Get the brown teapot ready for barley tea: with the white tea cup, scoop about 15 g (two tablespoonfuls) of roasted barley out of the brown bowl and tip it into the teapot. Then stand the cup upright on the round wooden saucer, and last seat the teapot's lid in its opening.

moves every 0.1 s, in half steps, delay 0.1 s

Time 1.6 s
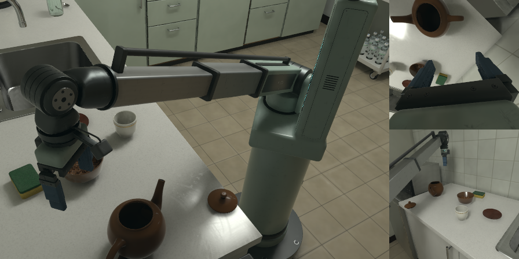C539 R444632369500600500474500404094e459584386

hold
R501502506500502500500
R502506517500508497500
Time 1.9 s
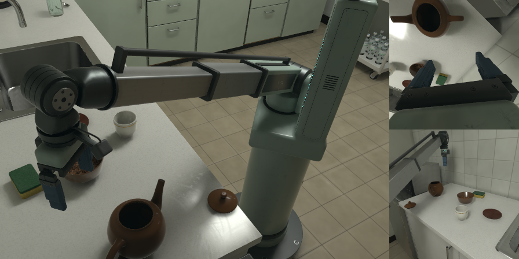C539 R444632369500600500474500404094e459584386

R502512537498516493500
R502520560496526492500
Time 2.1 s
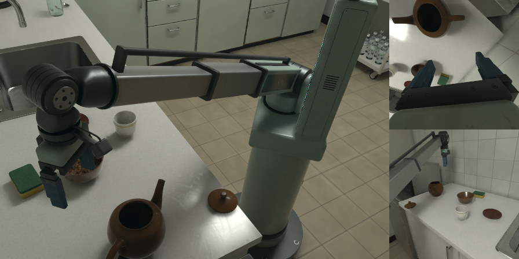C539 R444633371501600500470500405094e459584388

R505528585494536488500
R506532599493542487500
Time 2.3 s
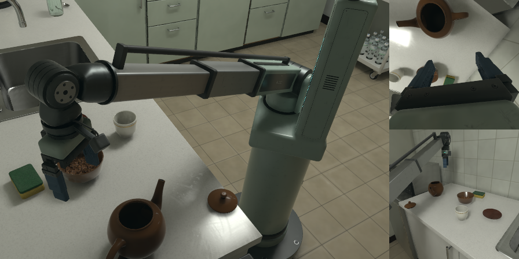C539 R444635377504600498461500408094e458586394

R506534606492544484500
R506536606490544484500
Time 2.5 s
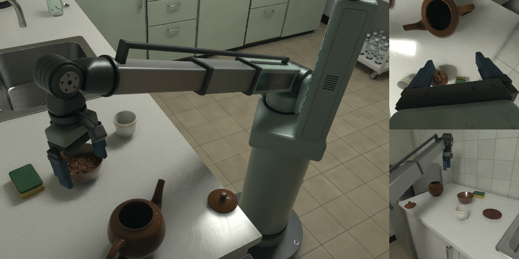C539 R445638385508600495451500413094e456590405

R504536605486540482500
R506534606484538482500
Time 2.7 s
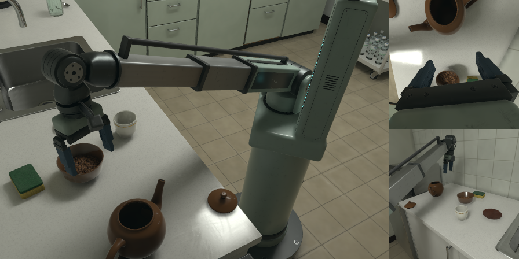C539 R446642399513598488435500424094e455594418

R504534605482534484500
R504534602480532484500
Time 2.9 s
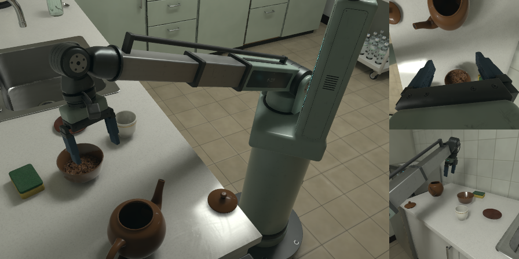C539 R446645410518596480425500434094e454598432

R502534601478530483500
R504532602477526484500
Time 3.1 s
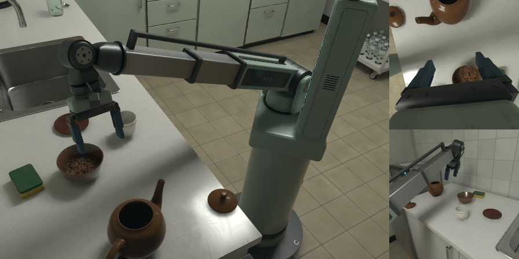C539 R446649420520593471418500443094e454603447

R504532602474524485500
R502532601471522485500
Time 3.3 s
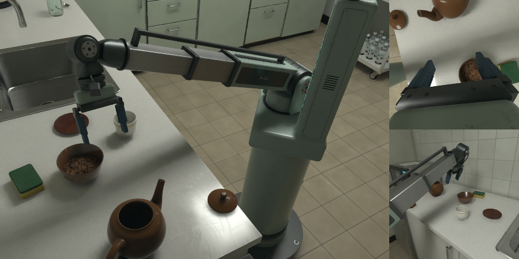C539 R447652428522590463414500448094e454608462

R503532604470520484500
R504530602468516485500
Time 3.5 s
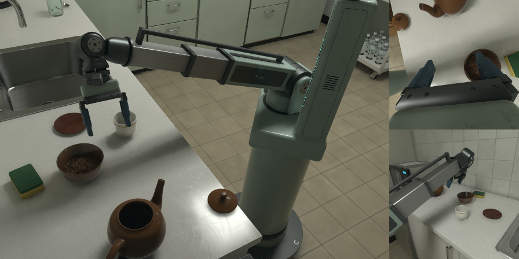C539 R447656441524583450410500457094e454614477

R502528601466514486500
R503530604463512486500
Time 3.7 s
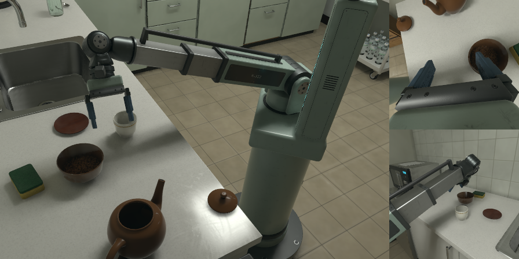C539 R448659452525575439407500462094e455621492

R502528601463510486500
R501528605461510488500
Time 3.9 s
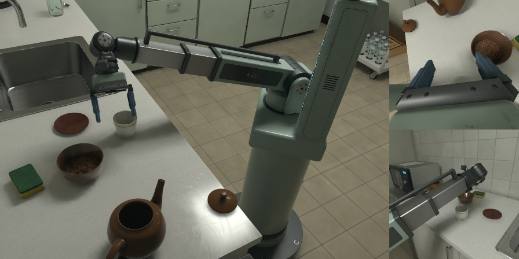C539 R448662462525565429406500466094e456629506

R500526597464508487500
R501524587467508490500
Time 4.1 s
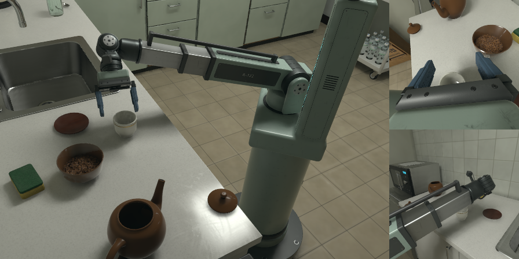C539 R448664473525553419405500470094e457637521

R501518567475506493500
R501512547484504495500
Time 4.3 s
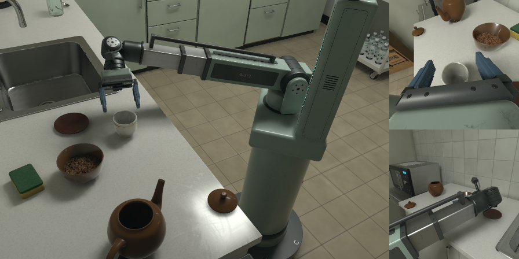C539 R448667481525543413404500472094e458645532

R501506524492502497500
hold
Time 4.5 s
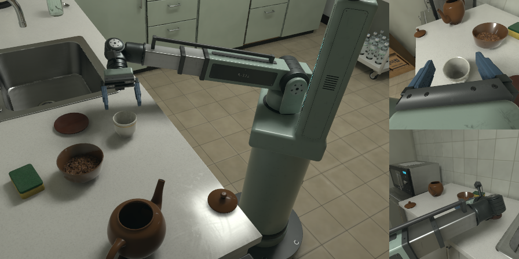C539 R448668485524538411404500473094e459649538

R500500500500500500500
R498500499
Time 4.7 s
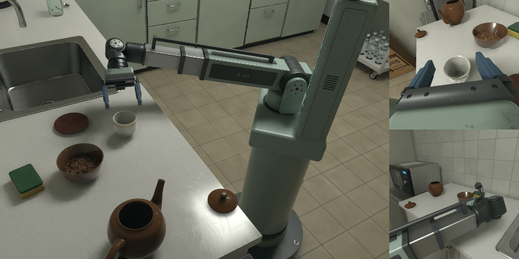C539 R448668486524538411403500474094e459650540

hold
R501508498
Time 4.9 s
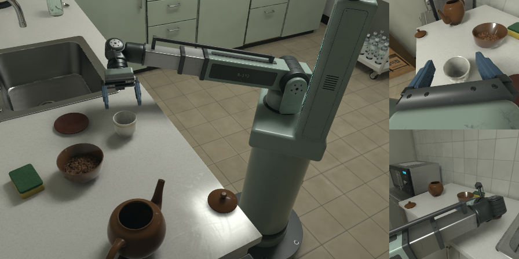C539 R448668486524538411404500474094e459650540

R502520494
R503538487
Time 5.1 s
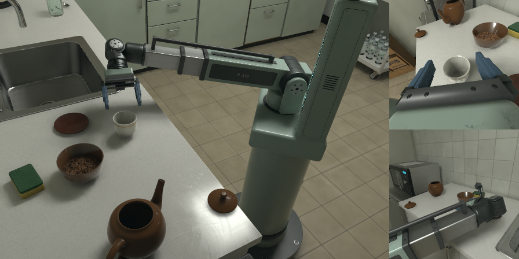C539 R448669486524538411404500474094e459650540

R505556481
R506564477
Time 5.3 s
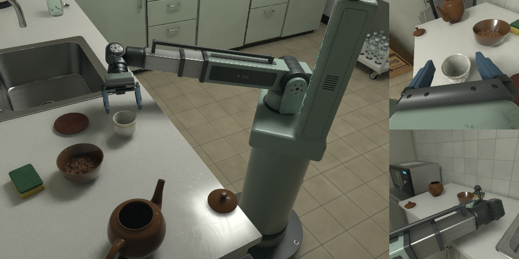C539 R448673484525538411404500474094e459653539

R506562479
R505548484
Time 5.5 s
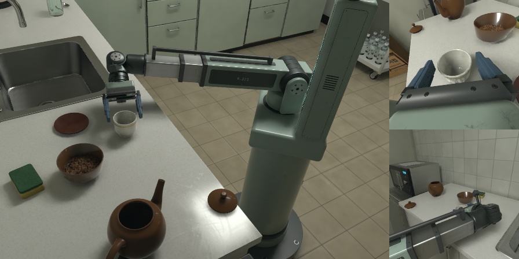C539 R449680482525538411404500473094e460659536

R503538487
R502522491
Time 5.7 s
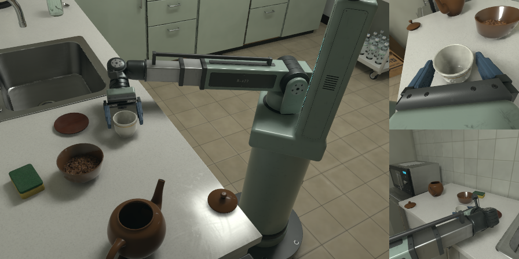C539 R450684480525538411404500474094e460664535

hold
hold
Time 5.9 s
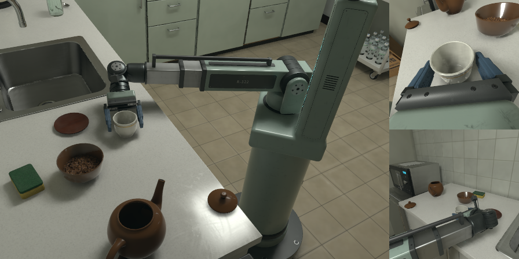C539 R450687479525538411404500474094e460666534

R500498500500500500460
R500500500500500500460
R500500500500500500460
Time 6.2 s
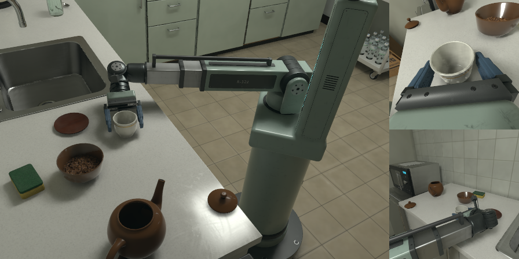C539 R450686479524538411404500474094e460666534

R500500500500500500460
R500500500500500500460
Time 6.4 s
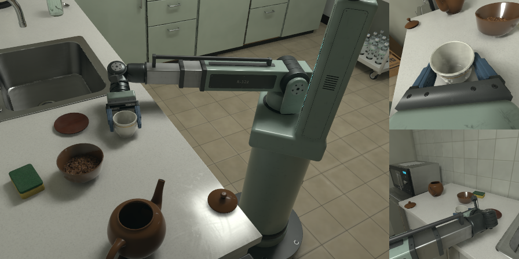C539 R450686479524538411404500474077e460666534

R500500500500500500490
R500500500500500500490
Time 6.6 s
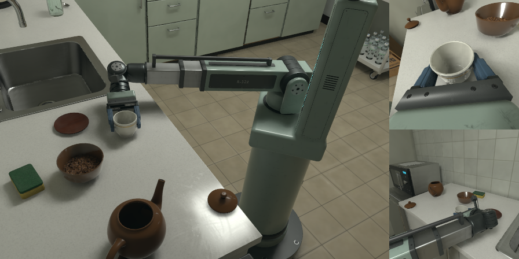C539 R450686479524538411404500474076e460666534

R500492500502500501490
R500482500504500501500
R497464495513496503500
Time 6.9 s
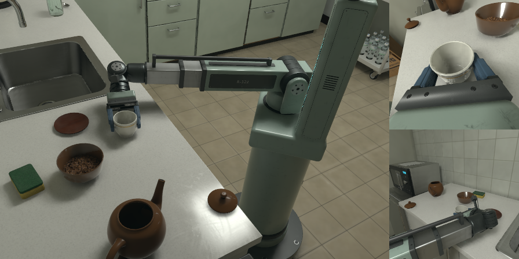C539 R450686479524538411404500474076e461666534

R491448488525494507500
R481442470539490512500
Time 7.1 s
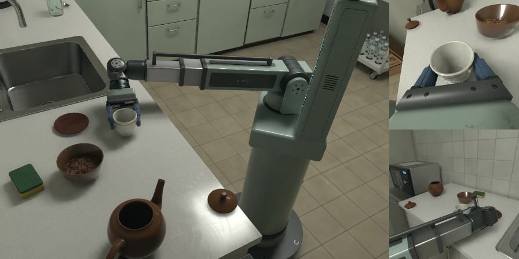C539 R450683479525542412404500473076e460661533

R467454451548488517500
R455466434554486519500
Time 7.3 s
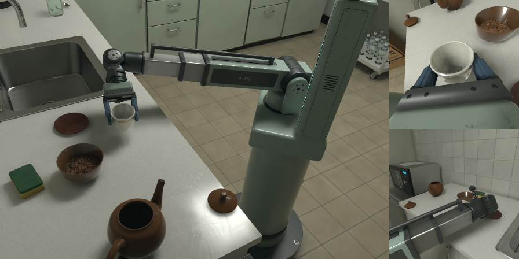C539 R448677477525553419405500470076e458650527

R453474430555486520500
R453480430556486523500
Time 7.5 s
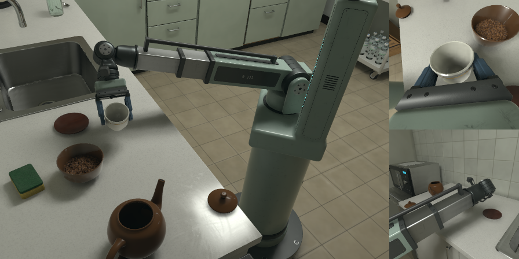C539 R444674470525569432406500465076e453639515

R453484437554486525500
R453488440553488526500
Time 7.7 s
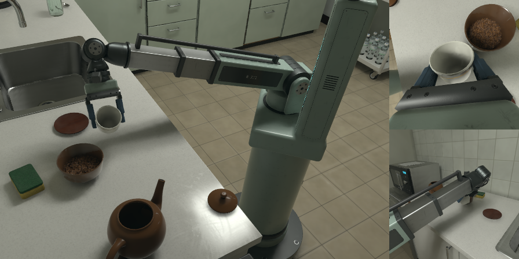C539 R439671463522583449408500460076e449630500

R455490444555488528500
R457494448555488528500
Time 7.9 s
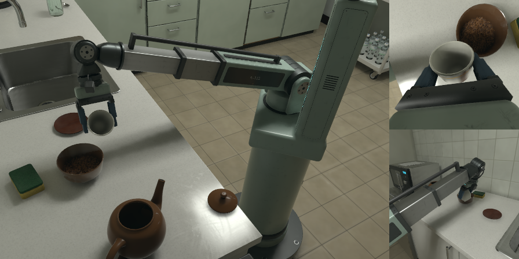C539 R434670457516593467410500456076e447624485

R457496451553488529500
R459496452551488529500
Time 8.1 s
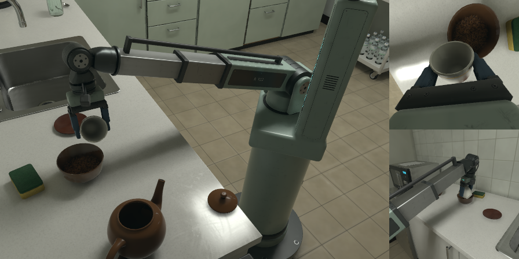C539 R429669451508599486412500452076e446620471

R464496459546490529500
R470496467537492524500
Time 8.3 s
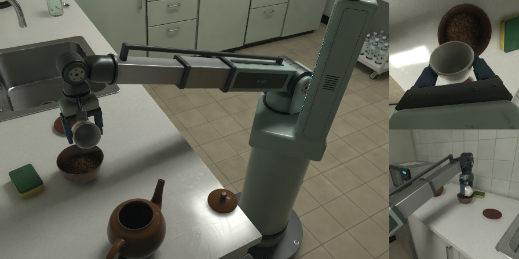C539 R425669446498600504414500448076e447619457

R479498478525494517500
R489500489514496511500
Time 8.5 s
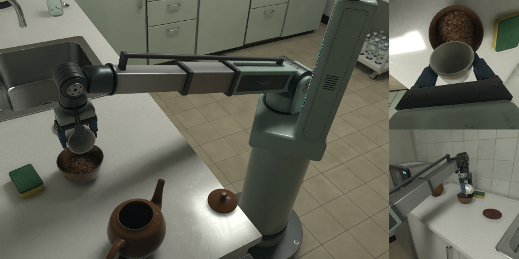C539 R422669443489598518416500446076e448619446

R495500496
hold
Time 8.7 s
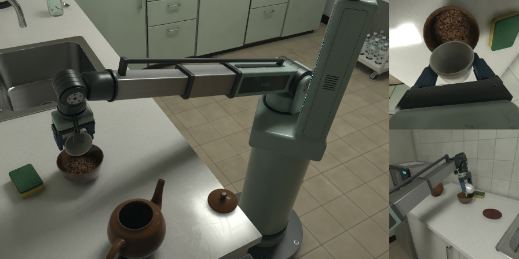C539 R420669441484596524417500445076e449620442

hold
hold
R500500500508500503500
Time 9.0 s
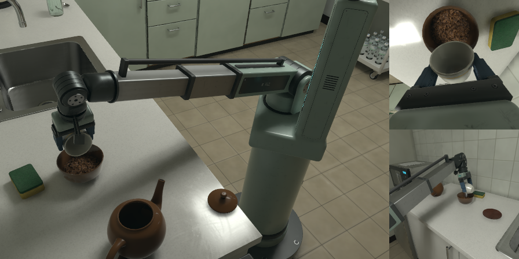C539 R420669441483596524417500444076e449620441

R499504502517500511500
R499506502531500519500
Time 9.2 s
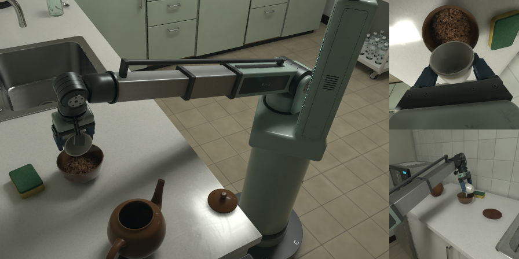C539 R420669441482595527417500444076e450621441

R498508503542500528500
R499512502547500531500
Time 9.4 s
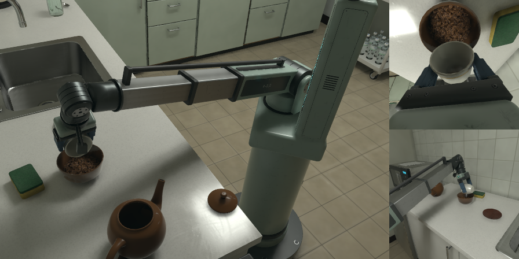C539 R420670442475589538417500444076e452623437

R500516500547500531500
R502526497545500530500
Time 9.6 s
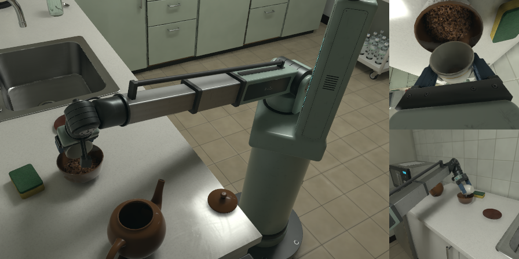C539 R420671442465578552417500445076e457630430

R501534496537500527500
R501540498525500517500
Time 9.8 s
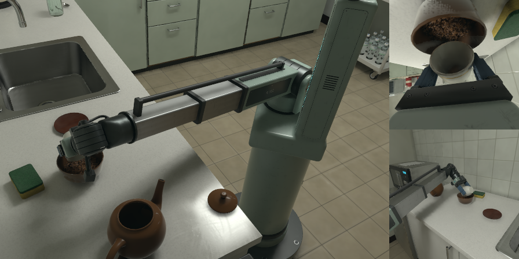C539 R420674441458565563417500445076e461638423

R501538498
R501532498498500499500
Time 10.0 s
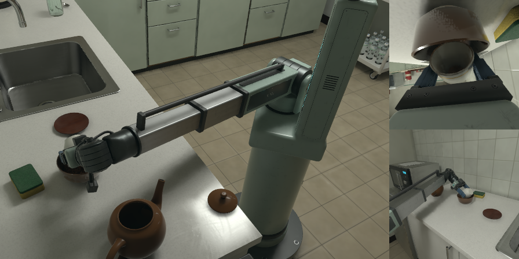C539 R420678441455558568417500445076e464647420

R502526497488500493500
R504518495480500487500
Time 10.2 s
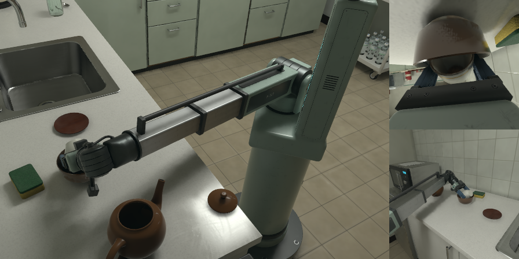C539 R420681441455559567417500445076e464650419

R505510491475500483500
R506508489474500482500
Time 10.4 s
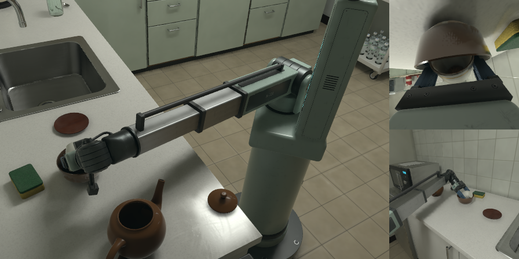C539 R421683440459566562417500445076e463649421

R507506491474500482500
R506506492472500481500
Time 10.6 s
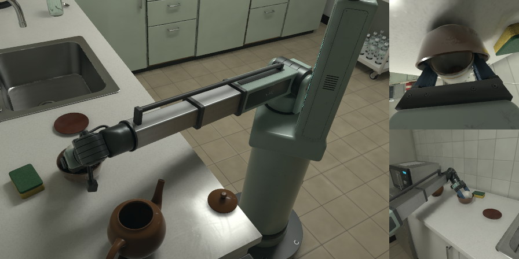C539 R421684439463574556417500445076e461645423

R506506492472500481500
R506508489474500482500
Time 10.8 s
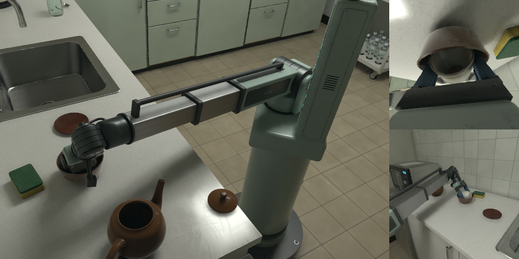C539 R422684439467580550417500445076e459642426

R506508489472500483500
R505504491472500483500
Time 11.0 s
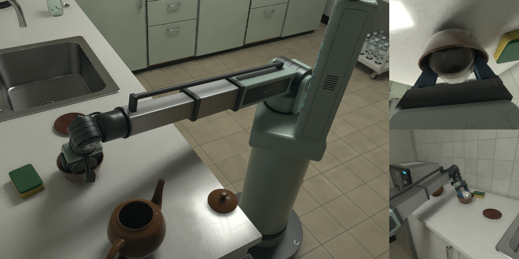C539 R423685437474588540417500444076e457640429

R506500492474500482500
R506498492472500481500
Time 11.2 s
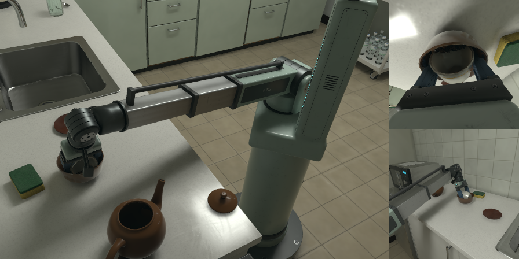C539 R423685436479593531417500444076e455637433

R504496495474500482500
R502494497474500482500
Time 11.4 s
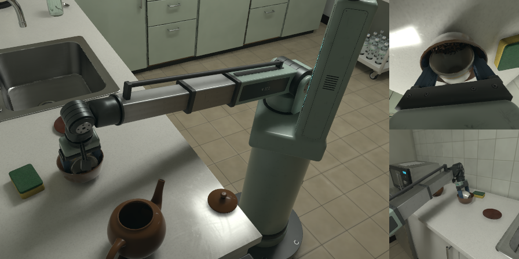C539 R424685436485596522417500445076e452635437

R501492498472500481500
R500492500470500479500
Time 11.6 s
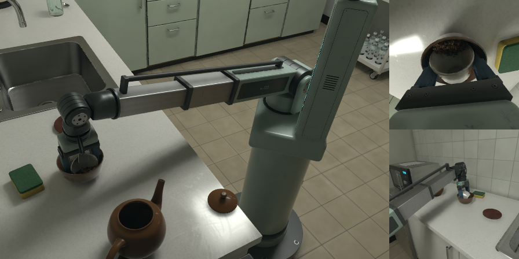C539 R424685435492599513417500445076e449634441

R499490502468500480500
R496484505466500478500
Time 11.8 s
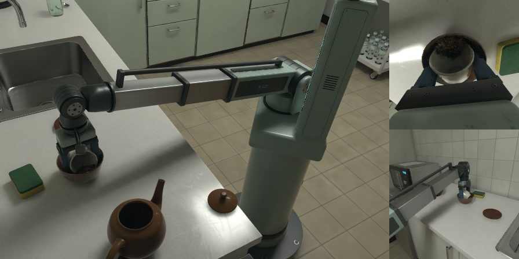C539 R424684435497600505417500445076e446632446

R497476508466500478500
R495466506467500477500
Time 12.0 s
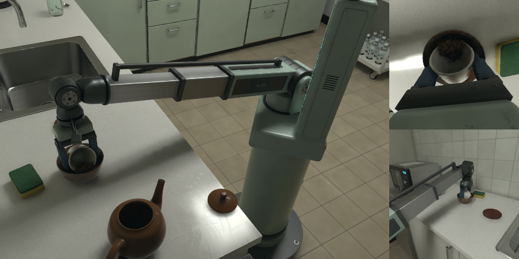C539 R424682436506599490417500444076e442631453

R494456508467500477500
R494452508466500476500
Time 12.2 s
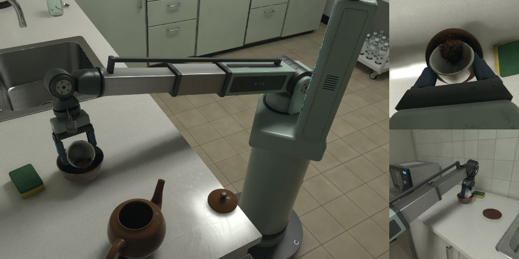C539 R423678437514597478417500445076e437629459

R497454508466500478500
R496464505472500481500
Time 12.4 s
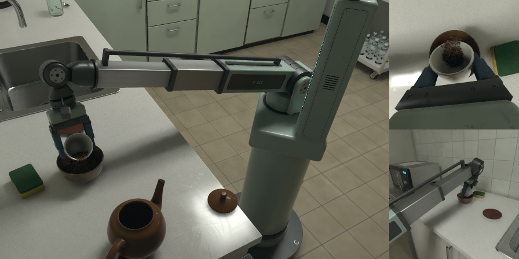C539 R423674437522592467417500444076e432627466

R498474503480500487500
R500488500491500493500
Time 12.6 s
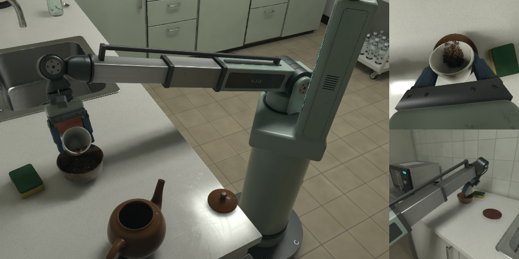C539 R422670438528587458417500444076e429626471

R502496501497500498500
hold
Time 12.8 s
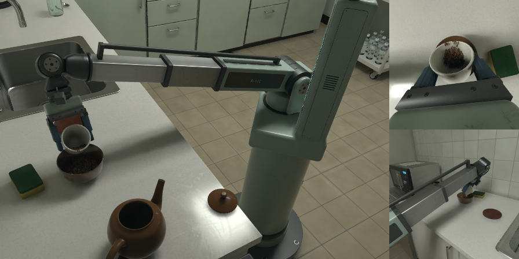C539 R422669438529585456417500445076e428626473

hold
hold
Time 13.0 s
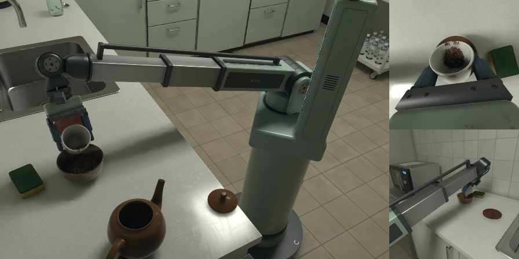C539 R422669438530585456417500444076e427626473

hold
hold
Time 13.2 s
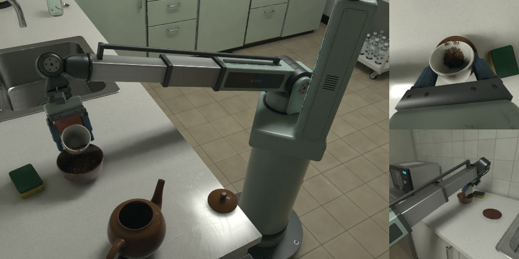C539 R422669438530585456417500444076e427626473

hold
R506494492502498501500
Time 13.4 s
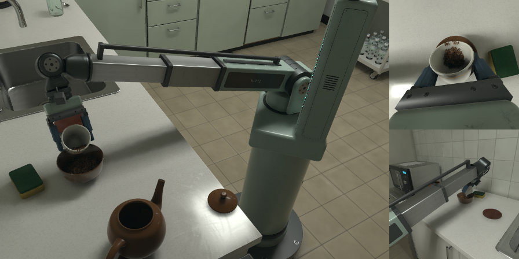C539 R422669438530585456417500444076e427626473

R515488481505496504500
R530480462508494506500
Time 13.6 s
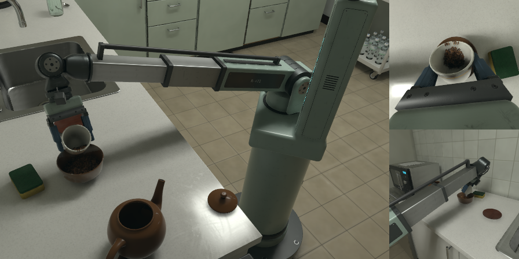C539 R423669437529585457417500444076e428626473

R541474448511490509500
R551468435514488511500
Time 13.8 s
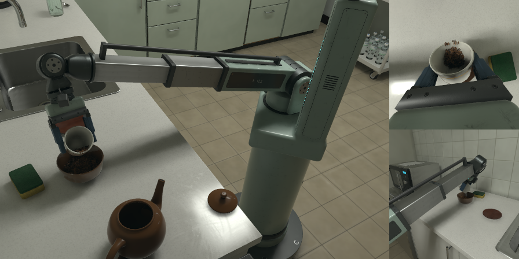C539 R426666433528587460419500442076e430624469

R553464432514486511500
R557462428514486511500
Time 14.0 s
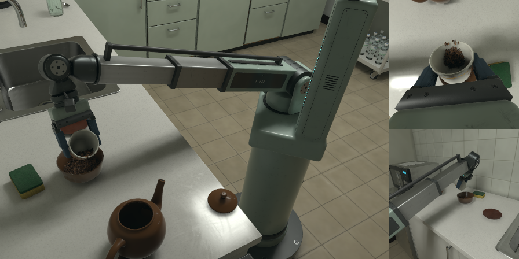C539 R430664428527590465421500439076e436619460

R555464426514486511500
R555468426515486514500
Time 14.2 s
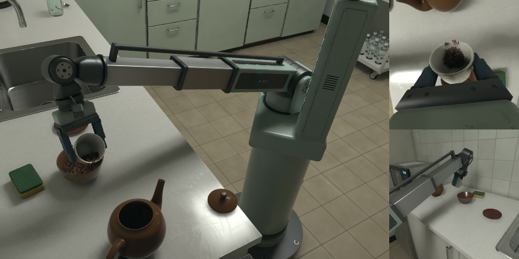C539 R437659419524593472425500434076e442615450

R554474431516486515500
R554482431518488519500
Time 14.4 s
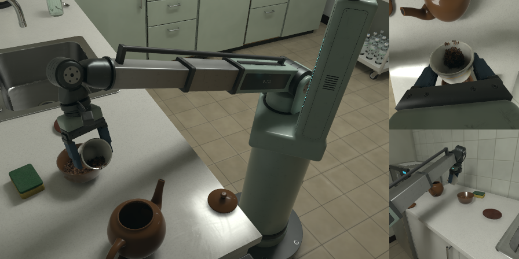C539 R443656411520596479428500430076e448610440

R553488430520488520500
R553496430520486523500
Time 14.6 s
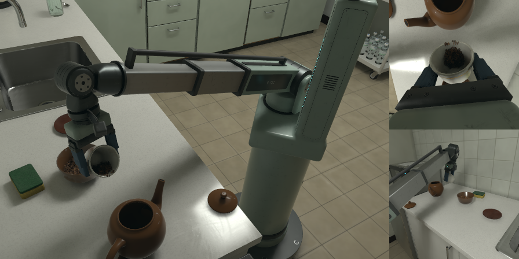C539 R447655406516597484431500428076e456607430

R549500431520486523500
R545504436520488523500
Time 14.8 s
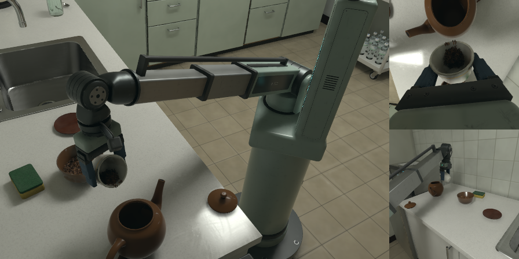C539 R454655397507600494435500424076e464606419

R543506439518490522500
R531504458512492517500
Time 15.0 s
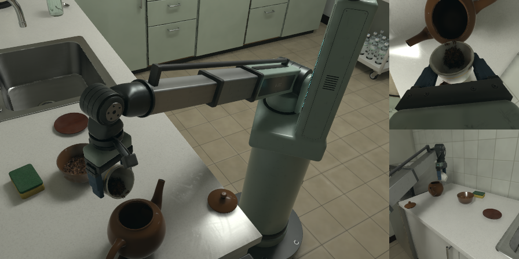C539 R457655391501600500438500422076e473606409

R520502475507494511500
R509500489
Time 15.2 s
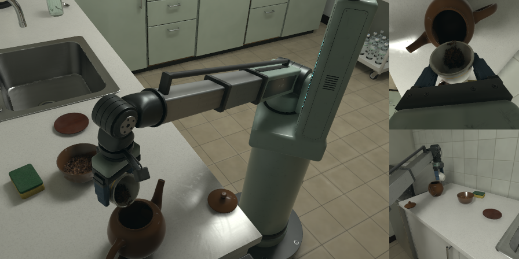C539 R461655386493600505440500420076e479606403

R504500495
R500498500500500500500
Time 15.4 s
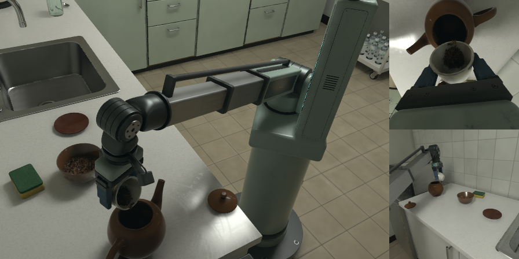C539 R462656385492599506441500419076e481607400

hold
hold
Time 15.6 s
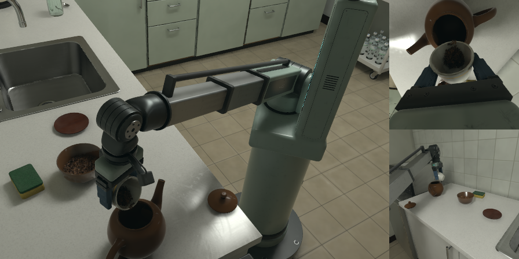C539 R462656385492599506441500419076e481606400

hold
R500500500505500507500
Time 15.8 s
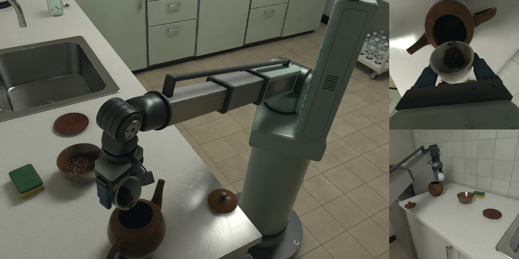C539 R462656385492599506441500419076e481606400

R501502498510500516500
R502504497519500525500
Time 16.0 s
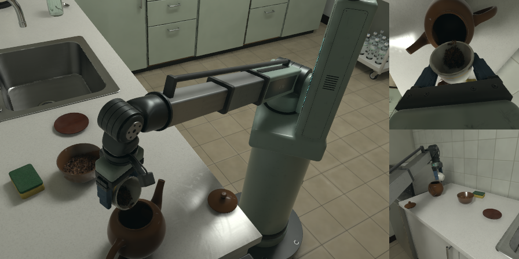C539 R462656385489599508441500419076e482607400

R504502498522500530500
R504502498524500531500
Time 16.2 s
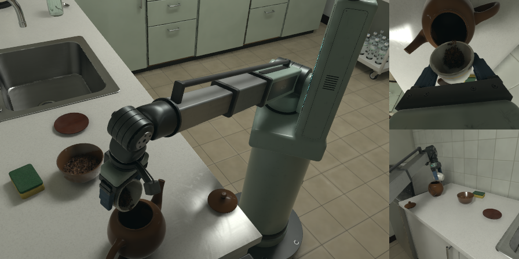C539 R462656385480597515441500419076e486608397

R505500497524500531500
R504500495521500529500
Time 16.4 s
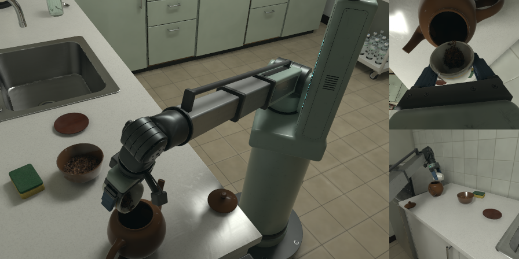C539 R463656385471594521441500419076e492610393

R507496495519500528500
R508496496517500526500
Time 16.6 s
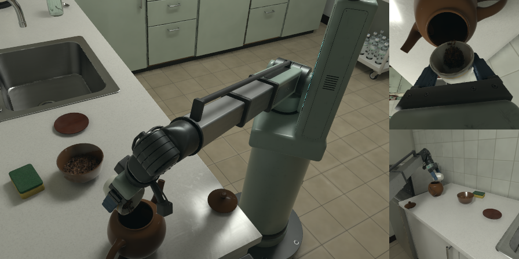C539 R463656384460587529441500419076e498613388

R509496495519500525500
R507496495517500524500
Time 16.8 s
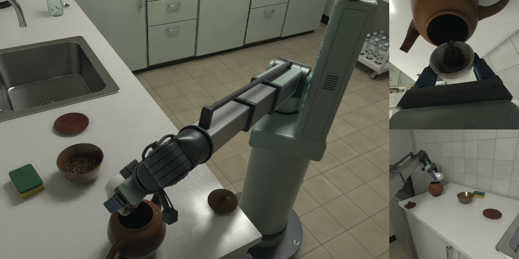C539 R464656384454582534441500419076e502616385

R507494495517500524500
R507494495517500524500
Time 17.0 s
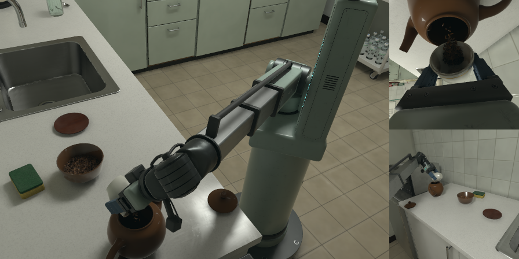C539 R465655383445574540441500419076e507619382

R509494492519500525500
R508494493519500525500
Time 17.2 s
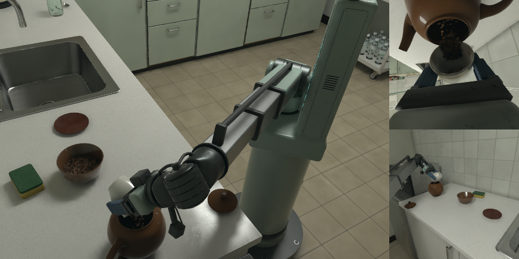C539 R466655383440566544441500419076e510622380

R508494493516500522500
R503492500500500500500
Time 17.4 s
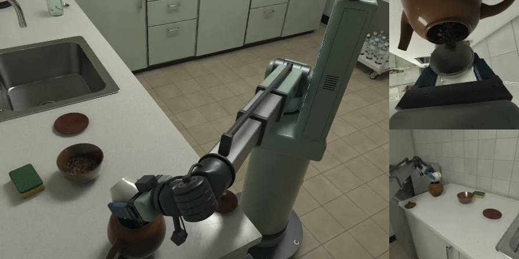C539 R466654382435560547441500419076e514626377

R493492505483500476500
R489490511471500459500
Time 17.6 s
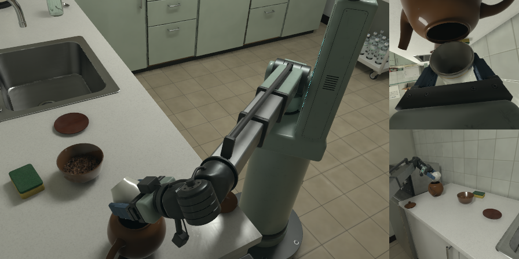C539 R466654382435559548441500419076e515627376

R487490513467502454500
R481494528466506453500
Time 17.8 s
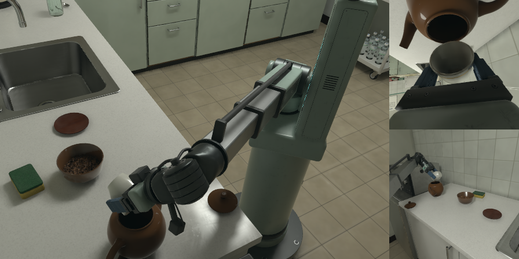C539 R465653383445573540441500419076e510619380

R473500547465510454500
R463508570465514460500
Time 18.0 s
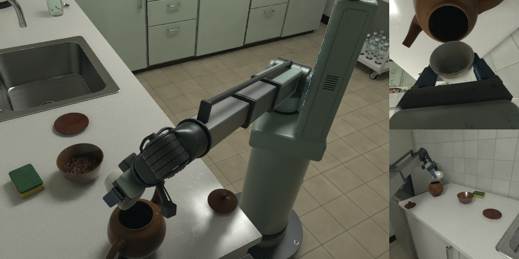C539 R463652386460586532439500421076e501612386

R457516584470518467500
R450520593472520468500
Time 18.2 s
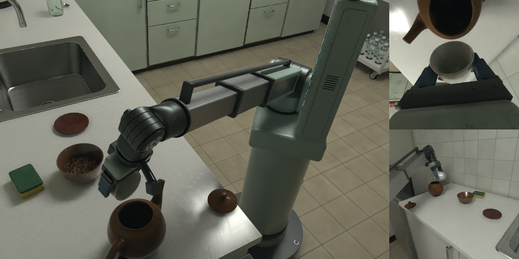C539 R459653394473594523435500424076e491608397

R450520590471520469500
R451518589469520471500
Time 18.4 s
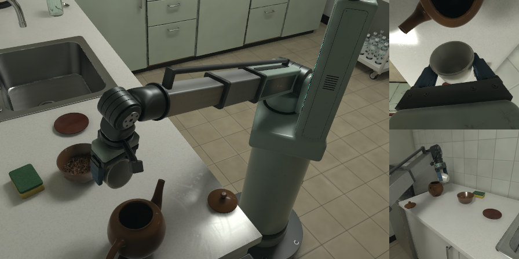C539 R454655403486598514430500429076e480607410

R451516589471520472500
R450518590470520474500
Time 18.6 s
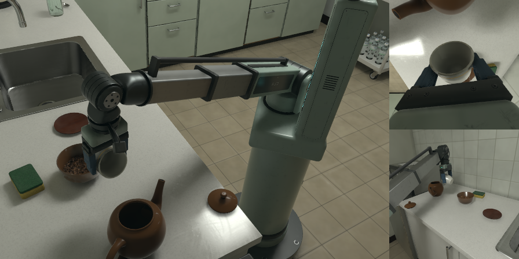C539 R450657410494600507426500433076e471608423

R449518587467518474500
R447520588466518476500
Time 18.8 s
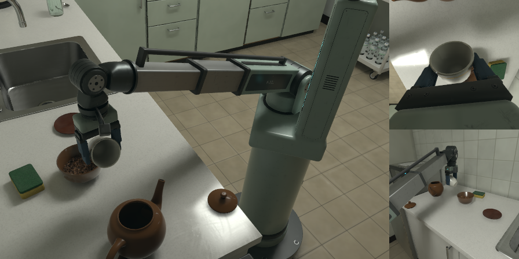C539 R444659422506600493420500440076e461610437

R447518583466520478500
R447522588466520478500
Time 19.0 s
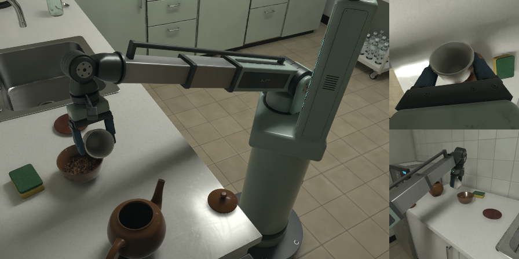C539 R440661428512598483417500443076e453612451

R448522586465520480500
R446526585464520482500
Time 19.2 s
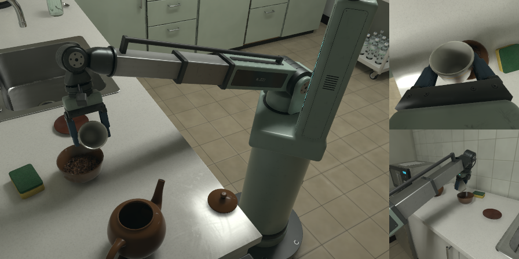C539 R434663437517594470413500450076e445616466

R446524585462520483500
R445528586462518483500
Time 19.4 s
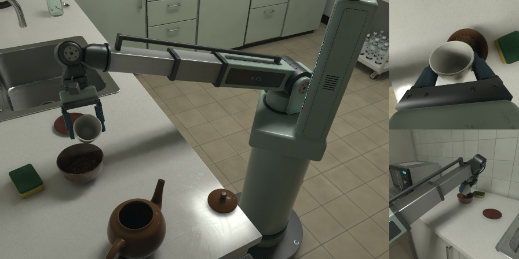C539 R428666448521586454409500458076e439622480

R445528586464518484500
R445528584464518487500
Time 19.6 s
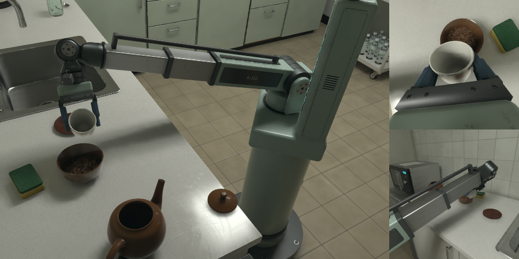C539 R423668455523580444407500462076e433628495

R443526585461520488500
R441526586460520489500
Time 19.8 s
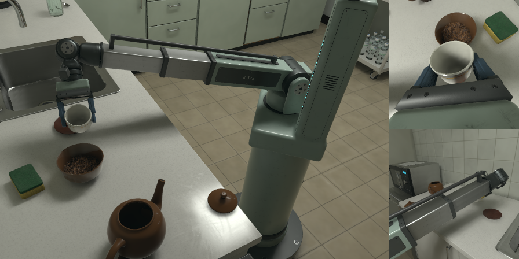C539 R416672465522568430405500470076e429635508

R445526584462518490500
R447522578465518493500
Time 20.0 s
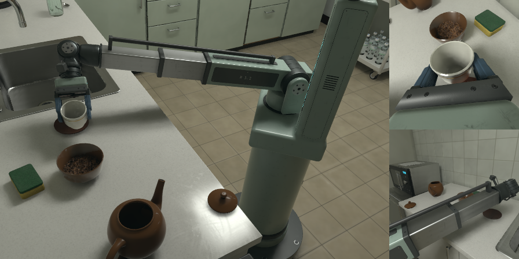C539 R410674474519557420403500477076e425644521

R455520567469516494500
R467514548478510496500
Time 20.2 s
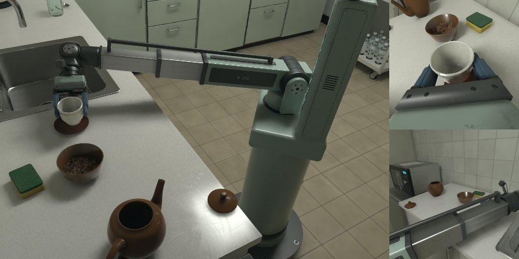C539 R405677482515546412401500483076e422651532

R479508530487506497500
R490504513
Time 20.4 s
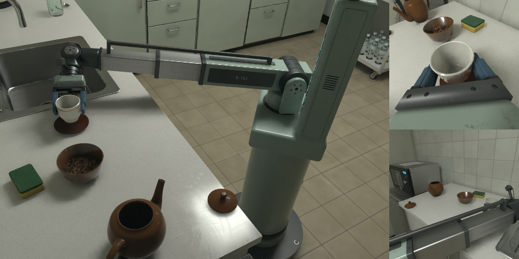C539 R402678486513539409401500486076e420657540

hold
hold
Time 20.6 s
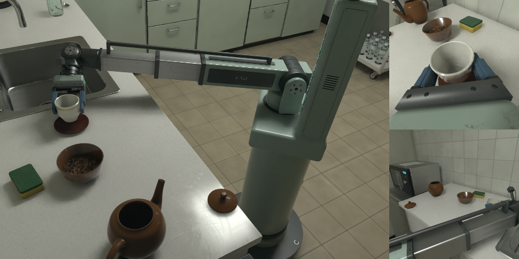C539 R401678487512538408401500487076e419659542

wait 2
R500506500
R500516500
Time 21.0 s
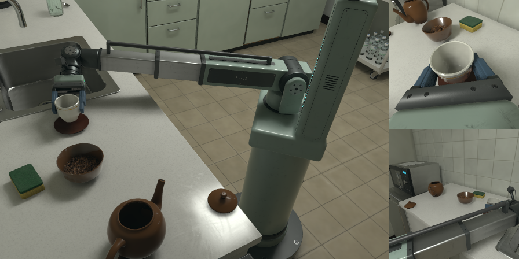C539 R401678487512538408401500487076e419658542

R500526500
R502530501
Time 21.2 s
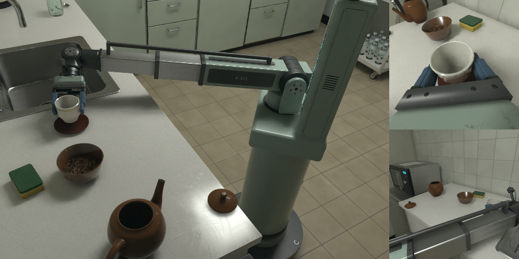C539 R401680487513538408401500487076e419660542

R502526501
R500518500
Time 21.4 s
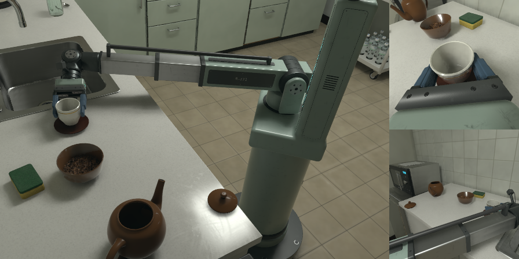C539 R401682487512538408401500487076e419662542

hold
hold
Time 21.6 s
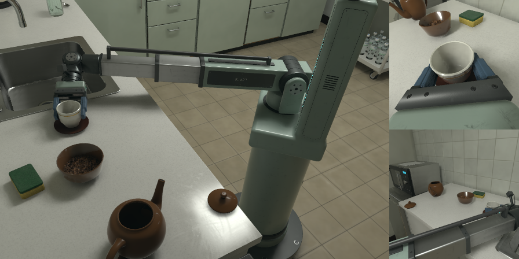C539 R402685487513538408401500487076e419664542

hold
R500500500500500500518
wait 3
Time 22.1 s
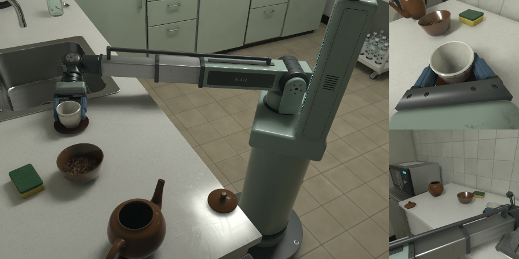C539 R401685487513538408401500487076e419664542

hold
hold
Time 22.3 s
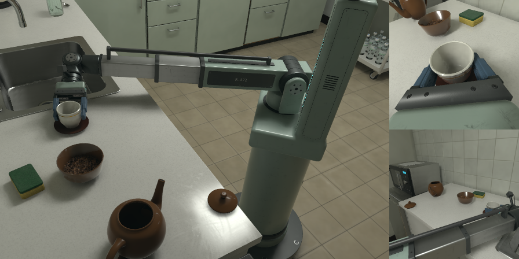C539 R401685487513538408401500487082e419664542

hold
hold
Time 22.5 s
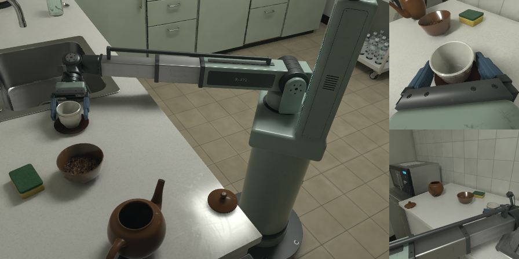C539 R401685487513538408401500487094e419664542

R500494503
R499482507
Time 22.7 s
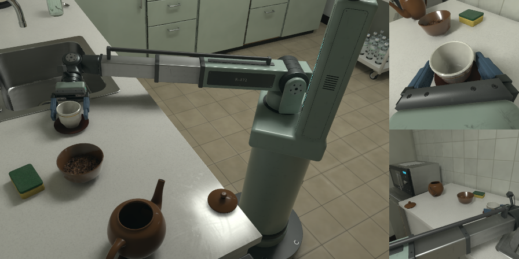C539 R401685487513538408401500487094e419664542

R499460514503500500500
R497438520506500502500
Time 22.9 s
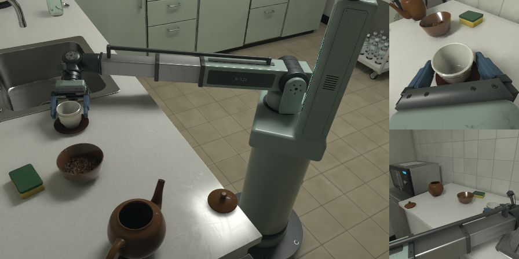C539 R401683488513538408401500487094e419663542

R513432513510498503500
R542442492516492502500
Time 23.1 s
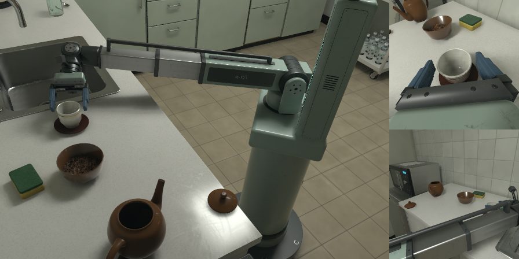C539 R401676491512541410401500487094e419657544

R571464464522484504500
R589484448525480504500
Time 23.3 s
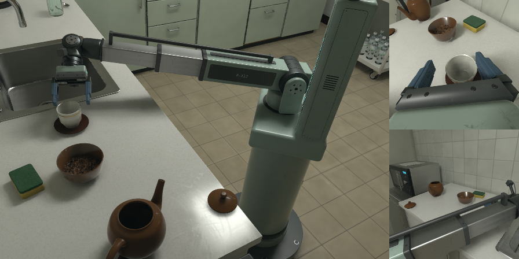C539 R406671489515546413401500483094e421649542

R598500437526480505500
R598504437525480507500
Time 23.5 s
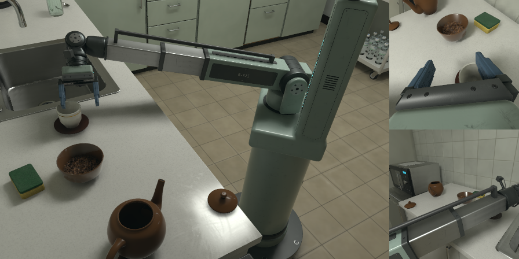C539 R416670483520555419403500476094e427643535

R598502437524480509500
R597504438522478507500
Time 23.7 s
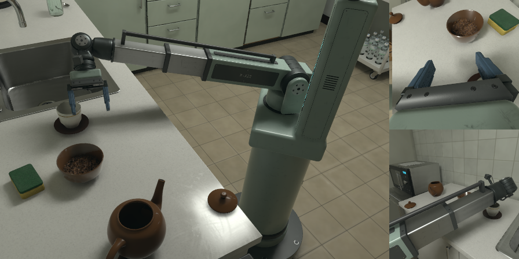C539 R426670476524562426405500469094e435640526

R598502437524478509500
R598502437523478510500
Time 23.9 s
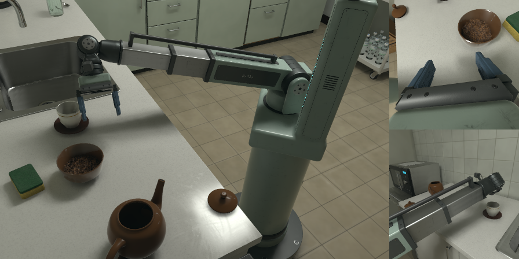C539 R436670470528569433408500462094e442637517

R595502440521480512500
R597502438521480512500
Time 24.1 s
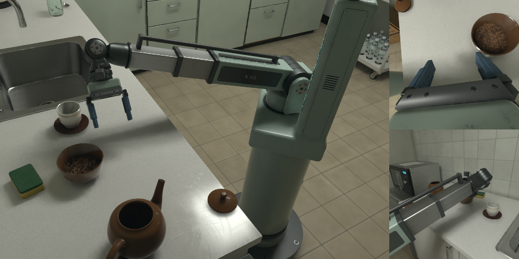C539 R446670464529575441411500455094e450634507

R594504439521480512500
R597502438521478512500
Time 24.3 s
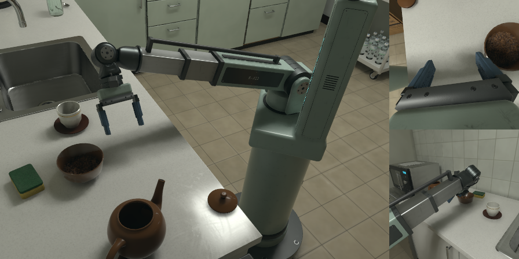C539 R453671459530579447413500451094e459632498

R595504440520478513500
R594506442519480515500
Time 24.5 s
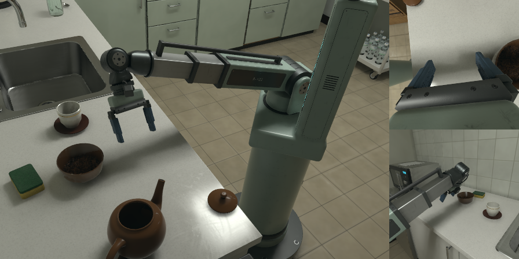C539 R466671451530586458418500442094e468629488

R598506440519478515500
R596506443518478516500
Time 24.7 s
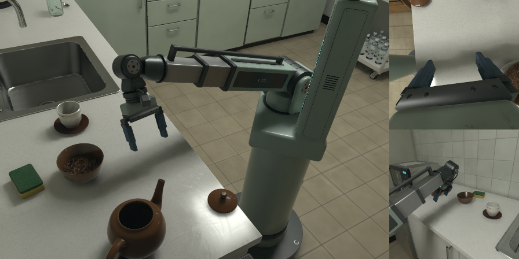C539 R475672445528590466422500437094e477628479

R597508441518478516500
R596508443518480516500
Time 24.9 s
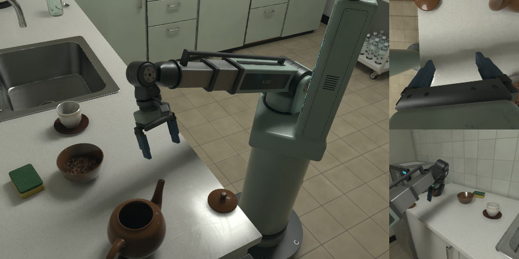C539 R485673439524594474428500431094e487627470

R594506442515480517500
R595506440514478518500
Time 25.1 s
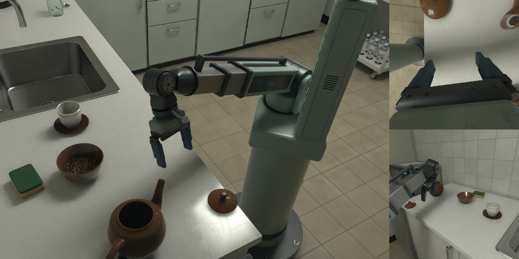C539 R493673435522596480432500427094e498626462

R594508442514478518500
R594508442514478518500
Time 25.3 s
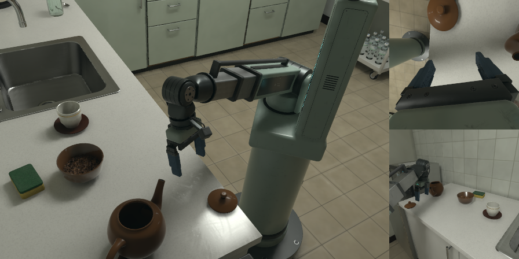C539 R505674427515598488439500421094e509626454

R590506444512480517500
R583504446510480516500
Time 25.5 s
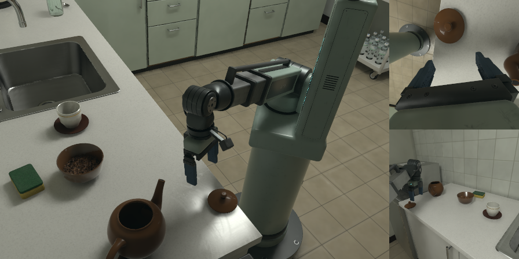C539 R514675421509599494445500416094e520626446

R563504458507484513500
R546502470505490509500
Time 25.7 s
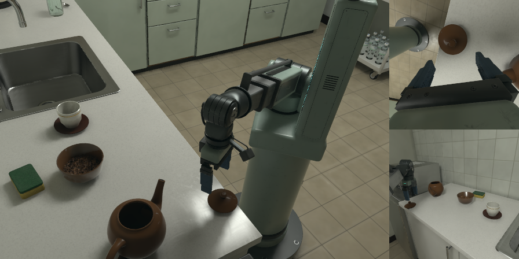C539 R522675416504600498451500413094e530626439

R525502484503494505500
R509500495
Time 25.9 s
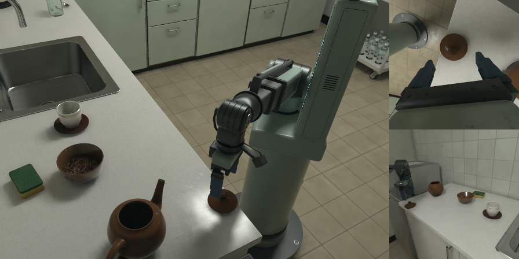C539 R526675413500600500454500411094e536626435

R501500498
hold
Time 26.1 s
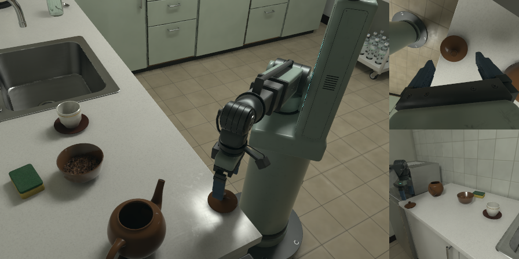C539 R527676413500600501455500411094e538626433

hold
R500512500500500500460
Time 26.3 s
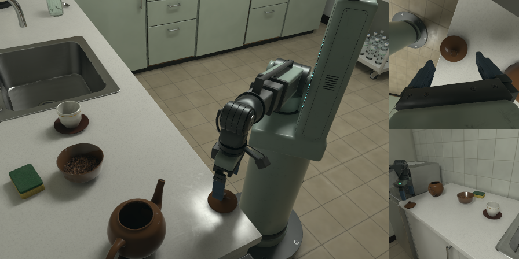C539 R527676413500600500455500411094e538626433

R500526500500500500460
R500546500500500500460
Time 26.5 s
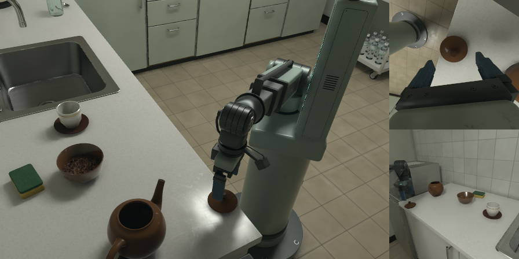C539 R527677413500600501455500411094e538627433

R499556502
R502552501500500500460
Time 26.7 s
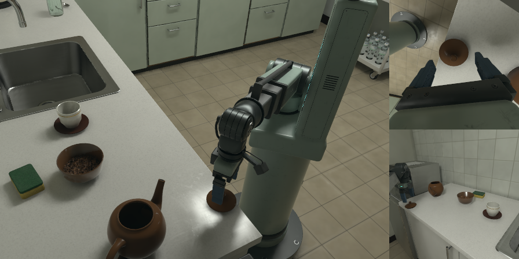C539 R527682413500600501455501411086e538630433

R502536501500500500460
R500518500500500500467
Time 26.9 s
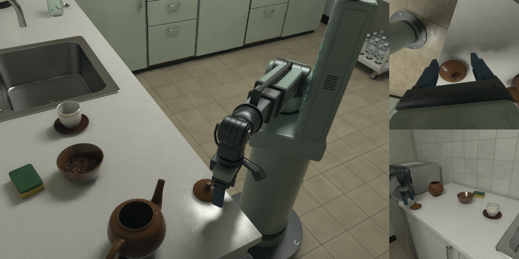C539 R527687413500600501455501411068e538635434

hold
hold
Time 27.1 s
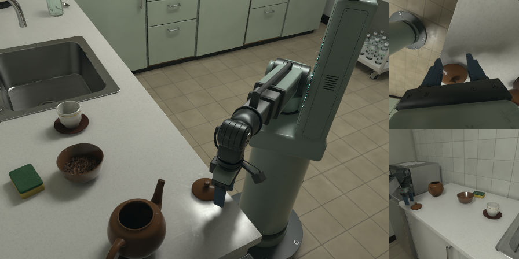C539 R527688413500600501455501411055e538637434

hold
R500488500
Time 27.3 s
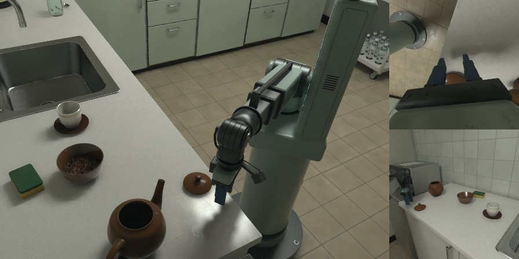C539 R527689413500600501455501411040e538637434

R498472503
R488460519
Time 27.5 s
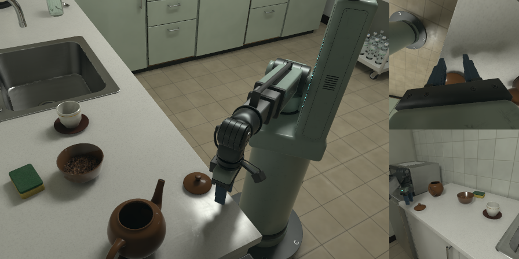C539 R527687413500600501455501411040e538637434

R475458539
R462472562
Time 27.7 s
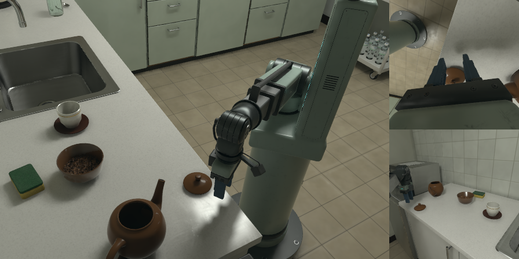C539 R525683415500600501455500411040e537633435

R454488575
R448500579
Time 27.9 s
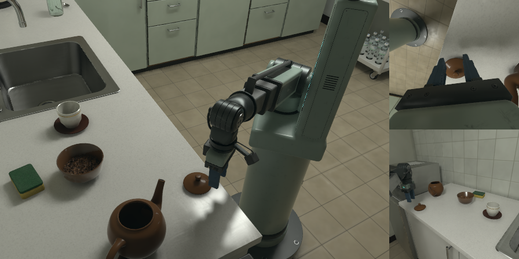C539 R521680422500600500455500411040e534630440

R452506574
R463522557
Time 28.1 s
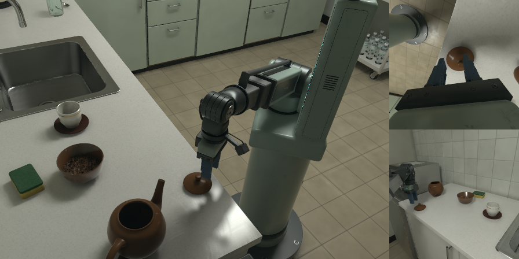C539 R516680430500600500455500411040e530630448

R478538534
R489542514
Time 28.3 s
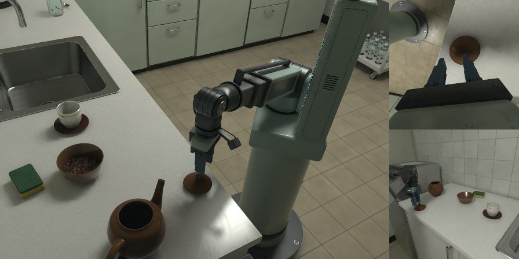C539 R513683435500600500455500411040e527632454

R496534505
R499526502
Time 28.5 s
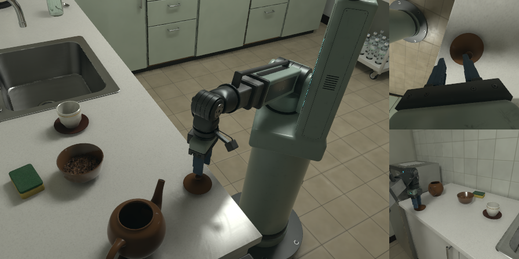C539 R512685436500600499455500411040e526635455

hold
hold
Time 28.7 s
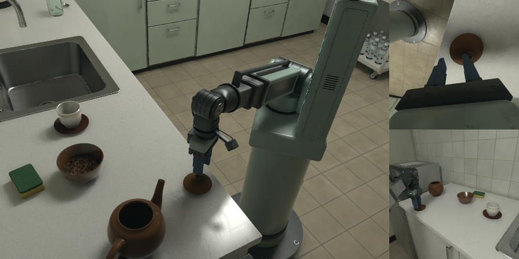C539 R512685436500600498455498411040e526635456

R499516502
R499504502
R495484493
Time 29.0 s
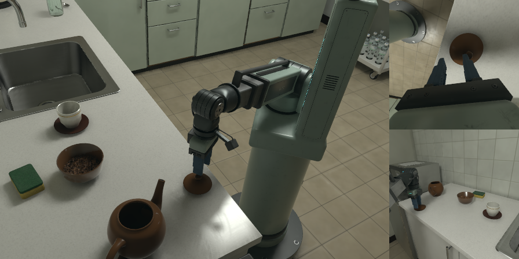C539 R512685436500600498455498411040e526635457

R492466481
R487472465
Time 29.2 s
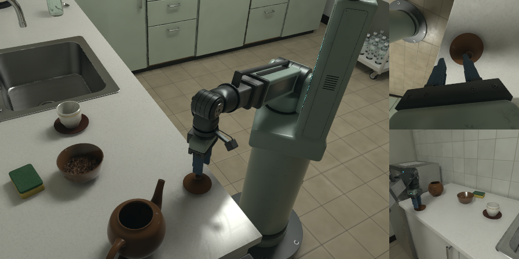C539 R511685436500600499455499411040e526634456

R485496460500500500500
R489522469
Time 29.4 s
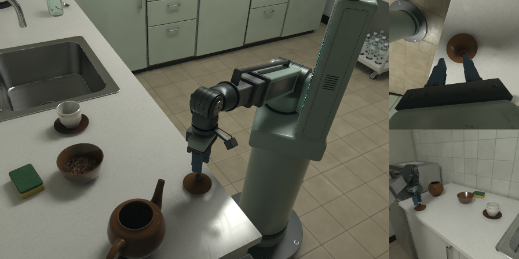C539 R510681433500600500455500411040e524631452

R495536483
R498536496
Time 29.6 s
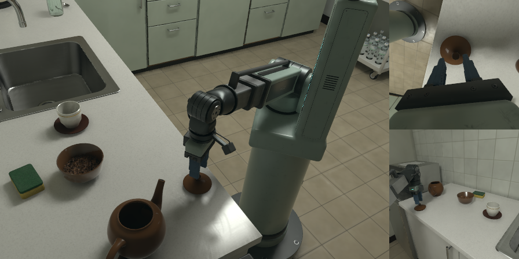C539 R509683429500600500455500411040e523633449

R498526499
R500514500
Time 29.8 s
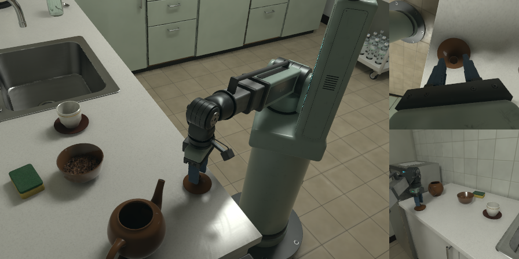C539 R509687429500600500455500411040e523636448

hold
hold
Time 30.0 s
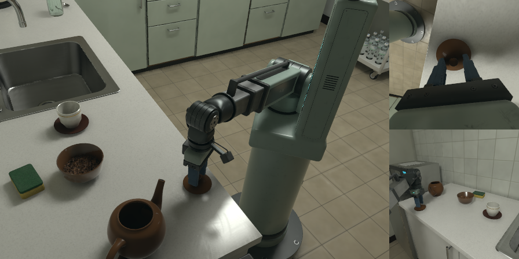C539 R509689429500600500455500411040e523638448

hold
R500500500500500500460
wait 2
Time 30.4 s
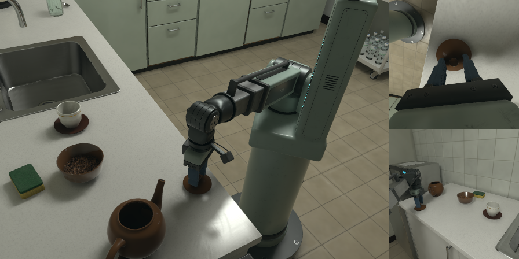C539 R509689429500600500455500411040e523638448

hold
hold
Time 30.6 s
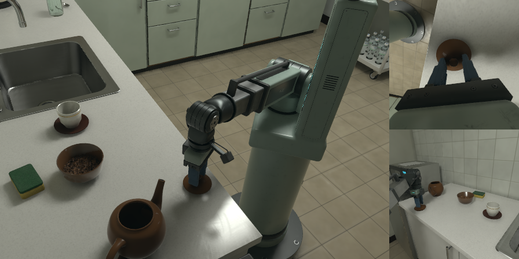C539 R509689429500600500455500411033e523638448

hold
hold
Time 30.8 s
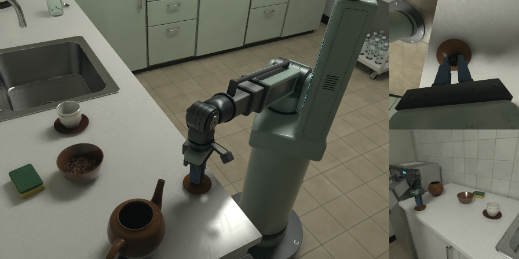C539 R509689429500600500455500411019e523638448

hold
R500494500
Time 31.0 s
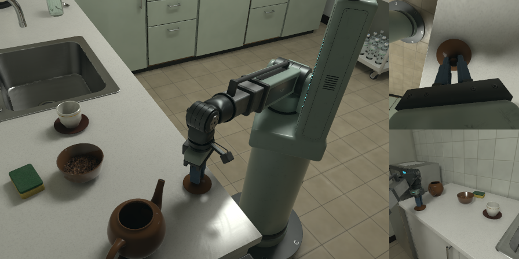C539 R509689429500600500455500411019e523638448

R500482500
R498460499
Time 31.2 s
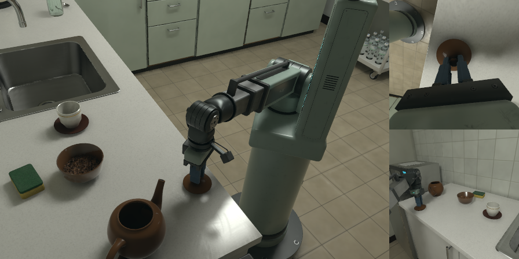C539 R509688429500600500455500411019e523637448

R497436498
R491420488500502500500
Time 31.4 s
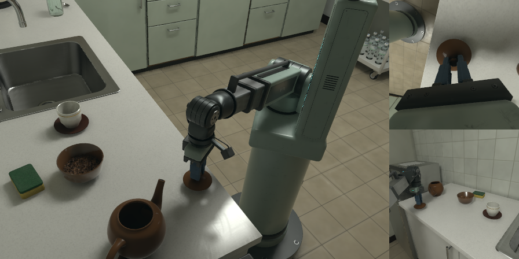C539 R509683428500600500455500411019e523634448

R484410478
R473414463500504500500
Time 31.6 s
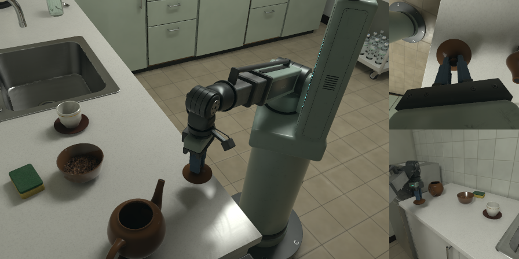C539 R508674427500600500454500411019e522627447

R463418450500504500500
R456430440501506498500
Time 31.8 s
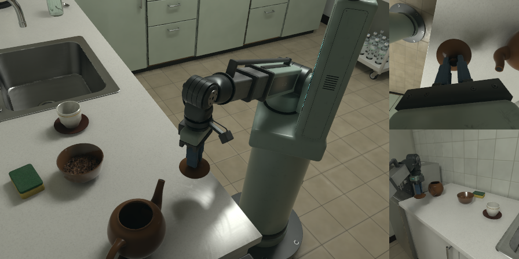C539 R504665423500600500453500412019e519619443

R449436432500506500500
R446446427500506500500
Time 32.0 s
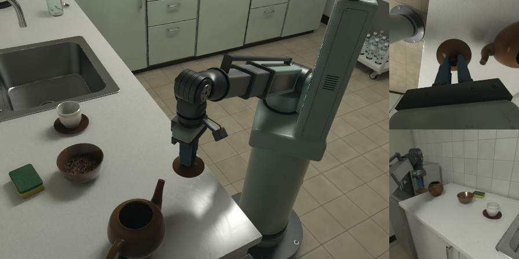C539 R500658417500600500451500413019e514612437

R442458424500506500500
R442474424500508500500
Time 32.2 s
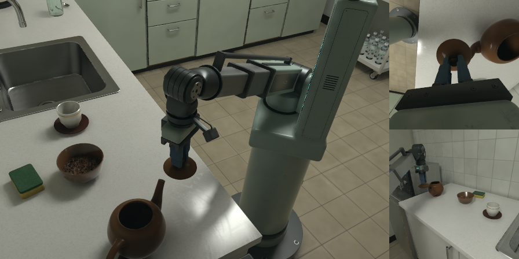C539 R494653409500600500449500414019e509606429

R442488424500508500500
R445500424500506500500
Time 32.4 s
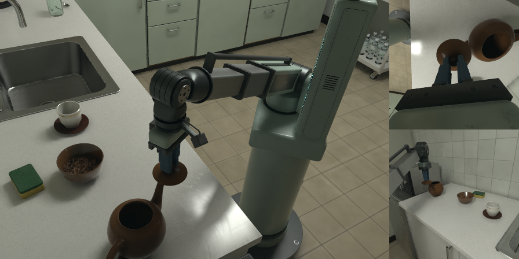C539 R488651401500600500447500415019e503603421

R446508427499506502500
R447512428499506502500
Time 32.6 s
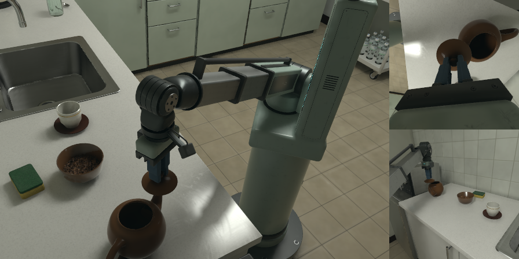C539 R484651395501600500445501416019e497603414

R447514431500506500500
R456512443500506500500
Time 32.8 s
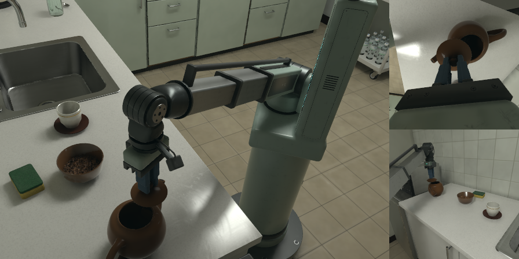C539 R477652386500600500443500418019e492603407

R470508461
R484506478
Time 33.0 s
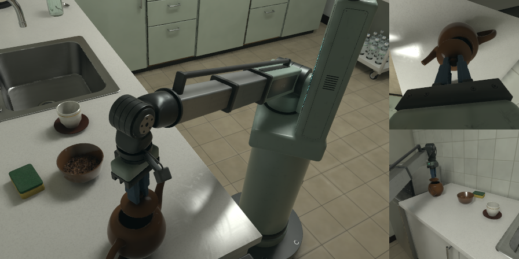C539 R472653381500600500441500419019e487604400

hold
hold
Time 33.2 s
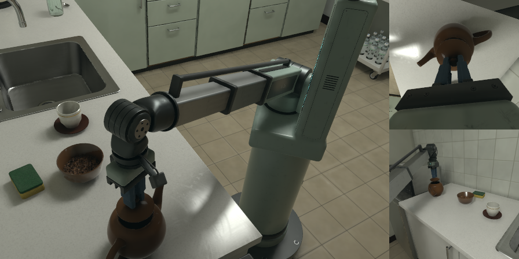C539 R471654379500600500441500419019e485605398

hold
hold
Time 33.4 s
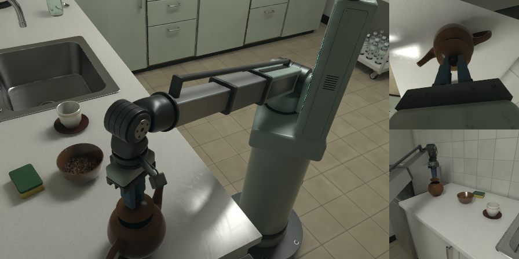C539 R471654379500600500441500419019e485605398

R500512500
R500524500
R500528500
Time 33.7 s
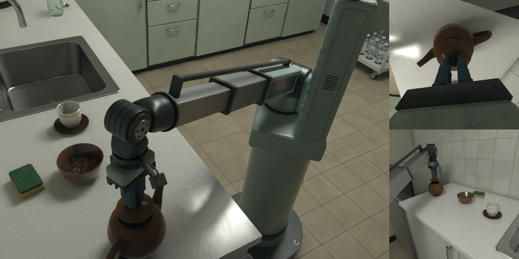C539 R471655379500600500441500419019e485606398

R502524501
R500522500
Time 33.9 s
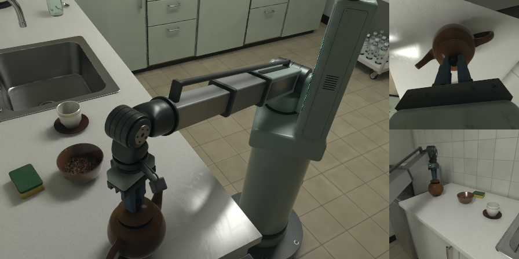C539 R471658379500600500441500419019e485608398

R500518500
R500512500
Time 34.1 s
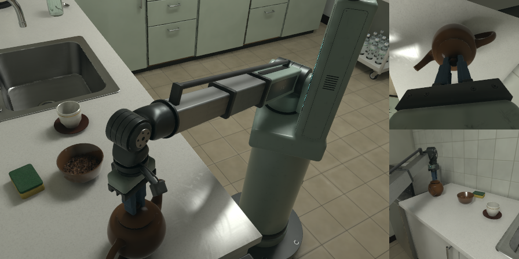C539 R471660379500600500441500419019e485610398

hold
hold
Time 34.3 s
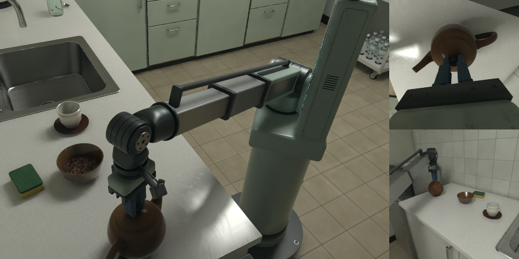C539 R471661379500600500441500419019e485611398

R500502500500500500540
R500502500500500500540
R500502500500500500540
R500502500500500500540
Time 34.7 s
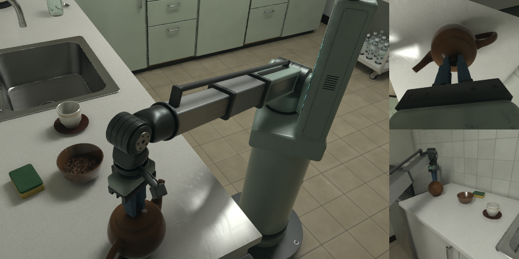C539 R471661379500600500441500419019e485611398

R500502500500500500540
R500500500500500500540
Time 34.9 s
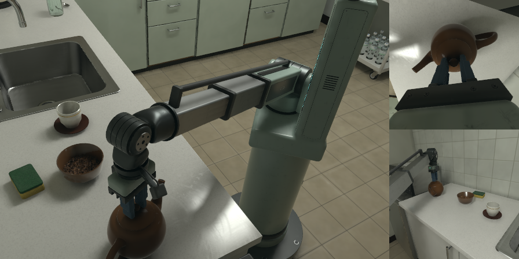C539 R471662379500600500441500419033e485612398

R500500500500500500540
R500500500500500500540
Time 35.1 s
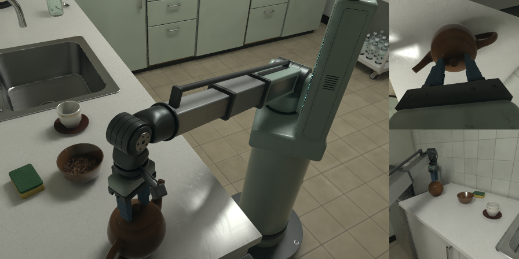C539 R471662379500600500441500419051e485612398

R500500500500500500539
hold
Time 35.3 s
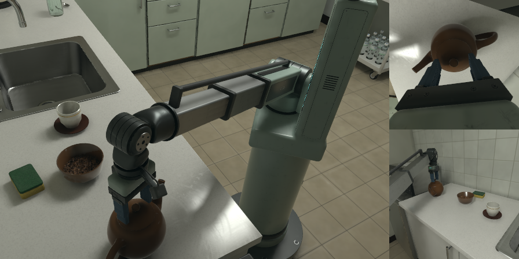C539 R471662379500600500441500419069e485612398

hold
hold
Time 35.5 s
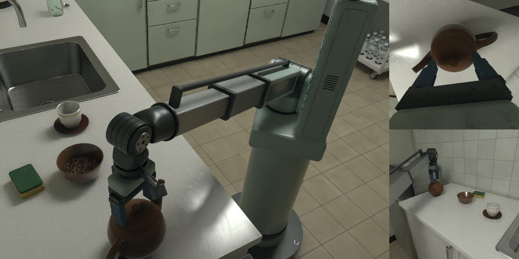C539 R471662379500600500441500419087e485612398

hold
hold
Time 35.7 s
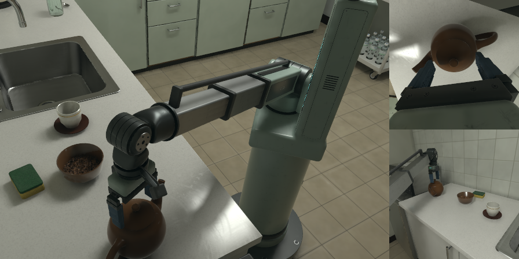C539 R471662379500600500441500419094e485612398

R500492500
R500480500
R502460504
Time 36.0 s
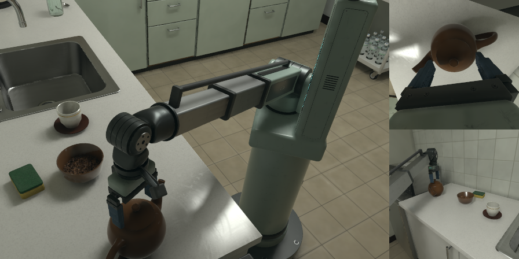C539 R471661379500600500441500419094e485611398

R509438512
R519424525
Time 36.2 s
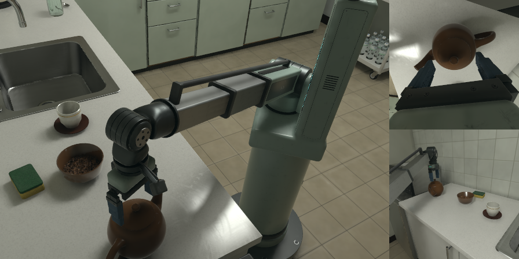C539 R471659379500600500441500419094e486608398

R529426538
R529440541
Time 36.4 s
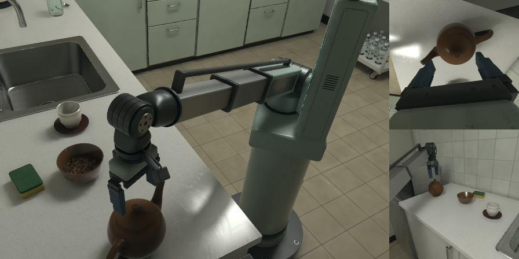C539 R473650381500600500441500419094e487601400

R521462532
R512478517
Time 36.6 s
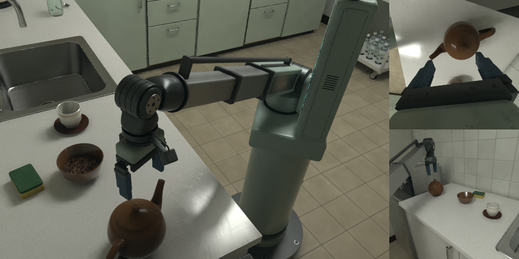C539 R476644385500600500441500419094e490595404

R507492508
hold
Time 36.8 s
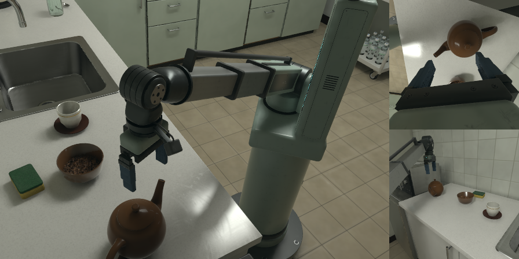C539 R478641388500600500441500419094e491593406

hold
hold
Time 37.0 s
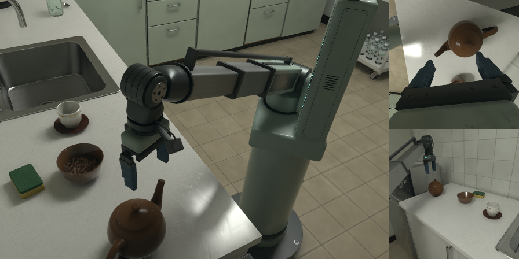C539 R478640388500600500441500419094e492593406

hold
hold
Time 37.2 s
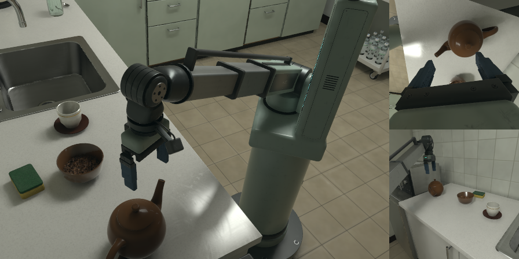C539 R478640388500600500441500419094e492593406

hold
hold
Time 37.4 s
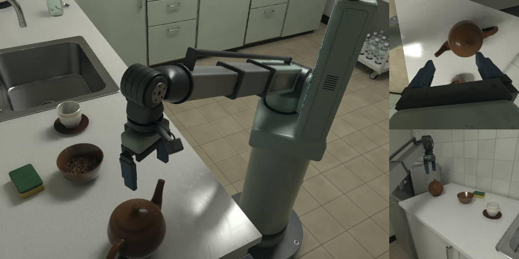C539 R478640388500600500441500419094e492593406

hold
hold
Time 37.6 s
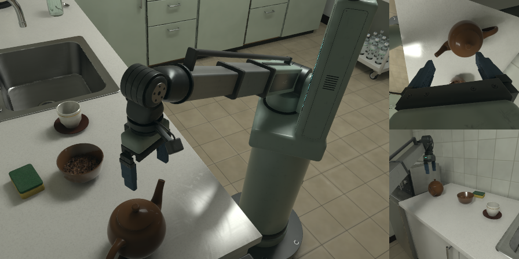C539 R478640388500600500441500419094e492593406

done
